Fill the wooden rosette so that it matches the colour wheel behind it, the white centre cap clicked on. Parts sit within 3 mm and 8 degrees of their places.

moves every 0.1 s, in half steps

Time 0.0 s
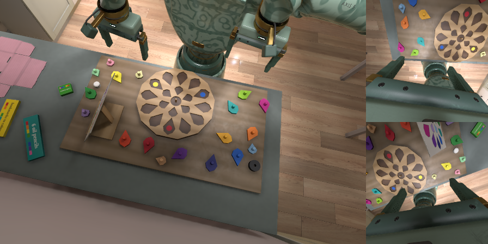C569 R467623354500600499408501538110e420574410 L557616342499600500407499537110e627576341

hold
R496498501500502500500 L501502497
R487498500500504500500 L504506492
R463500495500512500500 L509520474500504500500
R434500491500524500460 L516538451500506500460
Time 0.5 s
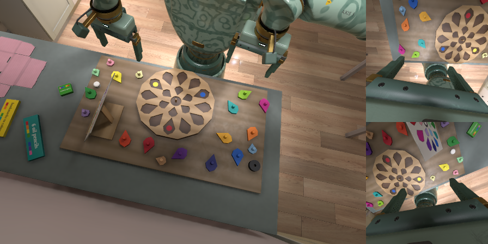C569 R461623354500600500411501545109e419575411 L558620338499600500408499539095e628578341

R408500489500534500460 L523554434500508500460
R393500486500538500460 L528564422498510501474
R386500485500540500460 L530568415498510501500
R388500485500540500467 L531570413500508500500
R408498487501534502500 L532572415500510500500
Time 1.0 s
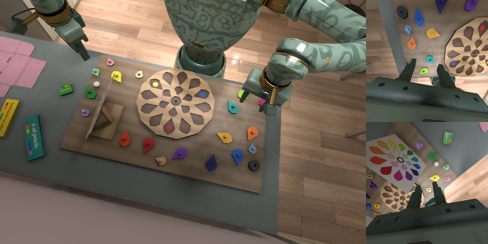C569 R432623349502600500432501574028e414578419 L566638315499600501412499547054e633593339

R437498493501524502500 L532570415498510501500
R465498496499514503500 L531570413498510501500
R485500498 L531570413498510501500
L529570413498510501500
L529570413496510501500
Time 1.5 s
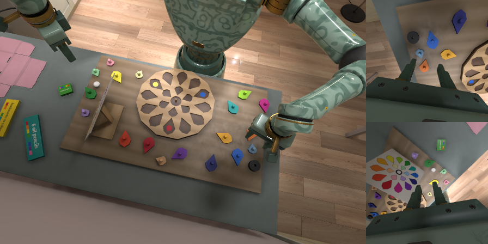C569 R425623349501600499439501579028e413578420 L575658291499600502417499555054e631606337

L527568420496510499500
L524562430497508499500
L517554448498506501500
L509546470
L504530486
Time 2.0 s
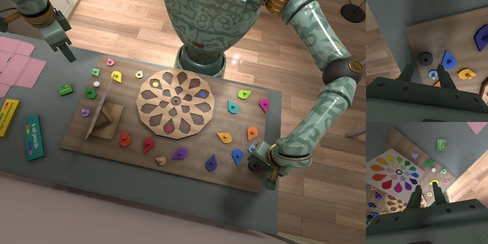C569 R425623348500600499439501579028e413578420 L580673277500600501420499560054e624614334

hold
L498500501
hold
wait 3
R501498502
L501496502
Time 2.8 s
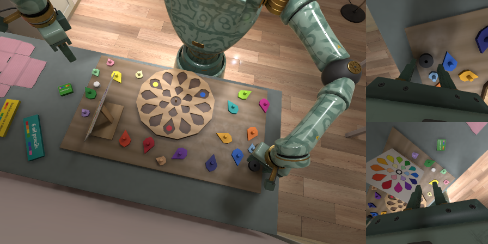C569 R425623349500600499439501579028e413578420 L580674277500600500420500560054e624615334

R501498502
hold
R501498502
hold
R501500502 L500502500
R500506506500502500500 L502512499
R498520513500504500500 L502522499
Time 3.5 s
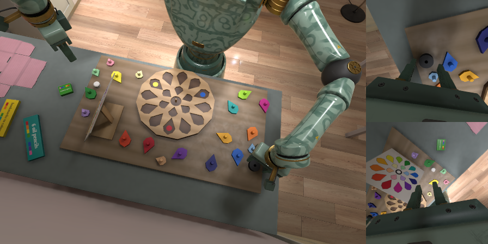C569 R425624349500600499440501580028e413578420 L580675277500600500420500560054e624616334

R494546527500508500500 L502528499
R490572541500512500500 L501528502
R487590552500514500500 L501518502
R487602559500516500500 L501508502500500500460
R488606561500518500500 L500500500500500500460
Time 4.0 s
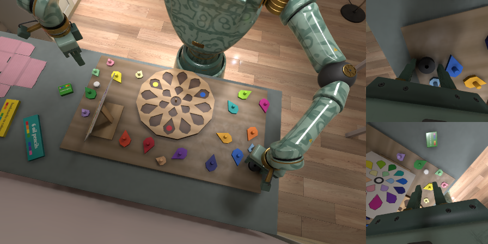C569 R422645360500600499449501586028e405590431 L580681277500600500420500560052e623618334

R488604561501518497500 L500496500500500500460
R490598554501516497500 L500482500498500501490
R491586545500512500500 L501466502498500501490
R494568529500508500500 L495444506500500500490
R497550516 L482434516
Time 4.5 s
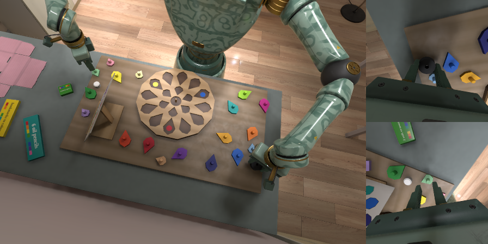C569 R420669373501600500461500592028e402602442 L580675277500600499420500560038e625615334

R500526506500502500500 L461452535
R501508502 L438478555
L421494569
L411500578
L406498582
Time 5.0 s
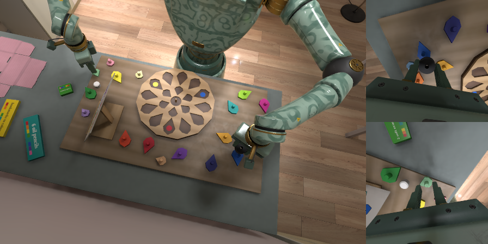C569 R419674374501600500462500593028e402603442 L565667290500600499420500560038e622612332

L406498582
L406498582
R500498500 L408500581
L408498581
L407500584
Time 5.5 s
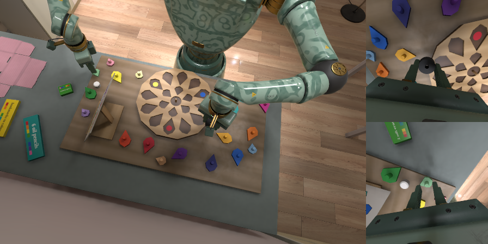C569 R419674374501600500462500593028e402603442 L536667314500600499420501560038e606611327

L406498582
L410498581
L413500578
L420502571
L440510555
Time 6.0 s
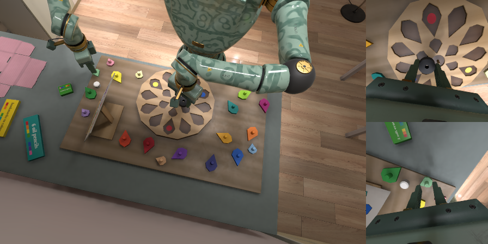C569 R419674374501600500462500593028e402603442 L511668335501600499420501560038e582608326

L461516535501502504500
L482512516
L495502504501500502500
L501500502
hold
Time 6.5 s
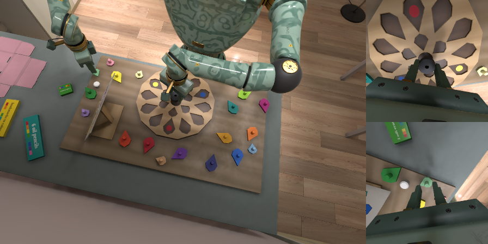C569 R419674374501600500462500593028e402603442 L506670340499600500420500560038e577610327

hold
hold
L502500499499500498500
L503504497499500496500
L503508497
L502508499
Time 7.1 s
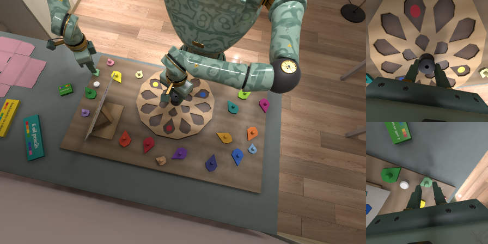C569 R419674374501600500462500593028e402603442 L506672339501600499420501560038e576610327

L503510501
L503510501
L500510500
L500510500
L501510502
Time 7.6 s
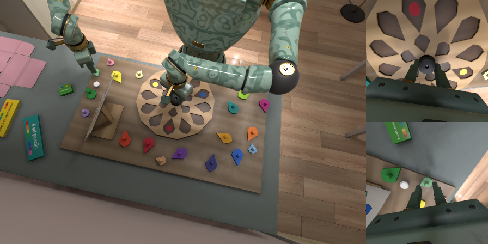C569 R419674374501600500462500593028e402603442 L506675339501600499420501560038e576612327

L501510502
L501510502
L500510500
L500510500
L501508502
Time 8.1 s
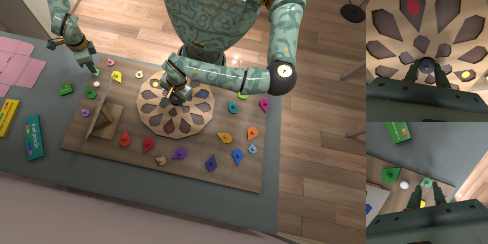C569 R419674374501600500462500593028e402603442 L506678339501600499420501560038e576614328

L501504502
hold
hold
R500510500
R500520500498500501500
R501524502
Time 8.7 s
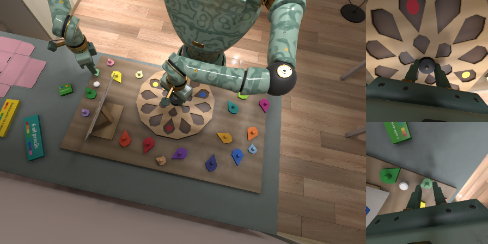C569 R419676373501600499462501593028e402604442 L506678339501600499420501560038e576615328

R501524502
R501516502
R502508499501500502472 L503502501500500500511
hold
L502502499
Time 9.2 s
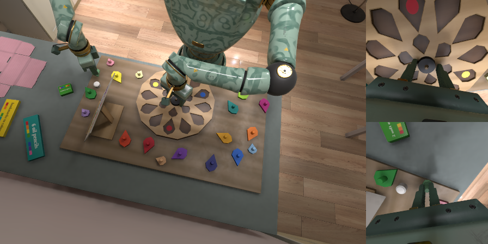C569 R419680373500600499462500593011e402605441 L506678339501600499420501560049e576615328

hold
R500496500 L500500500
R500484500 L500490500
R501468502 L502476499
R509446501500502500500 L507460496500502500500
R521434502500504500500 L517456486500508500479
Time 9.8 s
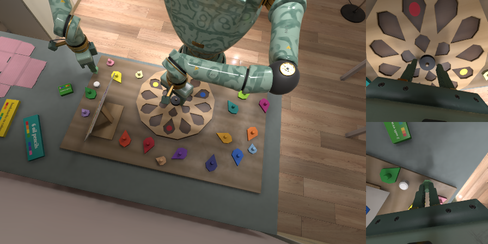C569 R420673373500600499463501593011e402603442 L507673339501600499420501561049e577611327

R550452499500512500500 L539470465500520500500
R580478496500520500500 L560490443500530500500e567512494
R605492492500524500500 L579498425500538500500e583522497
R616496489499526498500 L589500417500544500500e589520502
R620500488499528498500e520496418 L591500417497548499500e586518507
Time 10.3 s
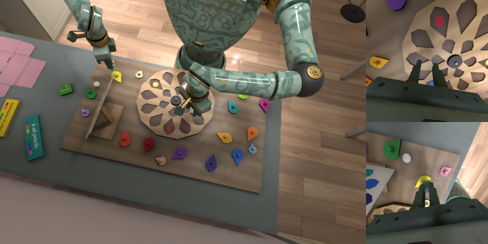C569 R443666372499600499480501598011e403601432 L524669323500600500442500582028e596613326

R620500481499530498500 L591500415497548499500
R619500477499530498500 L593500414499546498500
R620500475499528498500 L593500416500546500500
R619500471499528498500 L591498417498548501500
R618500467500528500500 L589500417497546499500
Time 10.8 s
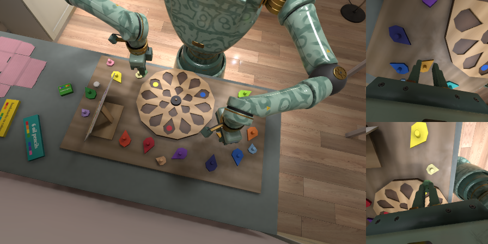C569 R472666366500600499505501600011e416602405 L547669302500600500479500598028e615617330

R616500461499528498500 L581506424499542498500
R613502458499530498500 L570512436499536498500
R603510461497526499500 L546522458497524499500
R588518466497522499500 L521528479498512501500
R555528476499514498500 L505520494
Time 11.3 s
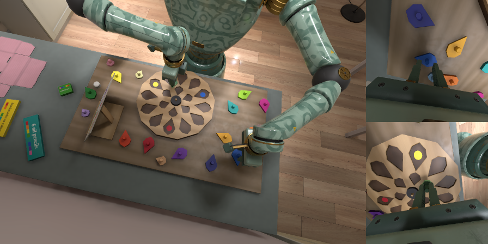C569 R504669355499600500533501594011e438607384 L566674285500600499511501599028e620621333

R527532485499508498500 L500506500
R509522495
R502508499
R500502500
hold
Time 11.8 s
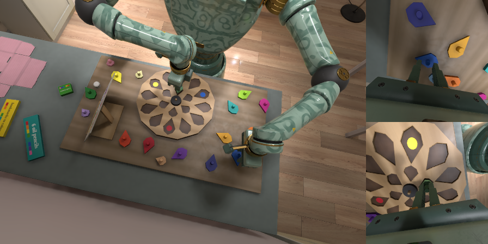C569 R508674353500600499536501593011e442610382 L566675285500600499512501599028e620621333

hold
hold
R500502500 L497508503
R502508499 L497516505502502499500
R503512501 L499520504
R501512502 L499518503
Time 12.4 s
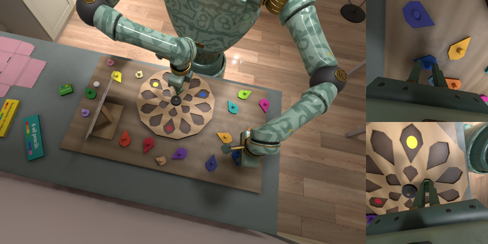C569 R508675353500600499536500593011e442611381 L565678285500600500513500599028e619623333

R501510502 L499512503
R500506500500500500517 L500506500500498500472
R500502500
hold
hold
R501496502 L501496502
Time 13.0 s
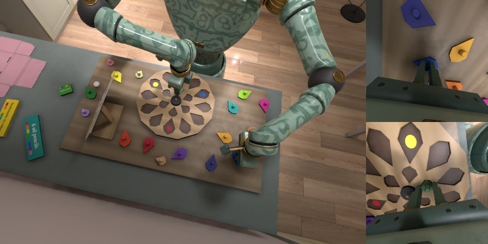C569 R508677353500600500536500593028e442612381 L565680285500600500512500599011e619624333

R501486502 L501484502
R498474501 L499468503500502500500
R493464504 L497446509500504500500
R484462509 L491434519499510498500
R460474519 L476450550500526500500
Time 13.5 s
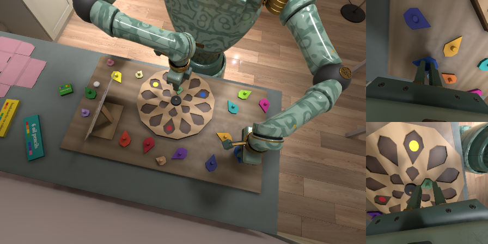C569 R506670354500600499536501593028e440608382 L564669287501600500516500599011e620618332

R434492531 L460476580500542500500
R413500538 L448492602500554500500
R402500543e418500572 L442496615502560499500
R399498546 L440498622502562499500
R401500546 L440500622503564501500
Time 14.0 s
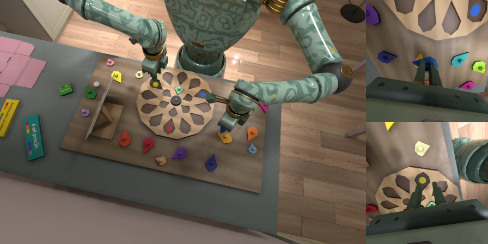C569 R483669364501600499536501593028e420606400 L550666314501600499561500579011e619618332

R410506541 L440500622503564501500
R425512534 L440502622503564501500
R450522522 L444510610501558502500
R474528512 L454518594501548502500e437530493
R489520506 L469528562502532499500
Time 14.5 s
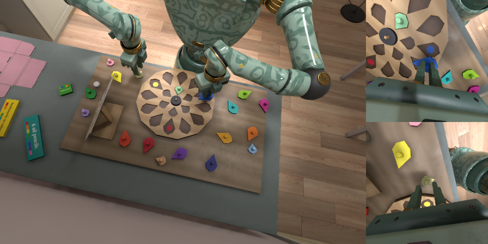C569 R466674372500600499536501593028e409607416 L535669344500600499594500535011e604623329

L485532532502516499500
L496522514501506502500
L499508504
hold
R500500500
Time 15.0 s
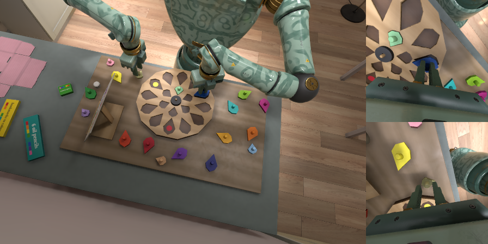C569 R465674372500600499536501593028e409608416 L533674348500600499596500528011e601627329

hold
hold
R503508501 L503504501
R503518501 L503510503501500497500
R501522502 L503514503
R501522502 L501514502
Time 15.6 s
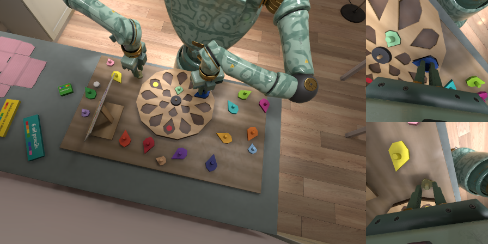C569 R466678372500600500536500593028e409610416 L533676349501600500596499528011e601629330

R500514500 L501510502
R500506500500498500472 L501506502500500500517
hold
R501500502
hold
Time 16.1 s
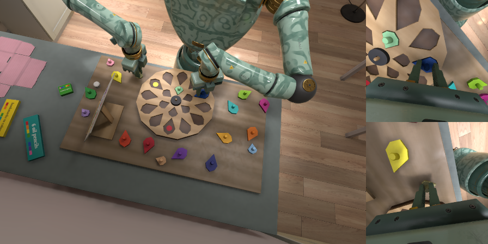C569 R465680372500600499535500594011e409611415 L533677349501600500596499528028e602630330

R501498502 L500496500
R501486502 L500486500
R500468500500502500500 L502474499
R503446497500508500500 L508464500498506501500
R510434493500518500500 L517462495498516501500
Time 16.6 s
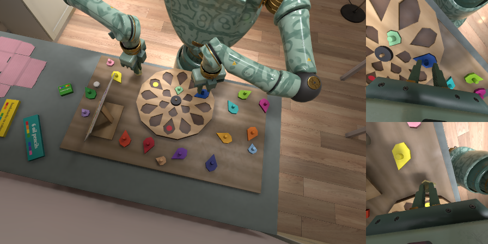C569 R466673372500600499538500592011e409607416 L534672349501600499597499526028e602626329

R524452484500542500500 L543476482500540500500
R538478473500570500500 L568490470500564500500e576518522
R549492464500590500500 L587498462500580500500
R556498459498602501500 L594502460499590498500
R558500457498606501500 L591506463499586498500
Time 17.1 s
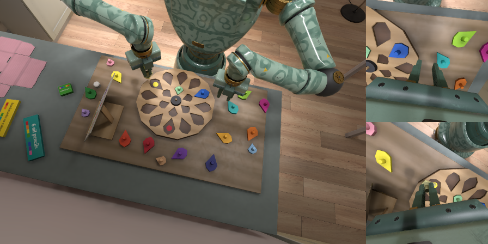C569 R478667362500600499593500538011e416609404 L555669340501600500591499458028e623628336

R556500457498608501500 L578512469499574498500
R556500457498608501500 L550522480497550499500
R556500459497606499500 L524528490498526501500
R551508463499596498500 L510520497500510500500
R543518470500580500500 L504508499
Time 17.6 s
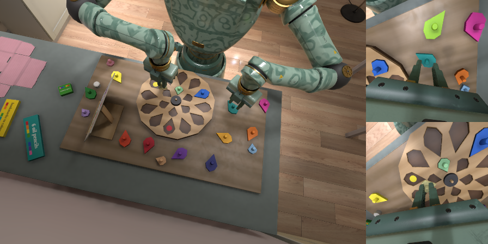C569 R492667352500600500588500452011e430618390 L565674336501600499572499431028e635632344

R528528481498554501500
R513532489498528501500
R503522497
R500508500500502500500
hold
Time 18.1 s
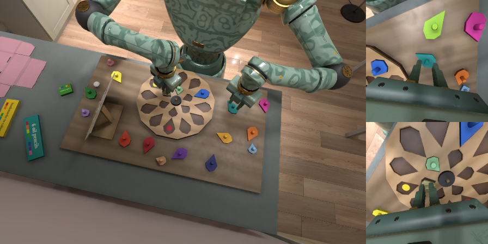C569 R496674349500600500571500430011e435623388 L565675336501600499572499431028e635632345

hold
R503504503499506498500 L501508502
R503508503499510498500 L501518504
R501512504499508498500 L501522504502500499500
R501512502 L501520502
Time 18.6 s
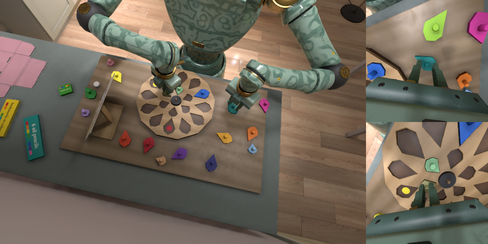C569 R496676350501600499567499426011e435625389 L565679336501600500572499431028e635634346

R500510500 L500514500
R501508502500498500517 L499506503500500500472
hold
R500500500500500500500 L500500500
hold
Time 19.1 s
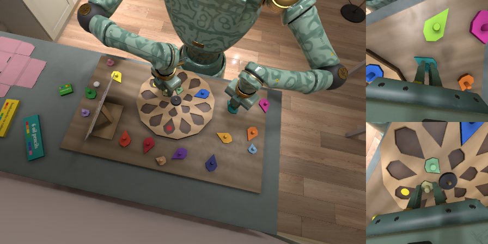C569 R496677349501600500568499427028e435626389 L565680336501600500572499431011e635635346

R500498500 L500498500
R501488502 L500486500
R500474500 L499468503
R498462492 L495446506498494501500
R494460481499500503500 L488434508500484500500
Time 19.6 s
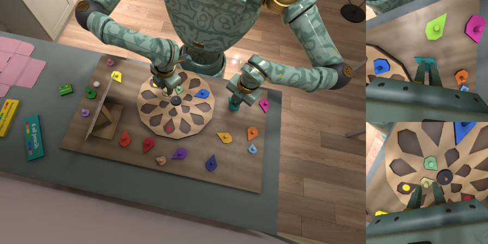C569 R496671348501600499568499426028e435623388 L564671337501600499575499434011e635631344

R486476450497500505500 L471450520502458499500
R476492417495500506500 L451478532502432499500e451482463
R468498393492500507500 L437494541500412500500e436490462
R464498379490500509500 L428498546501400502500e425486461
R464498373490500509500 L425498549501396502500e417478461
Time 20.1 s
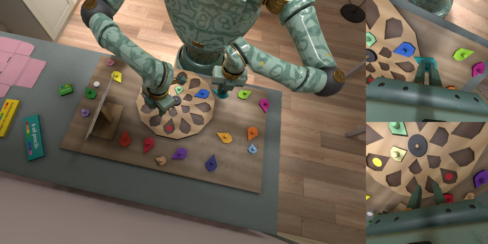C569 R489669325495600495568500426028e443616381 L551667345501600500600499493011e620624334

R465500375490500509500 L426498551501394502500e411472465
R466504385488500510500 L426498551501394502500e407472472
R471508402490500507500 L428500550503396501500
R482518436493500504500 L432508544503404501500
R492526467495500504500 L442518537503420501500
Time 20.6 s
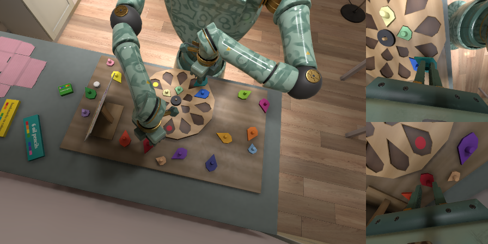C569 R481672297489599489568500426028e467614373 L529668358501600499556500583011e595616327

R496520487 L462526527501446502500
R499508496 L481530514501472502500
L492522507501488502500
hold
hold
hold
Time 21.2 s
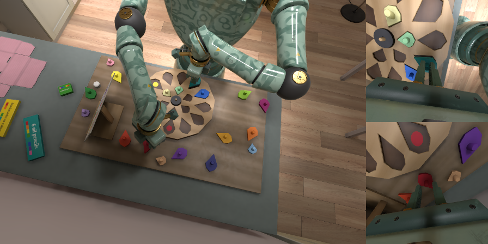C569 R480674296488599488568499426028e470615373 L525674361500600499538500592011e588618327

R500508500498500501500 L500504500
R497518499 L499508498501500502500
R497522499 L499512498
R499520498 L500514500
R497514499 L500510500
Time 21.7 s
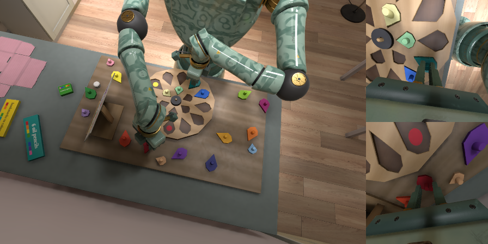C569 R480679296488598487568499426028e471618373 L525676361500600500538500592011e589621327

R500506500500500500472 L500506500500500500517
hold
hold
hold
R498496501 L501496502
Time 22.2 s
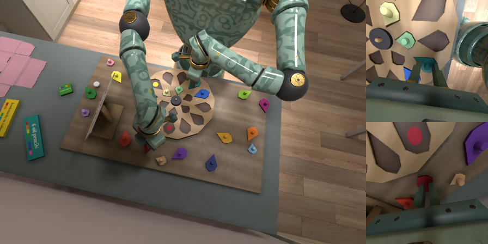C569 R480680296488598487568499426011e472618373 L525677360500600500538500592028e589621327

R498486501 L501486502e497496499
R501468502500498500500 L503474501e499488498
R503446503500494500500 L508466500499494498500
R506432505500484500500 L522462495497484497500
R509450508500462500500 L553476490497464490500
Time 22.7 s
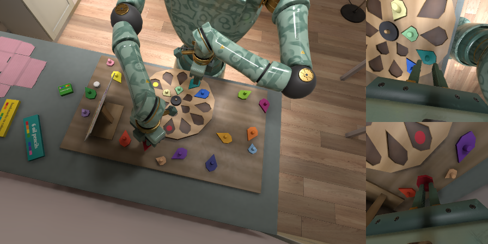C569 R481668296489598486575499434011e467613373 L529669360501600499529501596028e590615326

R514476510500438500500 L584492482498442486500
R519494513500420500500 L608498477500426481500
R521498514500410500500e461510510 L624498476502414479500
R524500517500406500500 L629498476505410475500
R524500517502404499500 L626500479509412476500e626484542
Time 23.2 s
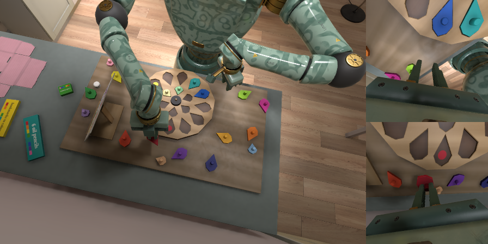C569 R485666299500598481600500499011e456613376 L557669354516599506463500593028e616605330

R522498518502404499500 L614504483511420482500
R522498518500404500500 L596510486510432484500
R523498520500404500500 L562518491507454489500
R521500521500406500500 L532526494505476494500
R521500521500406500500 L514520498501490497500
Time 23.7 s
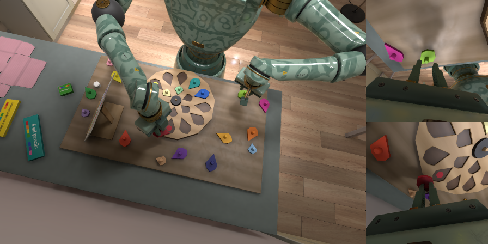C569 R492666305515598490554500584011e454611376 L578673351518595524421500561028e638606341

R521498521500404500500
R520498523500404500500
R518498524502404499500
R517498522502404499500
R517500520501406502500
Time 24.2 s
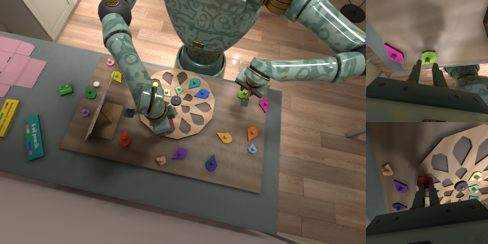C569 R498666310517598506466500594011e460608374 L578674351518595524420500561028e638607342

R516508518498414501500
R514518517500428500500
R507528510500452500500
R504532507500476500500
R501522504500490500500
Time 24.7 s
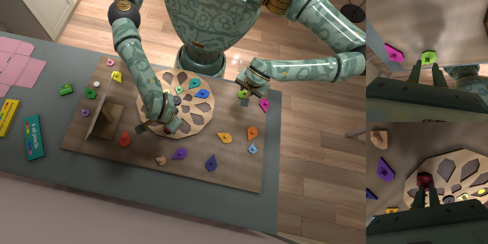C569 R500673313512598513427500568011e466609373 L578674351518595524420500561028e638607342

hold
hold
hold
R499502498 L501510504501500497500
R499508498498500501500 L504518507
R500512500 L504522507
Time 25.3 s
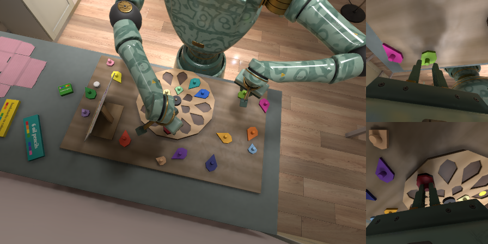C569 R500674313512599512426500567011e467610373 L579676352519595525420501561028e638608341

R498512501 L505522509
R499510503 L504516505
R501506502500502500517 L503508503500500500472
hold
hold
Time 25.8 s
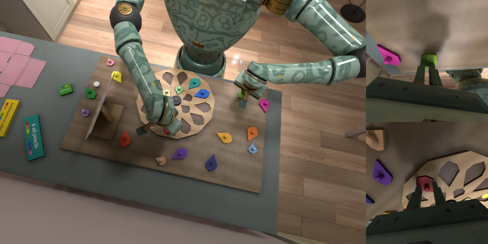C569 R500676313512599512427501568028e467612373 L580679353520595525420501561011e638609342

hold
R500498500 L500496500
R500486500 L500486500
R499474503 L498470501
R495466510 L492446502500504500500
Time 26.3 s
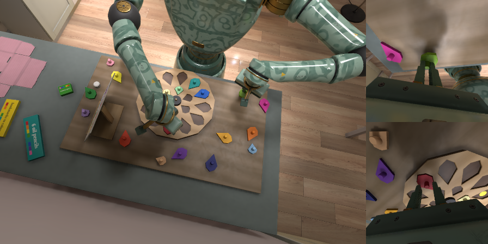C569 R500674313512599512427501568028e466610373 L579676353519595525420500560011e639608342

R491464519e461484508 L483432505500512500500
R476476543498500501500e424490520 L457450509500526500500
R460492571497500503500e393494534 L431478513500542500500
R447500592497500503500 L409492518500554500500
R441500605497500503500 L399498519500560500500
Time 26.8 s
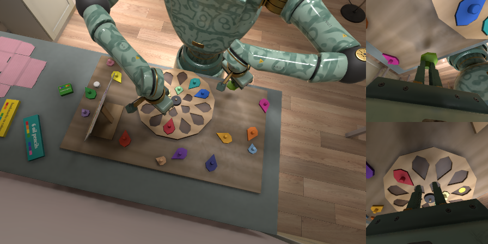C569 R490669330510599509427501568028e444607380 L562666355527595516447501585011e620601331

R438498610497500503500 L395500520500564500500
R436498608497500505500 L393500521501566502500
R432500605497500505500 L391500522501564502500e363514493
R430500604497500505500 L393500519501564502500e370518507
R425500601497500505500 L391500520501564502500e378516517
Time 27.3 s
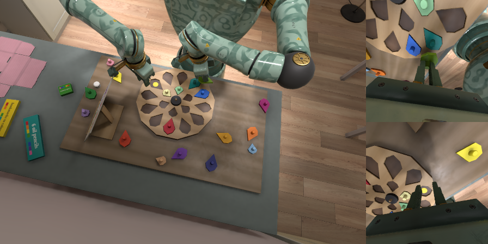C569 R472669359505600503427501568028e417605402 L533666360532595498506500600011e580603327

R419500595497500505500 L390498518499564503500e385518528
R409500583497500505500 L390500518499564503500
R402502562497500505500 L392502517499564503500
R408508521 L400510517501558502500
R421514481499498504500 L416518514501548502500e438546536
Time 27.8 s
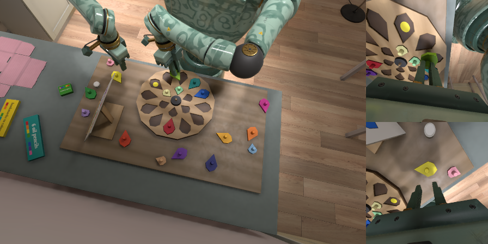C569 R449669374502600500427502568028e404604430 L506667365527594482556500583011e552608337

R451522469 L445530507499532503500
R479528479499500503500 L473534502499518503500
R493520492 L490522501
R499506498
hold
L502500499
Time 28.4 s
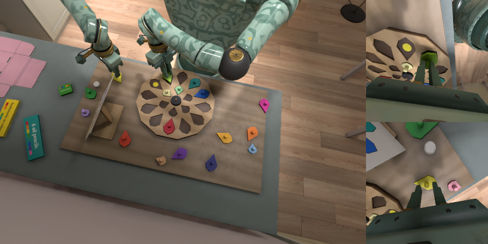C569 R442675369500600499426501568028e404606429 L498673365523595477569501572011e546617341

R500500500
hold
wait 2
R503508501 L503502497501504502500
R503516501 L503506497503508501500
R502520499502500499500 L503510497
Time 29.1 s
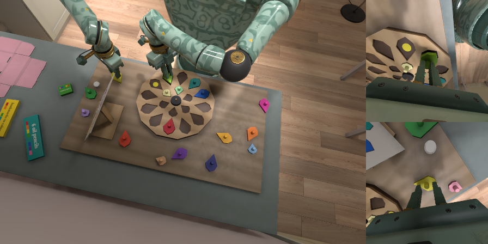C569 R442676369500600499426501568028e404607429 L499673365522595477570501571011e547618340

R500520500 L502512499500502500500
R501516502 L501510502
R501506502498500501472 L501506502500500500517
L502506499500500500500
hold
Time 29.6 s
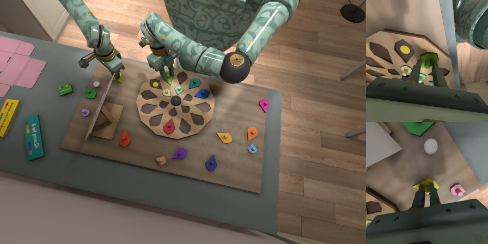C569 R442680369500600499426501568011e404608428 L499676365522595477572500570028e548620340

hold
L501496502
R500486500 L501486502
R502468499 L500474500
R508446500 L502466493501498502500
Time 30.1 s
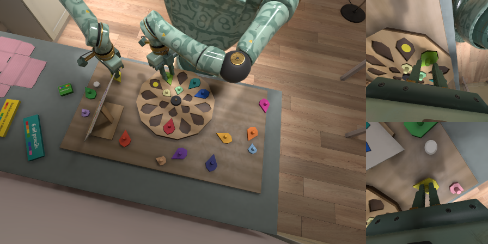C569 R442677368500600499426501568011e404607429 L499674365522595477572500570028e548618340

R516434499502498499500 L505464482503492501500e513478489
R542450493502494499500 L510478451503480503500e533494479
R567476485500488500500 L513494421504470507500e552508471
R586494479500486500500 L518502396507462510500e566516469
R596498478500484500500 L520500383507456510500e567516473
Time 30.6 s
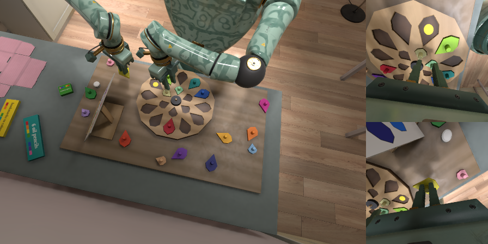C569 R456666365500600500421500562011e408602419 L501669348520597486555501584028e558617334

R600500479500484500500 L521500380506454511500e560518479
R598502480499484498500 L520500378504452513500e552516484
R588508481499486498500 L520500376502452514500e543514489
R575518485499488498500 L520500376500454515500
R549528491499492498500 L518500377500454515500
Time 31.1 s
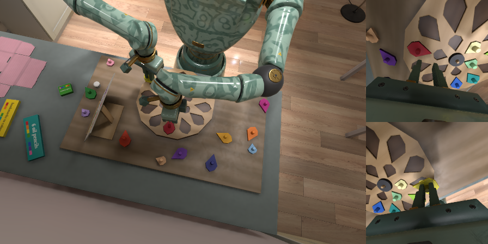C569 R481669360500600500413500550011e420604399 L507669314511599498513500599028e571621330

R524532497500496500500 L516500378500454513500
R508522500 L513506389497458511500
L510512407495466512500
L508522439496478508500
L503526470497488503500
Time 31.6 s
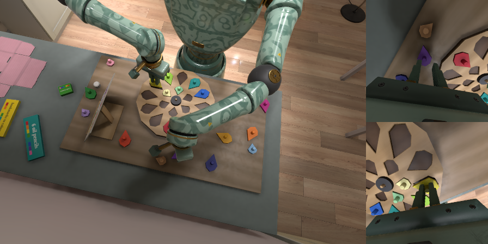C569 R484673359500600500413500549011e423607396 L512671287501600500478500598028e569621331

L499518490
hold
L498500501498500501500
hold
hold
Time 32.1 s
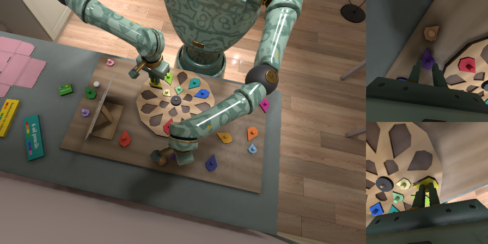C569 R484673359500600500413500549011e423607396 L511674285501600499476501597028e568622331

L501500502
hold
R500504500498498501500 L499508503
R502508499 L499516503
R503512501 L499520503
R501512502 L498520501
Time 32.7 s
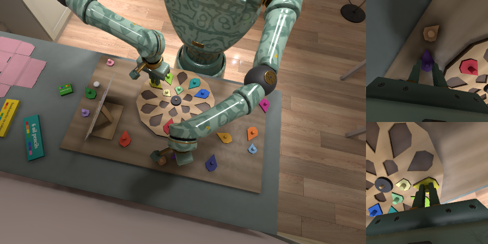C569 R484675359500600499412500548011e423608396 L511677286501600499476501597028e567624331

R500510500 L499514503
R500506500498500501517 L501506502501500502472
R501502502
R501500502
hold
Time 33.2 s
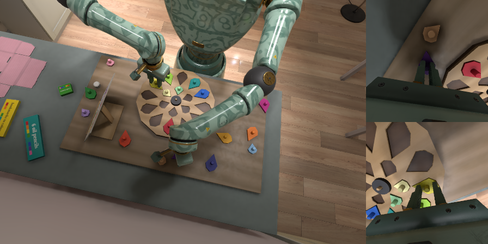C569 R484677359500600499412501548028e423609396 L511679286500600499476501597011e567625332

R500498500 L499496503
R501486502 L499484503
R501474502 L501468502
R495464504 L504446505498506501500
R484460509 L509434514500514500500
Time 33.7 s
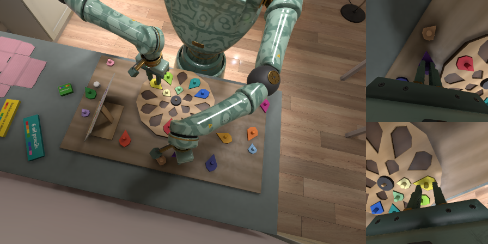C569 R484672359500600498412501548028e422606396 L511673286500600498478501597011e569622331

R461474523 L517450534500534500500
R437490534e452498559 L526476555499554498500
R420498544502500499500 L534492569501570497500
R409500550 L540498580502582499500
R405500551 L541498584502586499500
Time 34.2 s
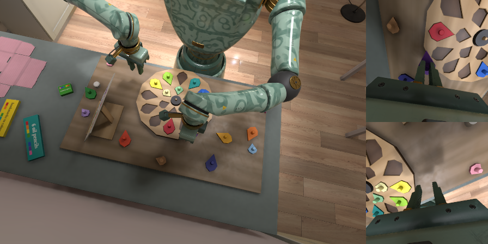C569 R463669370500600499412501548028e410604414 L520666304499600498539502592011e585624328

R404498553 L541500584501584497500
R404498553 L536510575501576497500
R405500551 L531520564502564499500
R414506546 L522530543502542499500
R427514540 L512534524502522499500
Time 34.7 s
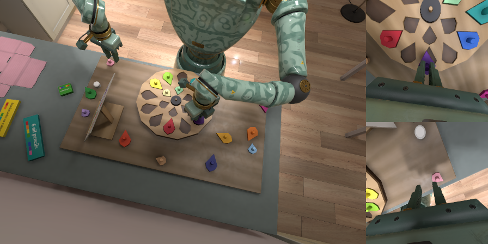C569 R438670384501600499412501548028e401604444 L527671320500600499582501557011e597631330

R451524526 L504522507
R475528514 L501508502500502500500
R491518505
R498506501500500500500
R500502500
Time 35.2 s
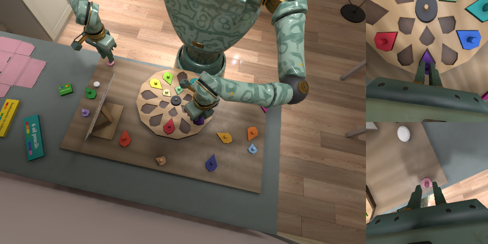C569 R433674386500600499412501548028e401606450 L528673321500600499583500555011e597633331

hold
hold
hold
R503506501 L501504502
R503516503 L501508504502502499500
R501522504 L501512504e498514507
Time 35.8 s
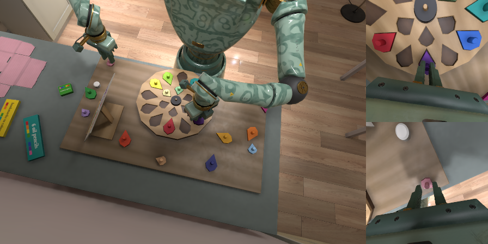C569 R433677386500600499412501548028e401606450 L528675321500600500584500555011e597634331

R501522502 L501512502500500500500e498516507
R501514502 L501510502
R500506500500500500472 L500506500500500500517
L500502500
hold
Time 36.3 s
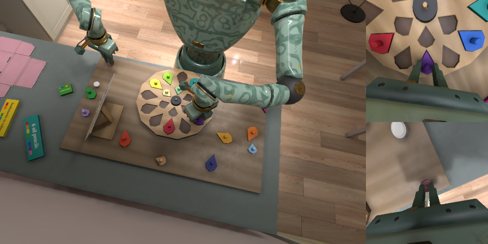C569 R433680386500600499412501548011e401607449 L527677321500600500584500555028e597636332

hold
R501498502 L501498502
R501486502 L501486502
R502468499 L502474499
R508446500500502500500 L510464497498504501500
R520434496502504499500 L524462497500510500500
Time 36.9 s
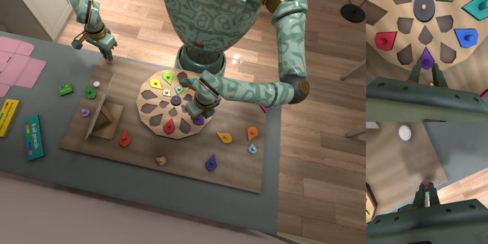C569 R434671386500600499413501549011e401605450 L529671321500600500585500553028e598633331

R546450481502510499500 L553474490500522500500
R573478466501516502500 L586490479499534498500
R593494450500520500500 L611500472500544500500e593512528
R600496437499522498500 L623500472500550500500e602516539
R600498431500522500500 L630500472499554498500e600510546
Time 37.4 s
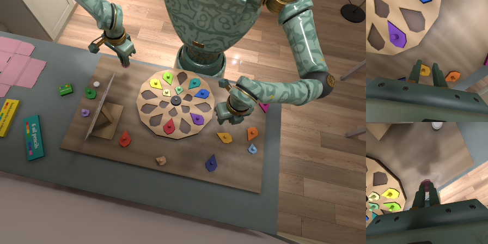C569 R454666375500600500421500561011e404603428 L552669315500600500597500522028e619633336

R596500426498522501500 L627502471499554498500
R592500421497524499500 L615506472499548498500
R591500417497524499500 L598512478499540498500
R588500414497524499500 L565522486500526500500
R586500412497524499500 L536528493500514500500
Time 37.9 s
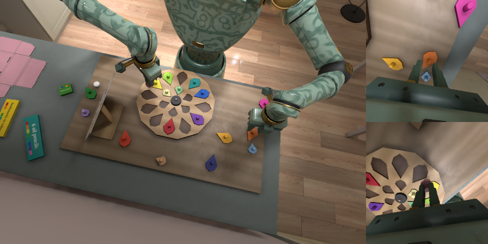C569 R482666351500600500438500579011e422605397 L581672309500600500598500481028e639634348

R583500411497524499500 L512520498
R581502412497522499500 L502508499
R573510418497520499500
R561518428498518501500
R539528450498512501500
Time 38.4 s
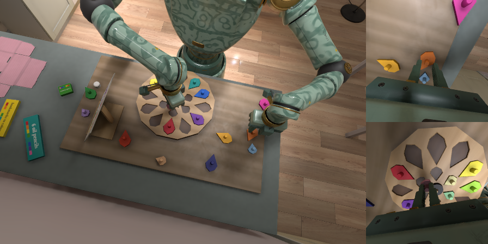C569 R501669331500600501453499588011e447607379 L582674308500600500598500480028e639635350

R517534474
R503524491497502499500
hold
L501498502
hold
hold
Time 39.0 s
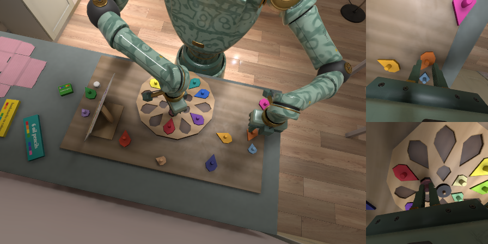C569 R503673328501600500456501590011e450611378 L582674309500600500598500480028e639635350

R498502501 L501508502
R498506501 L501516502
R498510501 L501520502
R500512500 L501522502
R500510500 L500514500
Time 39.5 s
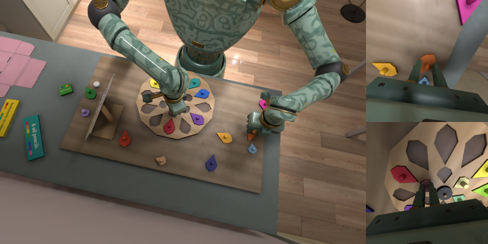C569 R503676328501600500456500590011e451612378 L582679309500600500598500480028e639638351

R500506500500500500517 L500506500500500500472
hold
L501500502
hold
L501498502
R501486502 L501486502
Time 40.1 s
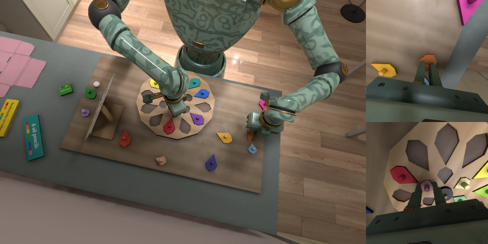C569 R503677328501600500456500590028e451612378 L582679309500600500598500480011e639638351

R499474503500502500500 L498468501
R496464508499506498500 L492446502500496500500
R491462519501514497500 L478432505500486500500
R476474545503532495500 L451450511500468500500
R459490570501550491500 L422476518500448500500e449492459
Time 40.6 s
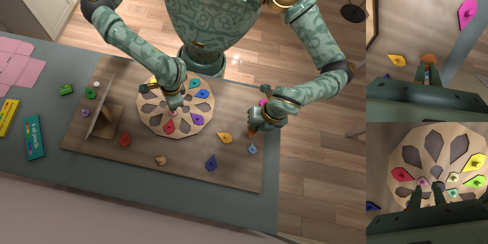C569 R500669333503600500468501595028e444609380 L577667310500600499600500492011e637631345

R444500589502566487500e399538565 L398492524500432500500e431498453
R434500596502574485500e393544586 L385496528500424500500e419492450
R425500595500578485500e396540602 L381498529501420502500e412488452
R417500589500580485500e405536618 L381498529501418502500e405484459
R409500579498580486500 L383498528501420502500e401482464
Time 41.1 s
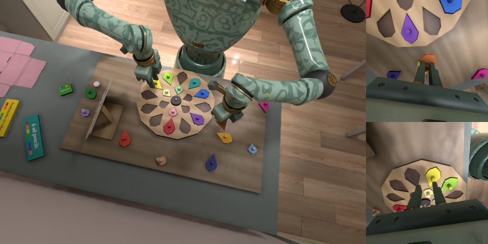C569 R481669357515599493536501593028e416619405 L546666316501600500580499560011e614628332

R399500565494578487500 L381498529501420502500e397480472
R389500547493578490500 L381500529501418502500e393480479
R383500526491578490500 L381498527501418502500e392478490
R379500500489578493500 L383500526501420502500e391476499
R376498478488578495500 L381500529501420502500e389476508
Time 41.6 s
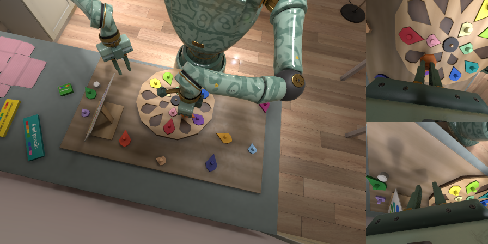C569 R450668367513595473590500543028e403620441 L513666323501600500516500599011e584621328

R380498458487578498500 L381500527501418502500e388478516
R386500444487578498500 L383500526501420502500e389480528
R401504439487570500500 L395508525499428503500
R421508441489558504500 L410518522499438503500
R451520459493540504500 L442530514501458502500
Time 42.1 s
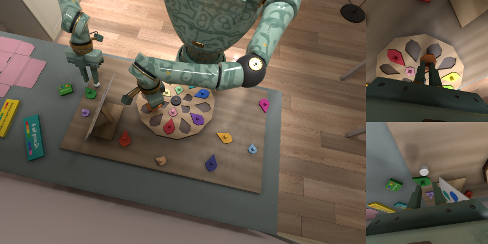C569 R421669353491591461597499477028e403622443 L483668330501600499448501586011e554616336

R476526476497520503500 L471534507501478502500
R494518489497508503500 L490522503
R501506497498502501500 L499508503
hold
hold
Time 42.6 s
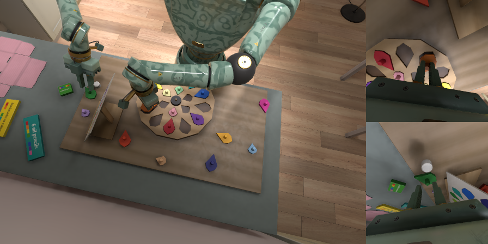C569 R418673350487591460594499467028e404624441 L479673330500600499440501580011e551619338

hold
L500498500
hold
R502498499
hold
hold
R503500501
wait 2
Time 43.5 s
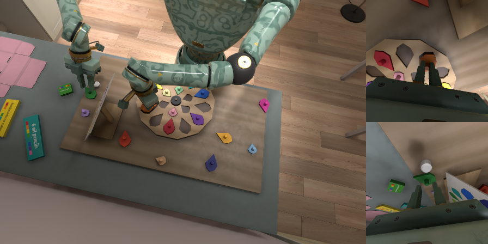C569 R418673349487591460595500467028e404624441 L479673330500600500441501580011e551619338

R501508497 L502502499498498501500
R500516494498500501500 L501506497
R500522492 L502510499
R498522492 L500512500
R498514494 L500510500
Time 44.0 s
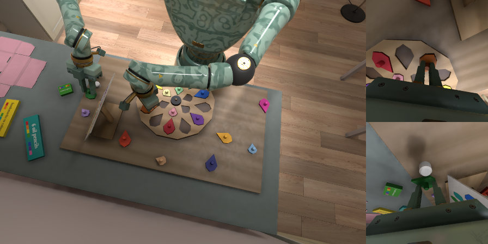C569 R418679348486590459595499467028e404626439 L480676330500600499440501580011e551620338

R499506498500500500472 L501506502500500500517
hold
hold
hold
R500498500 L500498500
R500490500 L500486500
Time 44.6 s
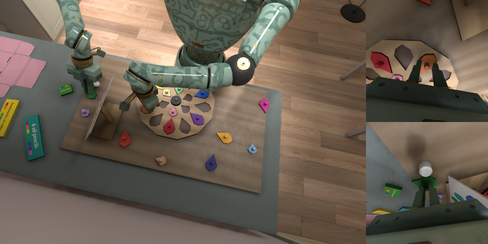C569 R417679347487590459595499467011e405627439 L480676330501600499440501580028e551620339

R500476500 L502474499
R501444502 L507464496498502501500
R501412502 L517462488498506501500
R503388501 L540476468500514500500
R500374500 L562490445500522500500
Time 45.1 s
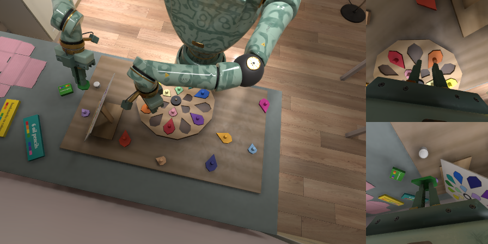C569 R417661347486590459595499467011e403620438 L484668326500600498444502583028e555616335

R502368499 L580498429502530499500
R502368499 L591500423502534499500
R509370501501494502500 L596500419500534500500
R525380505501484502500 L596500419499534498500
R557406509500464500500 L594498418499534498500
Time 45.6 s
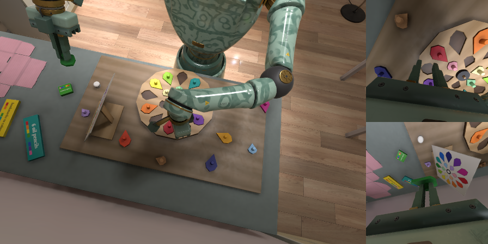C569 R422623348490590458597500476011e403605433 L511668303500600499476501597028e577619328

R588436514500444500500 L594498418500534500500
R613468519500428500500 L596500419500536500500
R627490525501418497500 L594502420497536499500
R632498528501414497500 L584506427497532499500
R632500528499414498500 L569512440499526498500
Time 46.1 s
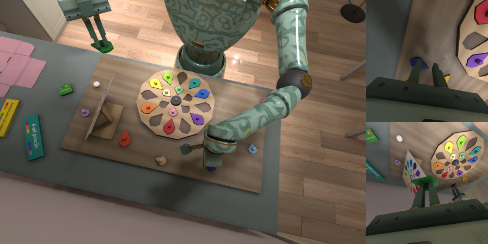C569 R454617354519590462588501547011e405602427 L536669282500600500507500600028e591621327

R631502530499414498500 L546522460499516498500
R631502530501412497500 L523528480498508501500
R630502533502412499500 L508520493498504501500
R630500533500414500500
R628502533499414498500
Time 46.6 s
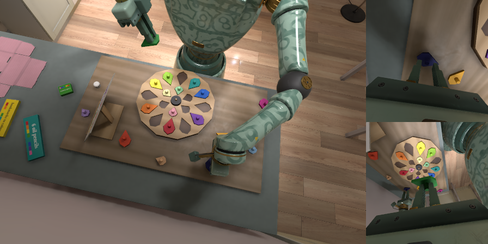C569 R486617362539591485534501594011e414601408 L541674278500600499514501599028e593624328

R623510532501416497500
R608532529501426497500
R587560525501440497500
R555592516499462498500
R528618508499482498500
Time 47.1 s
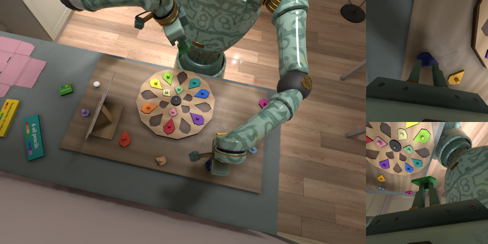C569 R512633368540591511472500596011e428605391 L541674278500600499514501599028e593624328

R510630505499492498500
R503630503
R501624502
R501614502e498570521
R501588502
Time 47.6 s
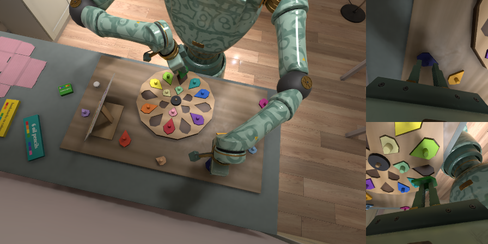C569 R513667369541590513470500595011e427626395 L541674278500600499514501599028e593624328

R501558502
R500528500
hold
hold
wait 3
R498498501
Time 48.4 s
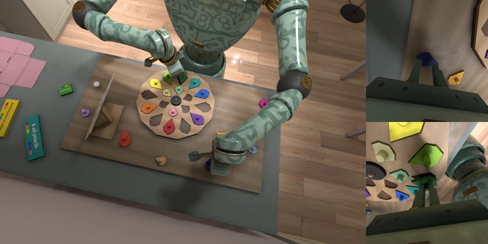C569 R513672368541591512470501595011e428630397 L541674278500600499514501599028e593624328

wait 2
R501500502
hold
L501500502
R501504502500502500500 L501508502
R501510502500504500500 L500516500
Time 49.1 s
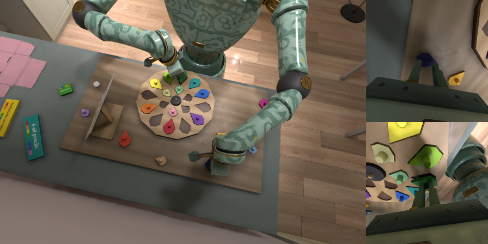C569 R513673369541591512471501596011e427630397 L541675278500600499514501599028e593625328

R500514500 L500520500
R500514500 L501520502
R501510502 L501514502
R501506502500500500517 L500506500500500500472
hold
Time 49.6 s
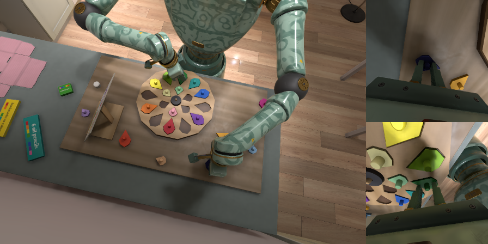C569 R513676368541591511472501596028e427632398 L541679278500600499514501599011e593627329

hold
hold
R501498502
R501488502
R500474500 L501496502
R498464492499496503500 L501484502
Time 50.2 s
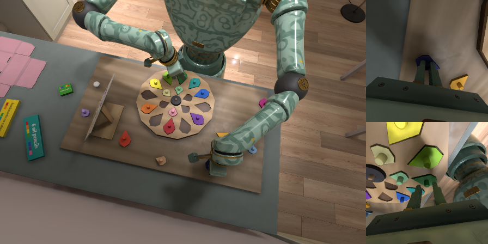C569 R513672368541591511471501596028e427631397 L541678278500600499514501599011e593627329

R494462481498490507500 L501468502
R486478450493476517500 L501446504500496500500
R477494419488462527500 L499434511500490500500
R470500392483452533500 L498452528502478499500
R465500377476444537500 L497476543502466499500
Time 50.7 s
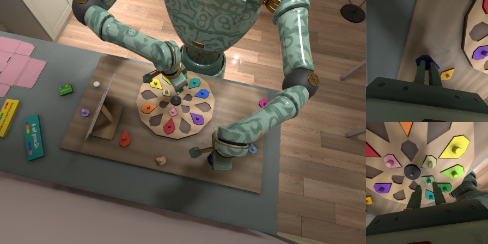C569 R507669348516598511442501581028e437615385 L540666282500600499501501600011e595620327

R464500371469442535500 L496492554500454500500
R464500367466442532500 L493498563500448500500
R468498365463442528500e555478476 L492498568502446499500
R469496363459442523500 L494500567502444499500
R471498362455442518500 L494500567503444501500
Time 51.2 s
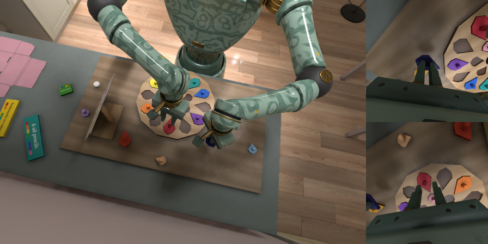C569 R498668311492597478408501538028e453604376 L538666299501600499453502588011e603617328

R476496363454442514500 L494500567503446501500
R481502378457446509500 L491498566503446501500
R485508398464454505500 L491500566502444499500
R489520432475470501500 L494500567502444499500e506488500
R496526466485484500500 L494498567501444502500e504490501
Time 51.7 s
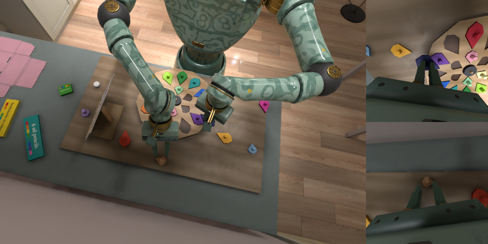C569 R493670285500586450400500500028e458612375 L537666315501600500418501557011e607613328

R500520487 L493498565500446500500
R501508497496498499500 L493500565502446499500
L493508559503452501500
L495518550501460502500
L496528535500472500500
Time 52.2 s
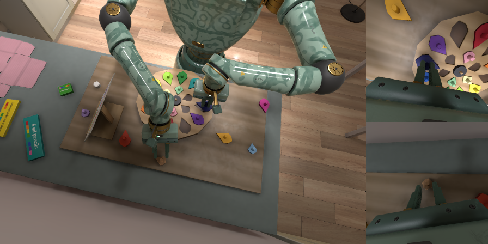C569 R493673283502585447400500497028e458614375 L535669332500600499401500511011e606610327

L497532518500486500500
L500522506500494500500
hold
L501500502
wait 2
L500498500
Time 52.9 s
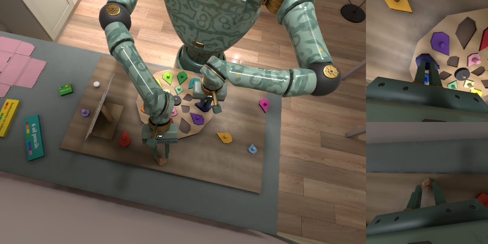C569 R493673283502585447400500497028e458614375 L535673334501600499400501506011e605613327

R500500500
R500506494 L501504502
R500514485 L501510502
R501520483 L501512502
R500520487 L501512502
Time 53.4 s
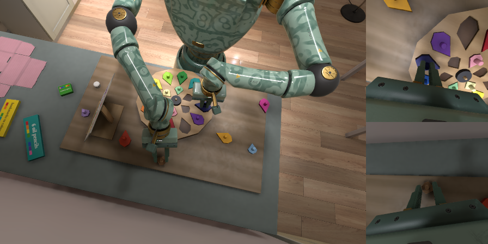C569 R493677280502585447400500497028e462617374 L535675334501600500400501506011e605614327

R502512493 L501510502
R501504497500500500472 L500506500498500501517
hold
R500500500
hold
R500498500 L501498502
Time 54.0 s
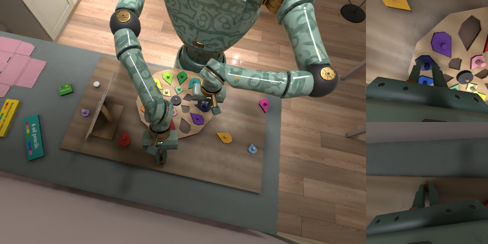C569 R493678279502585447400500497011e465618374 L535677334500600499400501506028e605615328

R500486500 L501488502
R499468503 L500474500
R498444507499506498500 L505462496500506500500
R498432513499516498500 L515462489500514500500
R496450528500540500500 L536474468500534500500
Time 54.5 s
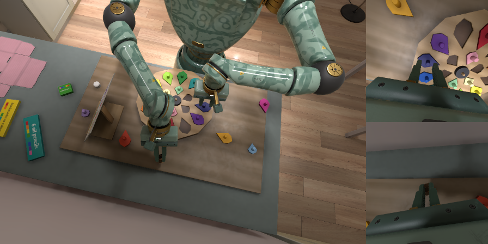C569 R493668280499584447400501503011e461611374 L536670332500600499401500511028e607611328

R494476546501562502500e497470499 L557490448500554500500
R494492561501580502500 L573500433499570498500
R491500572500592500500 L584500426499582498500
R490500576500596500500 L587498422499586498500
R494498580502596499500 L587500422499586498500
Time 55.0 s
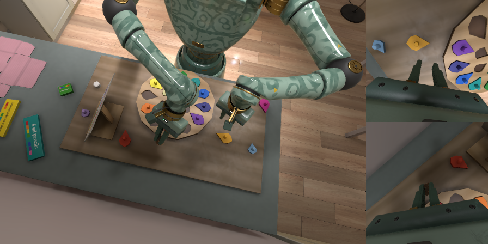C569 R491665297464585461429502571011e465603373 L556668314500600500430500571028e625614334

R496498581503596501500 L586500421499586498500
R497500583503598501500 L586500420499584498500
R499500584500598500500 L578506429499576498500
R501500584500596500500e520510498 L564512442497564499500
R503500583502596499500 L540522462497544499500
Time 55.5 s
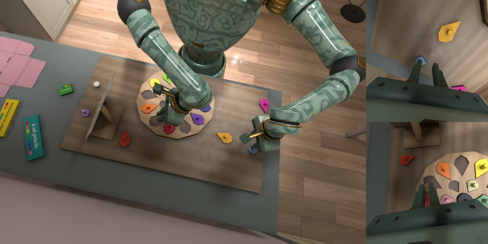C569 R490665319448585505512502599011e475602372 L578670295500600500496500600028e634618339

R507502582502596499500 L521528481498522501500
R509510575502588499500 L508520491498508501500
R509520562502574499500
R507530542502548499500
R503534522502526499500 L499500503
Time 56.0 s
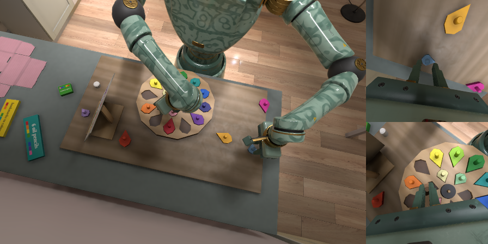C569 R492669336465585539575501567011e470607372 L581674292500600499506501600028e634620340

R501522510
hold
hold
R500500500
hold
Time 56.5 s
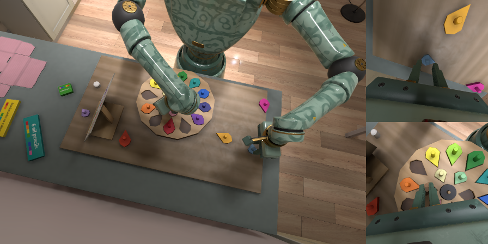C569 R492672337467585541578500563011e469610373 L581674292500600499506501600028e634620340

hold
R501504504 L499506503
R500508508 L499516503502502499500
R500512506 L498522501
R501512502 L498520501500500500500
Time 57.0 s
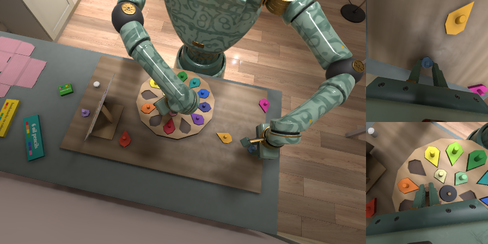C569 R492674338467585541577500563011e468611373 L581677292501600500507500600028e634621340

R501510502 L501514502
R499508503500500500517 L501506502500500500472
hold
hold
hold
L500496500
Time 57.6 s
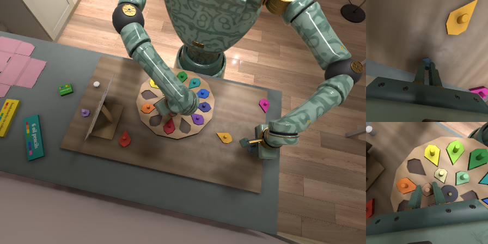C569 R492676338467585541578500563028e469612373 L581679292501600500506500600011e634622340

R500486500 L500484500
R500474500 L499468503
R494464495497496499500 L494446508500494500500
R488462487497488499500 L484434516500484500500
R466476467496472495500 L460452533500464500500
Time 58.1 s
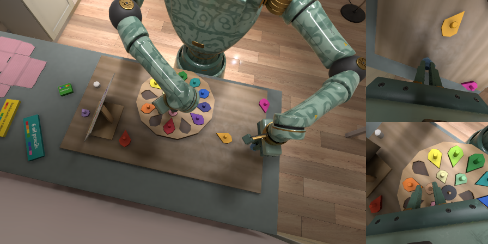C569 R491669337466586538575500566028e468607373 L579669294500600500501500600011e634618339

R447492443493454492500 L437478553500444500500
R429500426492440488500 L419492569500428500500
R423500415491432486500 L408496579502416499500
R422500413491428486500 L404498583503412501500
R422502413493428483500 L402500583501410502500
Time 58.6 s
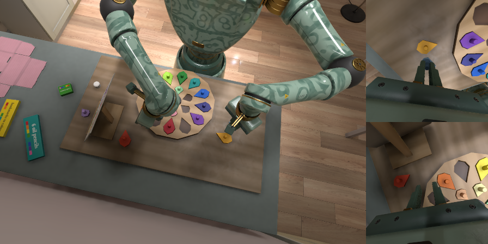C569 R472668316462592511528500596028e461604374 L557666312501600500437501577011e625613334

R432506423497436484500 L404500583501412502500e428488470
R442512436498446488500 L404498582501412502500
R462522458498464492500 L404498582503412501500
R481528479499480496500 L404500582503412501500
R493520492 L413510576501420502500
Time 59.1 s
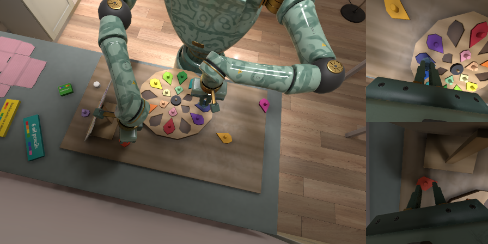C569 R459672302470595495486500599028e460609374 L530666334501600500400501504011e601607326

L427518563501434502500
R502500499 L452528540501456502500
L475532520501476502500e471524501
L490522509501490502500
L497508503
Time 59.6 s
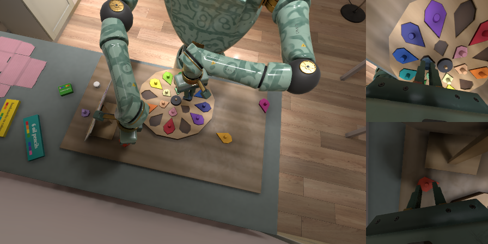C569 R459674301470595495485500599028e460610374 L519673343501600500405500468011e587608326

hold
hold
hold
R496508501 L502504499
R494516500 L502508499498498501500
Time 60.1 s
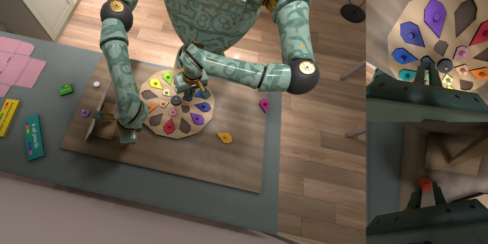C569 R458675301470595495485500599028e460611374 L519674343500600500405500468011e587609326

R491520499 L503512501
R494520500 L503514501
R496514501499498498500 L500510500
R497506499499498498472 L501506502500500500517
R500500500500500500500
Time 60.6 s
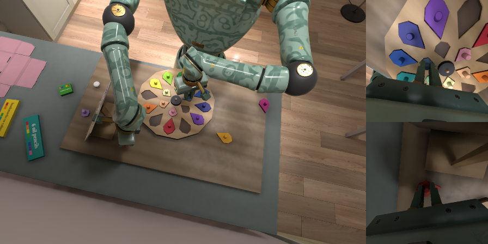C569 R456679301471595495484501599011e461614374 L519677343500600499405500467025e587611326

L501500502
hold
L500496500
R499484503 L500486500
R501468502 L502474499
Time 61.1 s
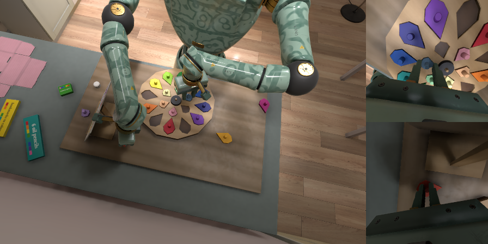C569 R457677301470595495484501599011e461613374 L519675343500600499406500467028e587610326

R506446505500504500500 L505464496500498500500
R516434512500512500500 L514460485500494500500
R536448527500530500500 L534474462500486500500
R560476544500548500500 L556490438500478500500
R578492555500560500500 L573498418500470500500
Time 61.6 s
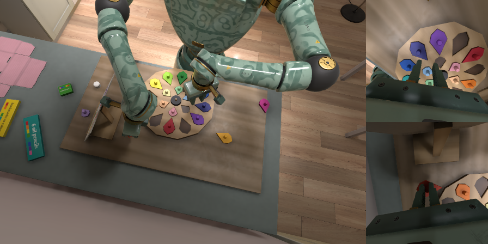C569 R467665308470595502512501599011e459604374 L528668333500600499411499455028e597604326

R586500561502568499500 L582500407499466498500
R583508558502564499500e520514496 L583500405499464498500
R572520549500554500500 L582500407500464500500
R548530533500538500500 L576506415500468500500
R524532517502520499500 L564512430499474498500
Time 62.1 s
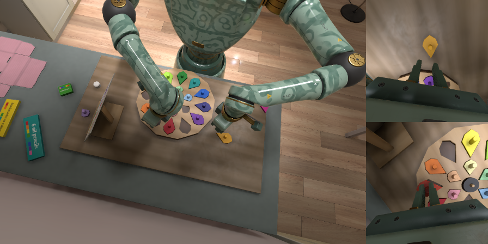C569 R484670320474595517557501582011e463607374 L551669308499600500430500429028e617605330

R509522508 L542522453497482499500
R503508503 L520528477497492499500
L506518492
L502506499
hold
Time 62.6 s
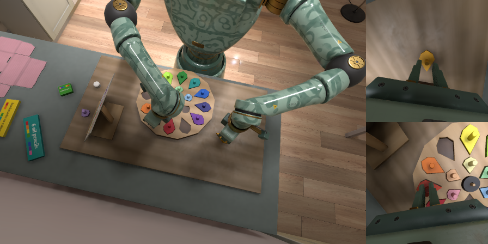C569 R485672320475595517558500582011e464609373 L555674303500600499434500425028e620607331

L499498503500498500500
L498498501
hold
R500500500 L501500502
R499504503 L501508502
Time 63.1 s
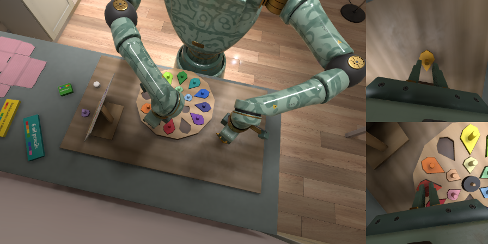C569 R485673320475595517558500582011e464609373 L555674303500600499435500424028e620607331

R499508503 L501516502
R499512503 L500522500
R501514502 L500522500
R500510500 L501514502
R500508500499500498517 L501506502500500500472
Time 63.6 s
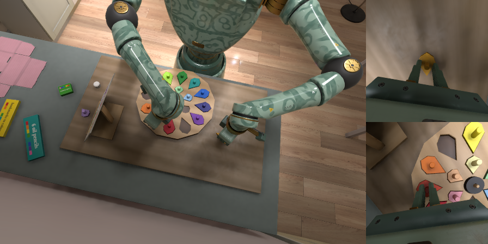C569 R485676320475595517558500582011e464611373 L555679303500600500435500424028e619610331

hold
hold
hold
R501496502 L501496502
R499490503 L501484502
R501478502 L498468501498502501500
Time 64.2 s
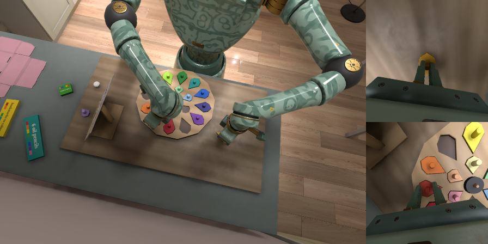C569 R485675321476595517558500582028e463611374 L555677303500600499434500424011e619610331

R501446502 L495446504500506500500
R500412500 L486434509500516500500
R498386501 L465450522500538500500
R499374503 L444476534500562500500
R499370503 L425492542500580500500e444516482
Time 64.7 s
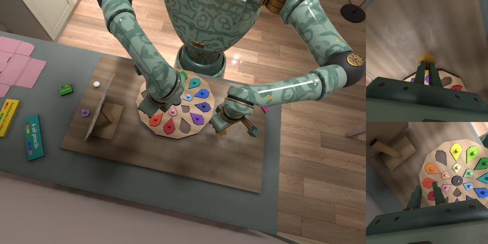C569 R485647321476596517558500582028e463595374 L545666308500600499412500453011e615604330

R498370501500502500500 L416498547500590500500
R486376502 L413500550500594500500
R466388506497504497500 L413500550500594500500
R432420509496508493500 L413500550500594500500
R401454510493512490500e422482526 L411498551501594502500
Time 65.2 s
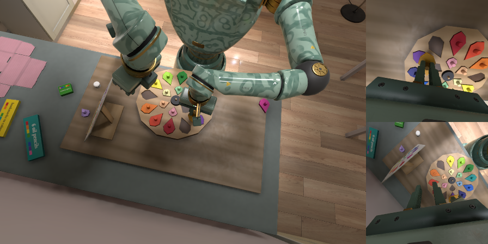C569 R474619322480597515561500579028e462576380 L521666322501600499409501541011e594610326

R382480512490514488500 L411498549501594502500
R375496514490514488500 L411500551500596500500
R375500514490514488500 L414500552498596501500e411530517
R374500512490514488500 L413498550499594503500e413532523
R376502512488514489500 L415498550501594502500e413528529
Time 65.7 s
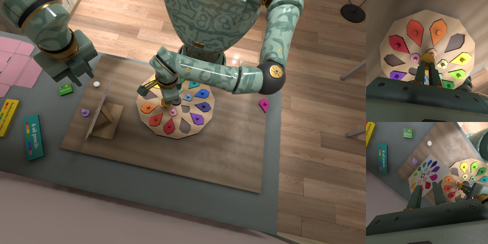C569 R439617325493600507571500570028e437578391 L496666335501600500477500597011e570617329

R378512513488514489500 L415500550500594500500e413528538
R395536512489510491500 L422508545498584501500
R419564509492508494500 L434518537499572503500
R453596502495506497500 L459528523499548503500
R479618500 L481534512499524503500
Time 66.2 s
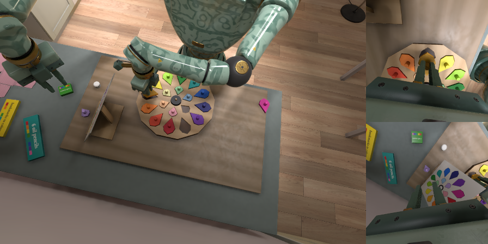C569 R417635327501600499577500564028e423589398 L479671345501600499540500592011e550624340

R496626501 L495522504
R501626502 L500506500500502500500
R501624502 L500500500
R503614501
R503588501
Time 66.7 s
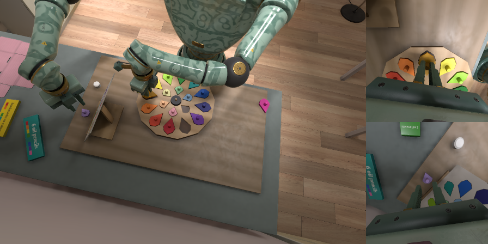C569 R416666327500600500577500564028e420608400 L479673345501600499542500591011e550627341

R502556499
R500526500 L503498501
hold
hold
hold
R503508501 L501502502502498506500
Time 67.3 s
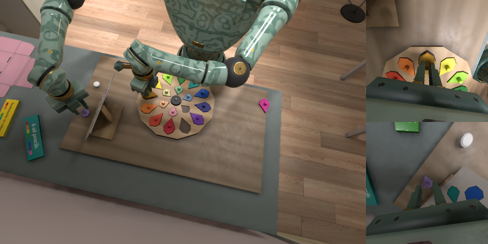C569 R416674327500600499577500564028e420612399 L479673345501600499542500591011e550626341

R504518501 L501506502503498510500
R504522501 L501510502502500508500
R501520502 L500512500
R499514503e501518502 L501510502
R500508500500500500472e503514501 L501506502500500500517
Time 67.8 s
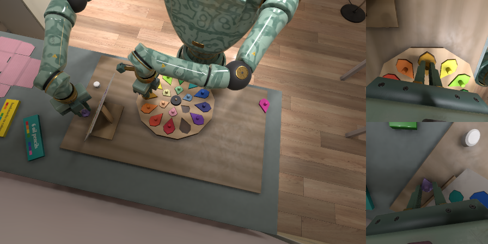C569 R417680327500600499577500564028e421615399 L479676345496600501542501591011e552630340

hold
L500500500
hold
R501498502 L501498502
R501490502 L501486502
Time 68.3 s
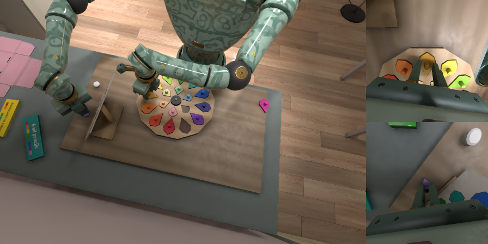C569 R417680327500600499577500564011e421616399 L479677345496600501542501591028e552630340

R501476502 L503474501
R501444502 L508464500500496500500
R501412502 L521462500500490500500
R503386501 L552474498500478500500
R502374499 L582490495499466498500
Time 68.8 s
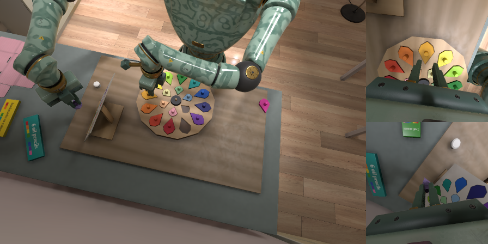C569 R417658327500600499577501564011e419606400 L487669345495600500530502595028e557625336

R502368499 L607498494501454497500e596492459
R503368501 L620500494501448497500e610490463
R511372503 L626500494501446497500e617482472
R524378503 L626500494501446497500e618478482
R556404503500498500500 L627500496501446497500e619480492
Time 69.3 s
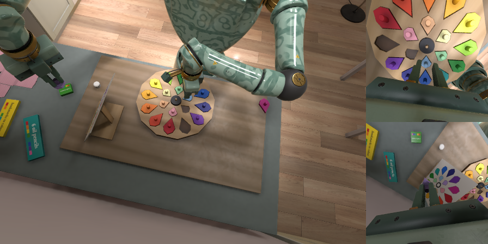C569 R421624327500600499577500564011e424586399 L519669343496600498481502598028e587621327

R588436506 L626500494503444497500e622480501
R613468506500496500500 L626502494503444497500e624480513
R628488508 L628500493501446497500e629480529
R633498509499496498500 L628498493501446496500e626480542
R635500508501496497500 L626500494503444497500
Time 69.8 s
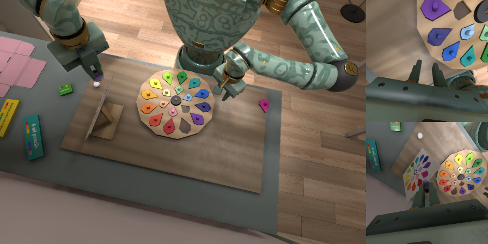C569 R450617329500600498575501566011e429581396 L550668342498600497439501579028e622616333

R635502508501496497500 L626502494503444497500
R635502508500496500500 L626500494501446497500
R633500509500496500500 L627500496501446497500
R633500509499496498500e562508457 L625500496501446497500
R632502507499496498500e570512457 L611506494501452497500
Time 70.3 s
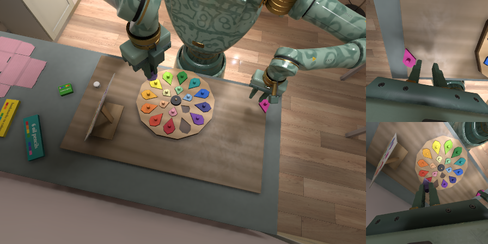C569 R491618331500600499572500569011e443581386 L587669341499600499406500534028e655610358

R628508506499496498500 L595514495501460497500
R613532506 L564522497501472497500
R592560507499498498500 L532528501502486499500
R555592502 L510520499500496500500
R523616501500498500500
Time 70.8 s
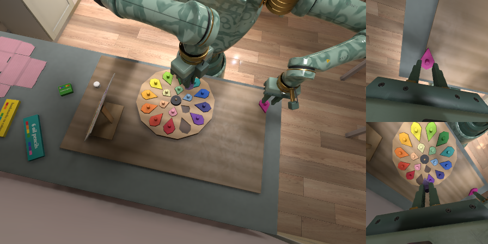C569 R515634332501600499571500571011e458590377 L599675340500600500401500516028e663606372

R507628502e489590491
R501630502e488594495
R498624501
R498614501
R501588502
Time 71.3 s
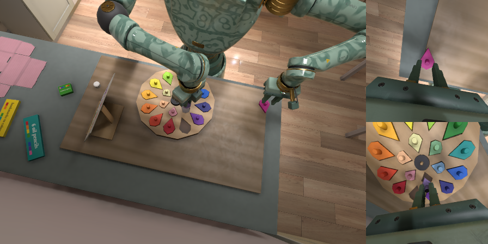C569 R515668332500600500570500571011e457613375 L599674340500600499401500516028e663607372

R501558502 L501500502
R501526502
R499508503
R498500501
R500498500
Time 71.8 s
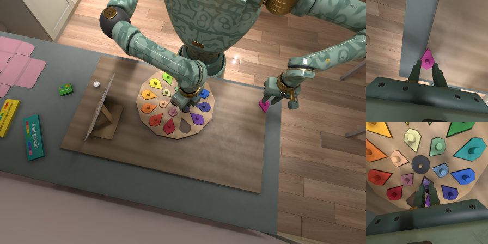C569 R515674332501600499570500571011e457618376 L599674340500600500401500516028e663607372

hold
hold
R498500501 L498508501
R498504501 L498518501
R498508501 L500522500
R500512500 L500520500
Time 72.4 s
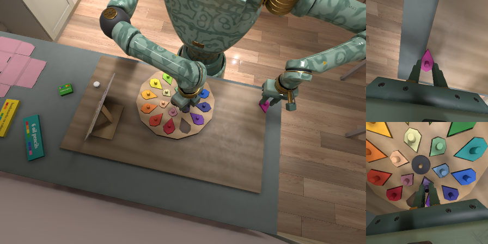C569 R515674332501600500570500571011e457618376 L599677340500600500401500516028e662607371

R500510500 L500514500
R501506502500500500517 L498506501500500500472
hold
L501500502
hold
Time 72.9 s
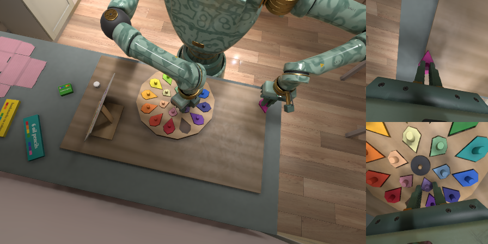C569 R515676332500600500570500571028e457619376 L599680340500600500401500516011e662608370

R500498500 L501498502
R500486500 L500486500
R501474502 L500468500
R494464508500498500500 L494446500500506500500
R485462517500494500512 L484434497502516499500
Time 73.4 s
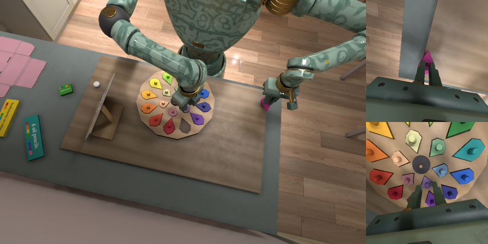C569 R515671332500600500570500571028e456616376 L599673340500600499402500518011e662607371

R463476537500486500500e449492518 L460452487502538499500
R442492556500478500500 L435478479500560500500
R422500571500472500500 L414492474499578498500
R409500579502468499500 L406496473500590500500e426520406
R404500581502464499500 L402498470498592501500
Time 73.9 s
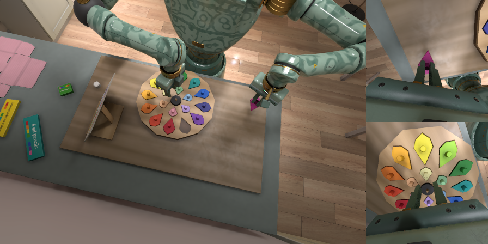C569 R498668348501600499553501585040e435614386 L580666334501600500430500571011e649611352

R401500577502464499500 L402500470498592501500
R397500572503466501500 L403500472500594500500
R393500565503464501500e419488597 L402498470501594502500
R388500556503464501500 L402498470499592503500
R382500545502466499500 L403500472499592503500
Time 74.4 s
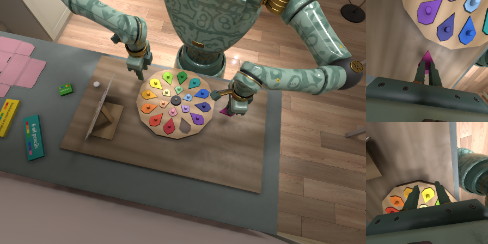C569 R469668366501600499521501598040e412611411 L554666325501600500512500599011e624617334

R379500528502466499500 L402500470498594501500
R378500511501464502500 L402500470498592501500
R379500488501464502500 L404500469499592503500
R385500467501466502500 L406502469499592503500
R402506455501470502500 L416510472499582503500
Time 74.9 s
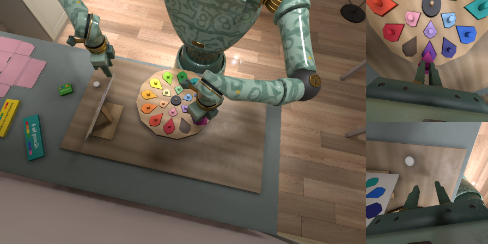C569 R436669366501600500488501599040e403606431 L527666316501600500585499552011e596623328

R422514451501474502500 L428520477498570501500e421540510
R451524463501482502500 L453530485498546501500
R476530478498490501500 L479534492499522503500
R493520492 L494522495499508503500
L499508498498502501500
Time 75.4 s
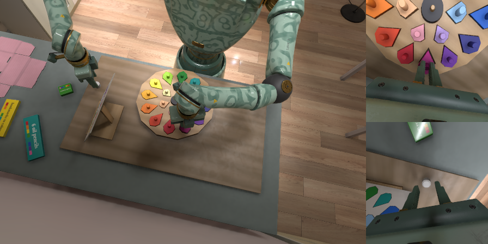C569 R423674358501600500474501596040e404608428 L515673312500600500599500516011e584632330

hold
hold
hold
hold
R500504500501500502500
R500508500
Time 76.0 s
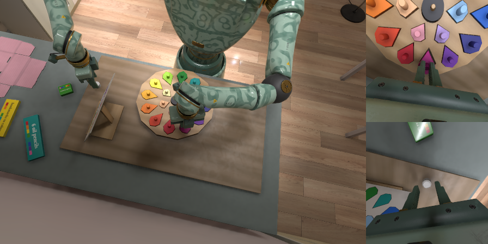C569 R423675358500600500474500597040e404608427 L515673312500600499599500516011e583632330

R500514500 L503502503
R501520502 L506506505
R503524501 L505510503
R502526499 L503512501
R500518500 L500510500
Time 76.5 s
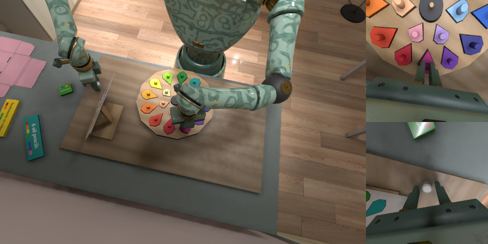C569 R424681358500600500474500596040e405611426 L516675313500600499599500516011e584633331

R498506501500500500460 L500506500500500500517
hold
R501500502 L501500502
L501500502
hold
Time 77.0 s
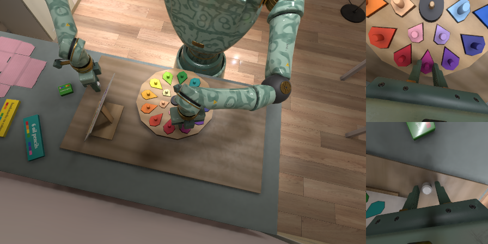C569 R423682358500600500474500596035e405611426 L516676313500600499599500516028e584634331

hold
hold
hold
R502496499 L500496500
R502484499 L500486500
R503468501 L503474501
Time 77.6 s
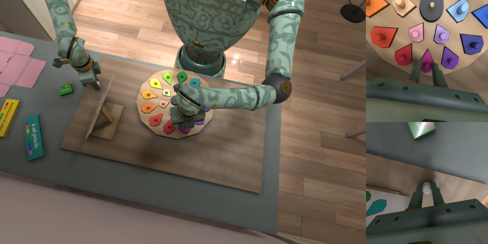C569 R424680358500600500474500597023e405611426 L516675313500600499599500516028e584633331

R506446506 L508462504
R517434514 L518458505500500500540
R542450527 L543464510500500500540
R566476538 L570472516502500499540
R590492541 L592474519502500499540
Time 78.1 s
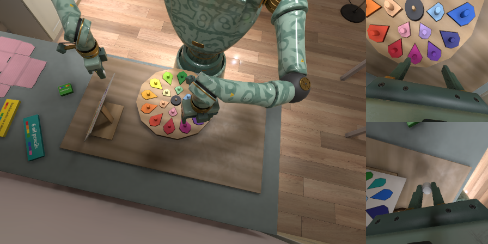C569 R435668364500600500474500597023e404606430 L527665315500600499599500517094e594627329

R606496538 L603474522500500500531
R613498527 L606472523e603482516
R617500512 L608472523e600478523
R617502493 L608472523e600476531
R616500476 L608472523
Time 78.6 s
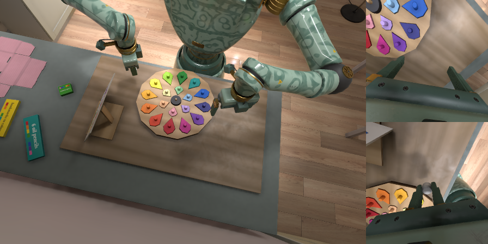C569 R466669367500600500474500596023e409607416 L556658322500600499599501517110e623621334

R612498463 L605474521
R606498452 L597476522501500497500
R601500441 L574480516
R596500432497500499500 L547486510
R588500426 L525494505
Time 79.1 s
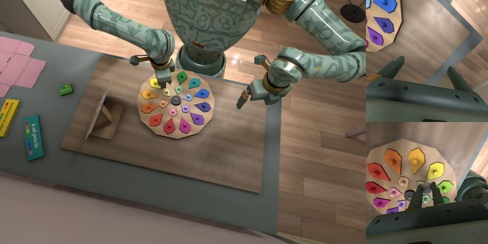C569 R494668352500600501474499597023e429609390 L576653326500600500599500517110e643615346

R578502427 L509498503
R557510442
R536516461
R515512481
R504506492
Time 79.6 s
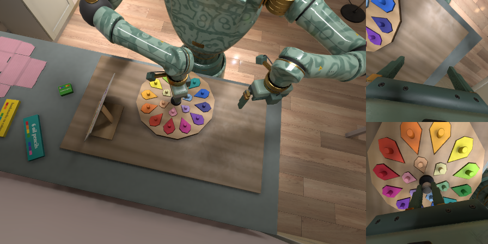C569 R506671341500600500474500597023e445610380 L577653326500600500599500517110e644614346

hold
hold
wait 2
R498502501
R500506500
R500508500
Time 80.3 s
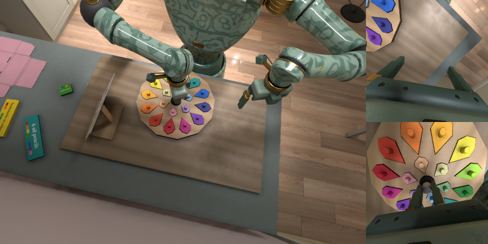C569 R506672340500600500474500597023e445611380 L577653326500600500599500517110e644614346

R501508502
R501510502
R501510502
R500510500
R500510500
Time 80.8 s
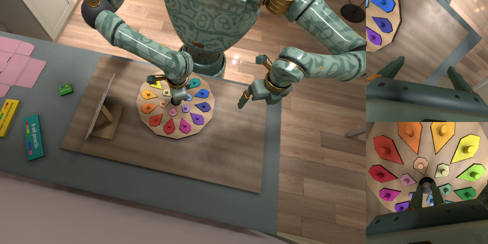C569 R506675340500600500474500597023e445613380 L577653327500600500599500517110e644614346

R500510500
R500510500
R500500500
hold
hold
hold
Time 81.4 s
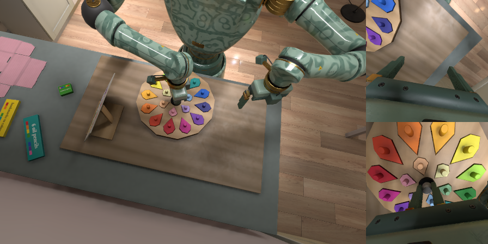C569 R506675340500600500474500597023e445613380 L577653327500600500599500517110e644614346

hold
hold
R500498500
R500496500
hold
hold
hold
R501498502
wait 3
R501498502500500500514
hold
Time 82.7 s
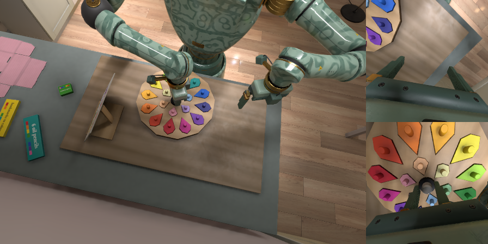C569 R506675340500600500474500597037e445613380 L577653326500600500599500517110e644614346

hold
R500500500
R500496500
R500484500
R499470503
R492462507
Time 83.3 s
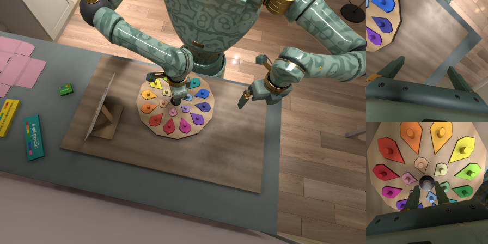C569 R505671341500600500474500597037e445611380 L577653326500600500599500517110e644614346

R479460519498500501540
R456462539500500500540
R434464558500500500540
R419460569500500500533
R413456576
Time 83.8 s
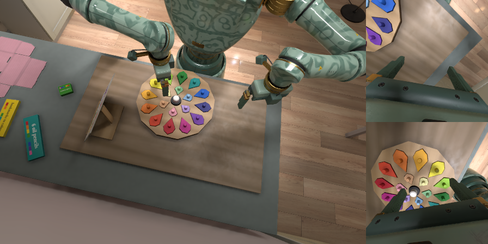C569 R489660354501600498474502596110e429604390 L577653326500600500599500517110e644614346

R413456576e419480582
R423462568
R445472551
R466482532
R484492516
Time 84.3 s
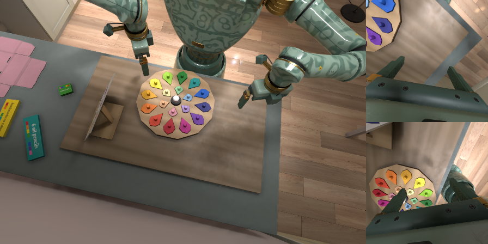C569 R474652368501600498474502596110e413599408 L577653327500600500599500517110e644614346

hold
hold
hold
hold
hold
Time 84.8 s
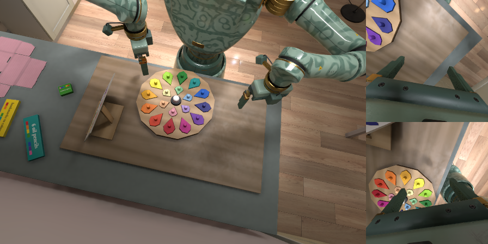C569 R474652368500600499474501597110e413599409 L577653327500600500599500517110e644614346

hold
hold
hold
hold
hold
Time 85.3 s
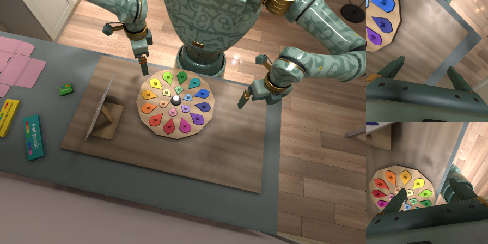C569 R474652368500600499474501597110e413599409 L577653326500600500599500517110e644614346

done
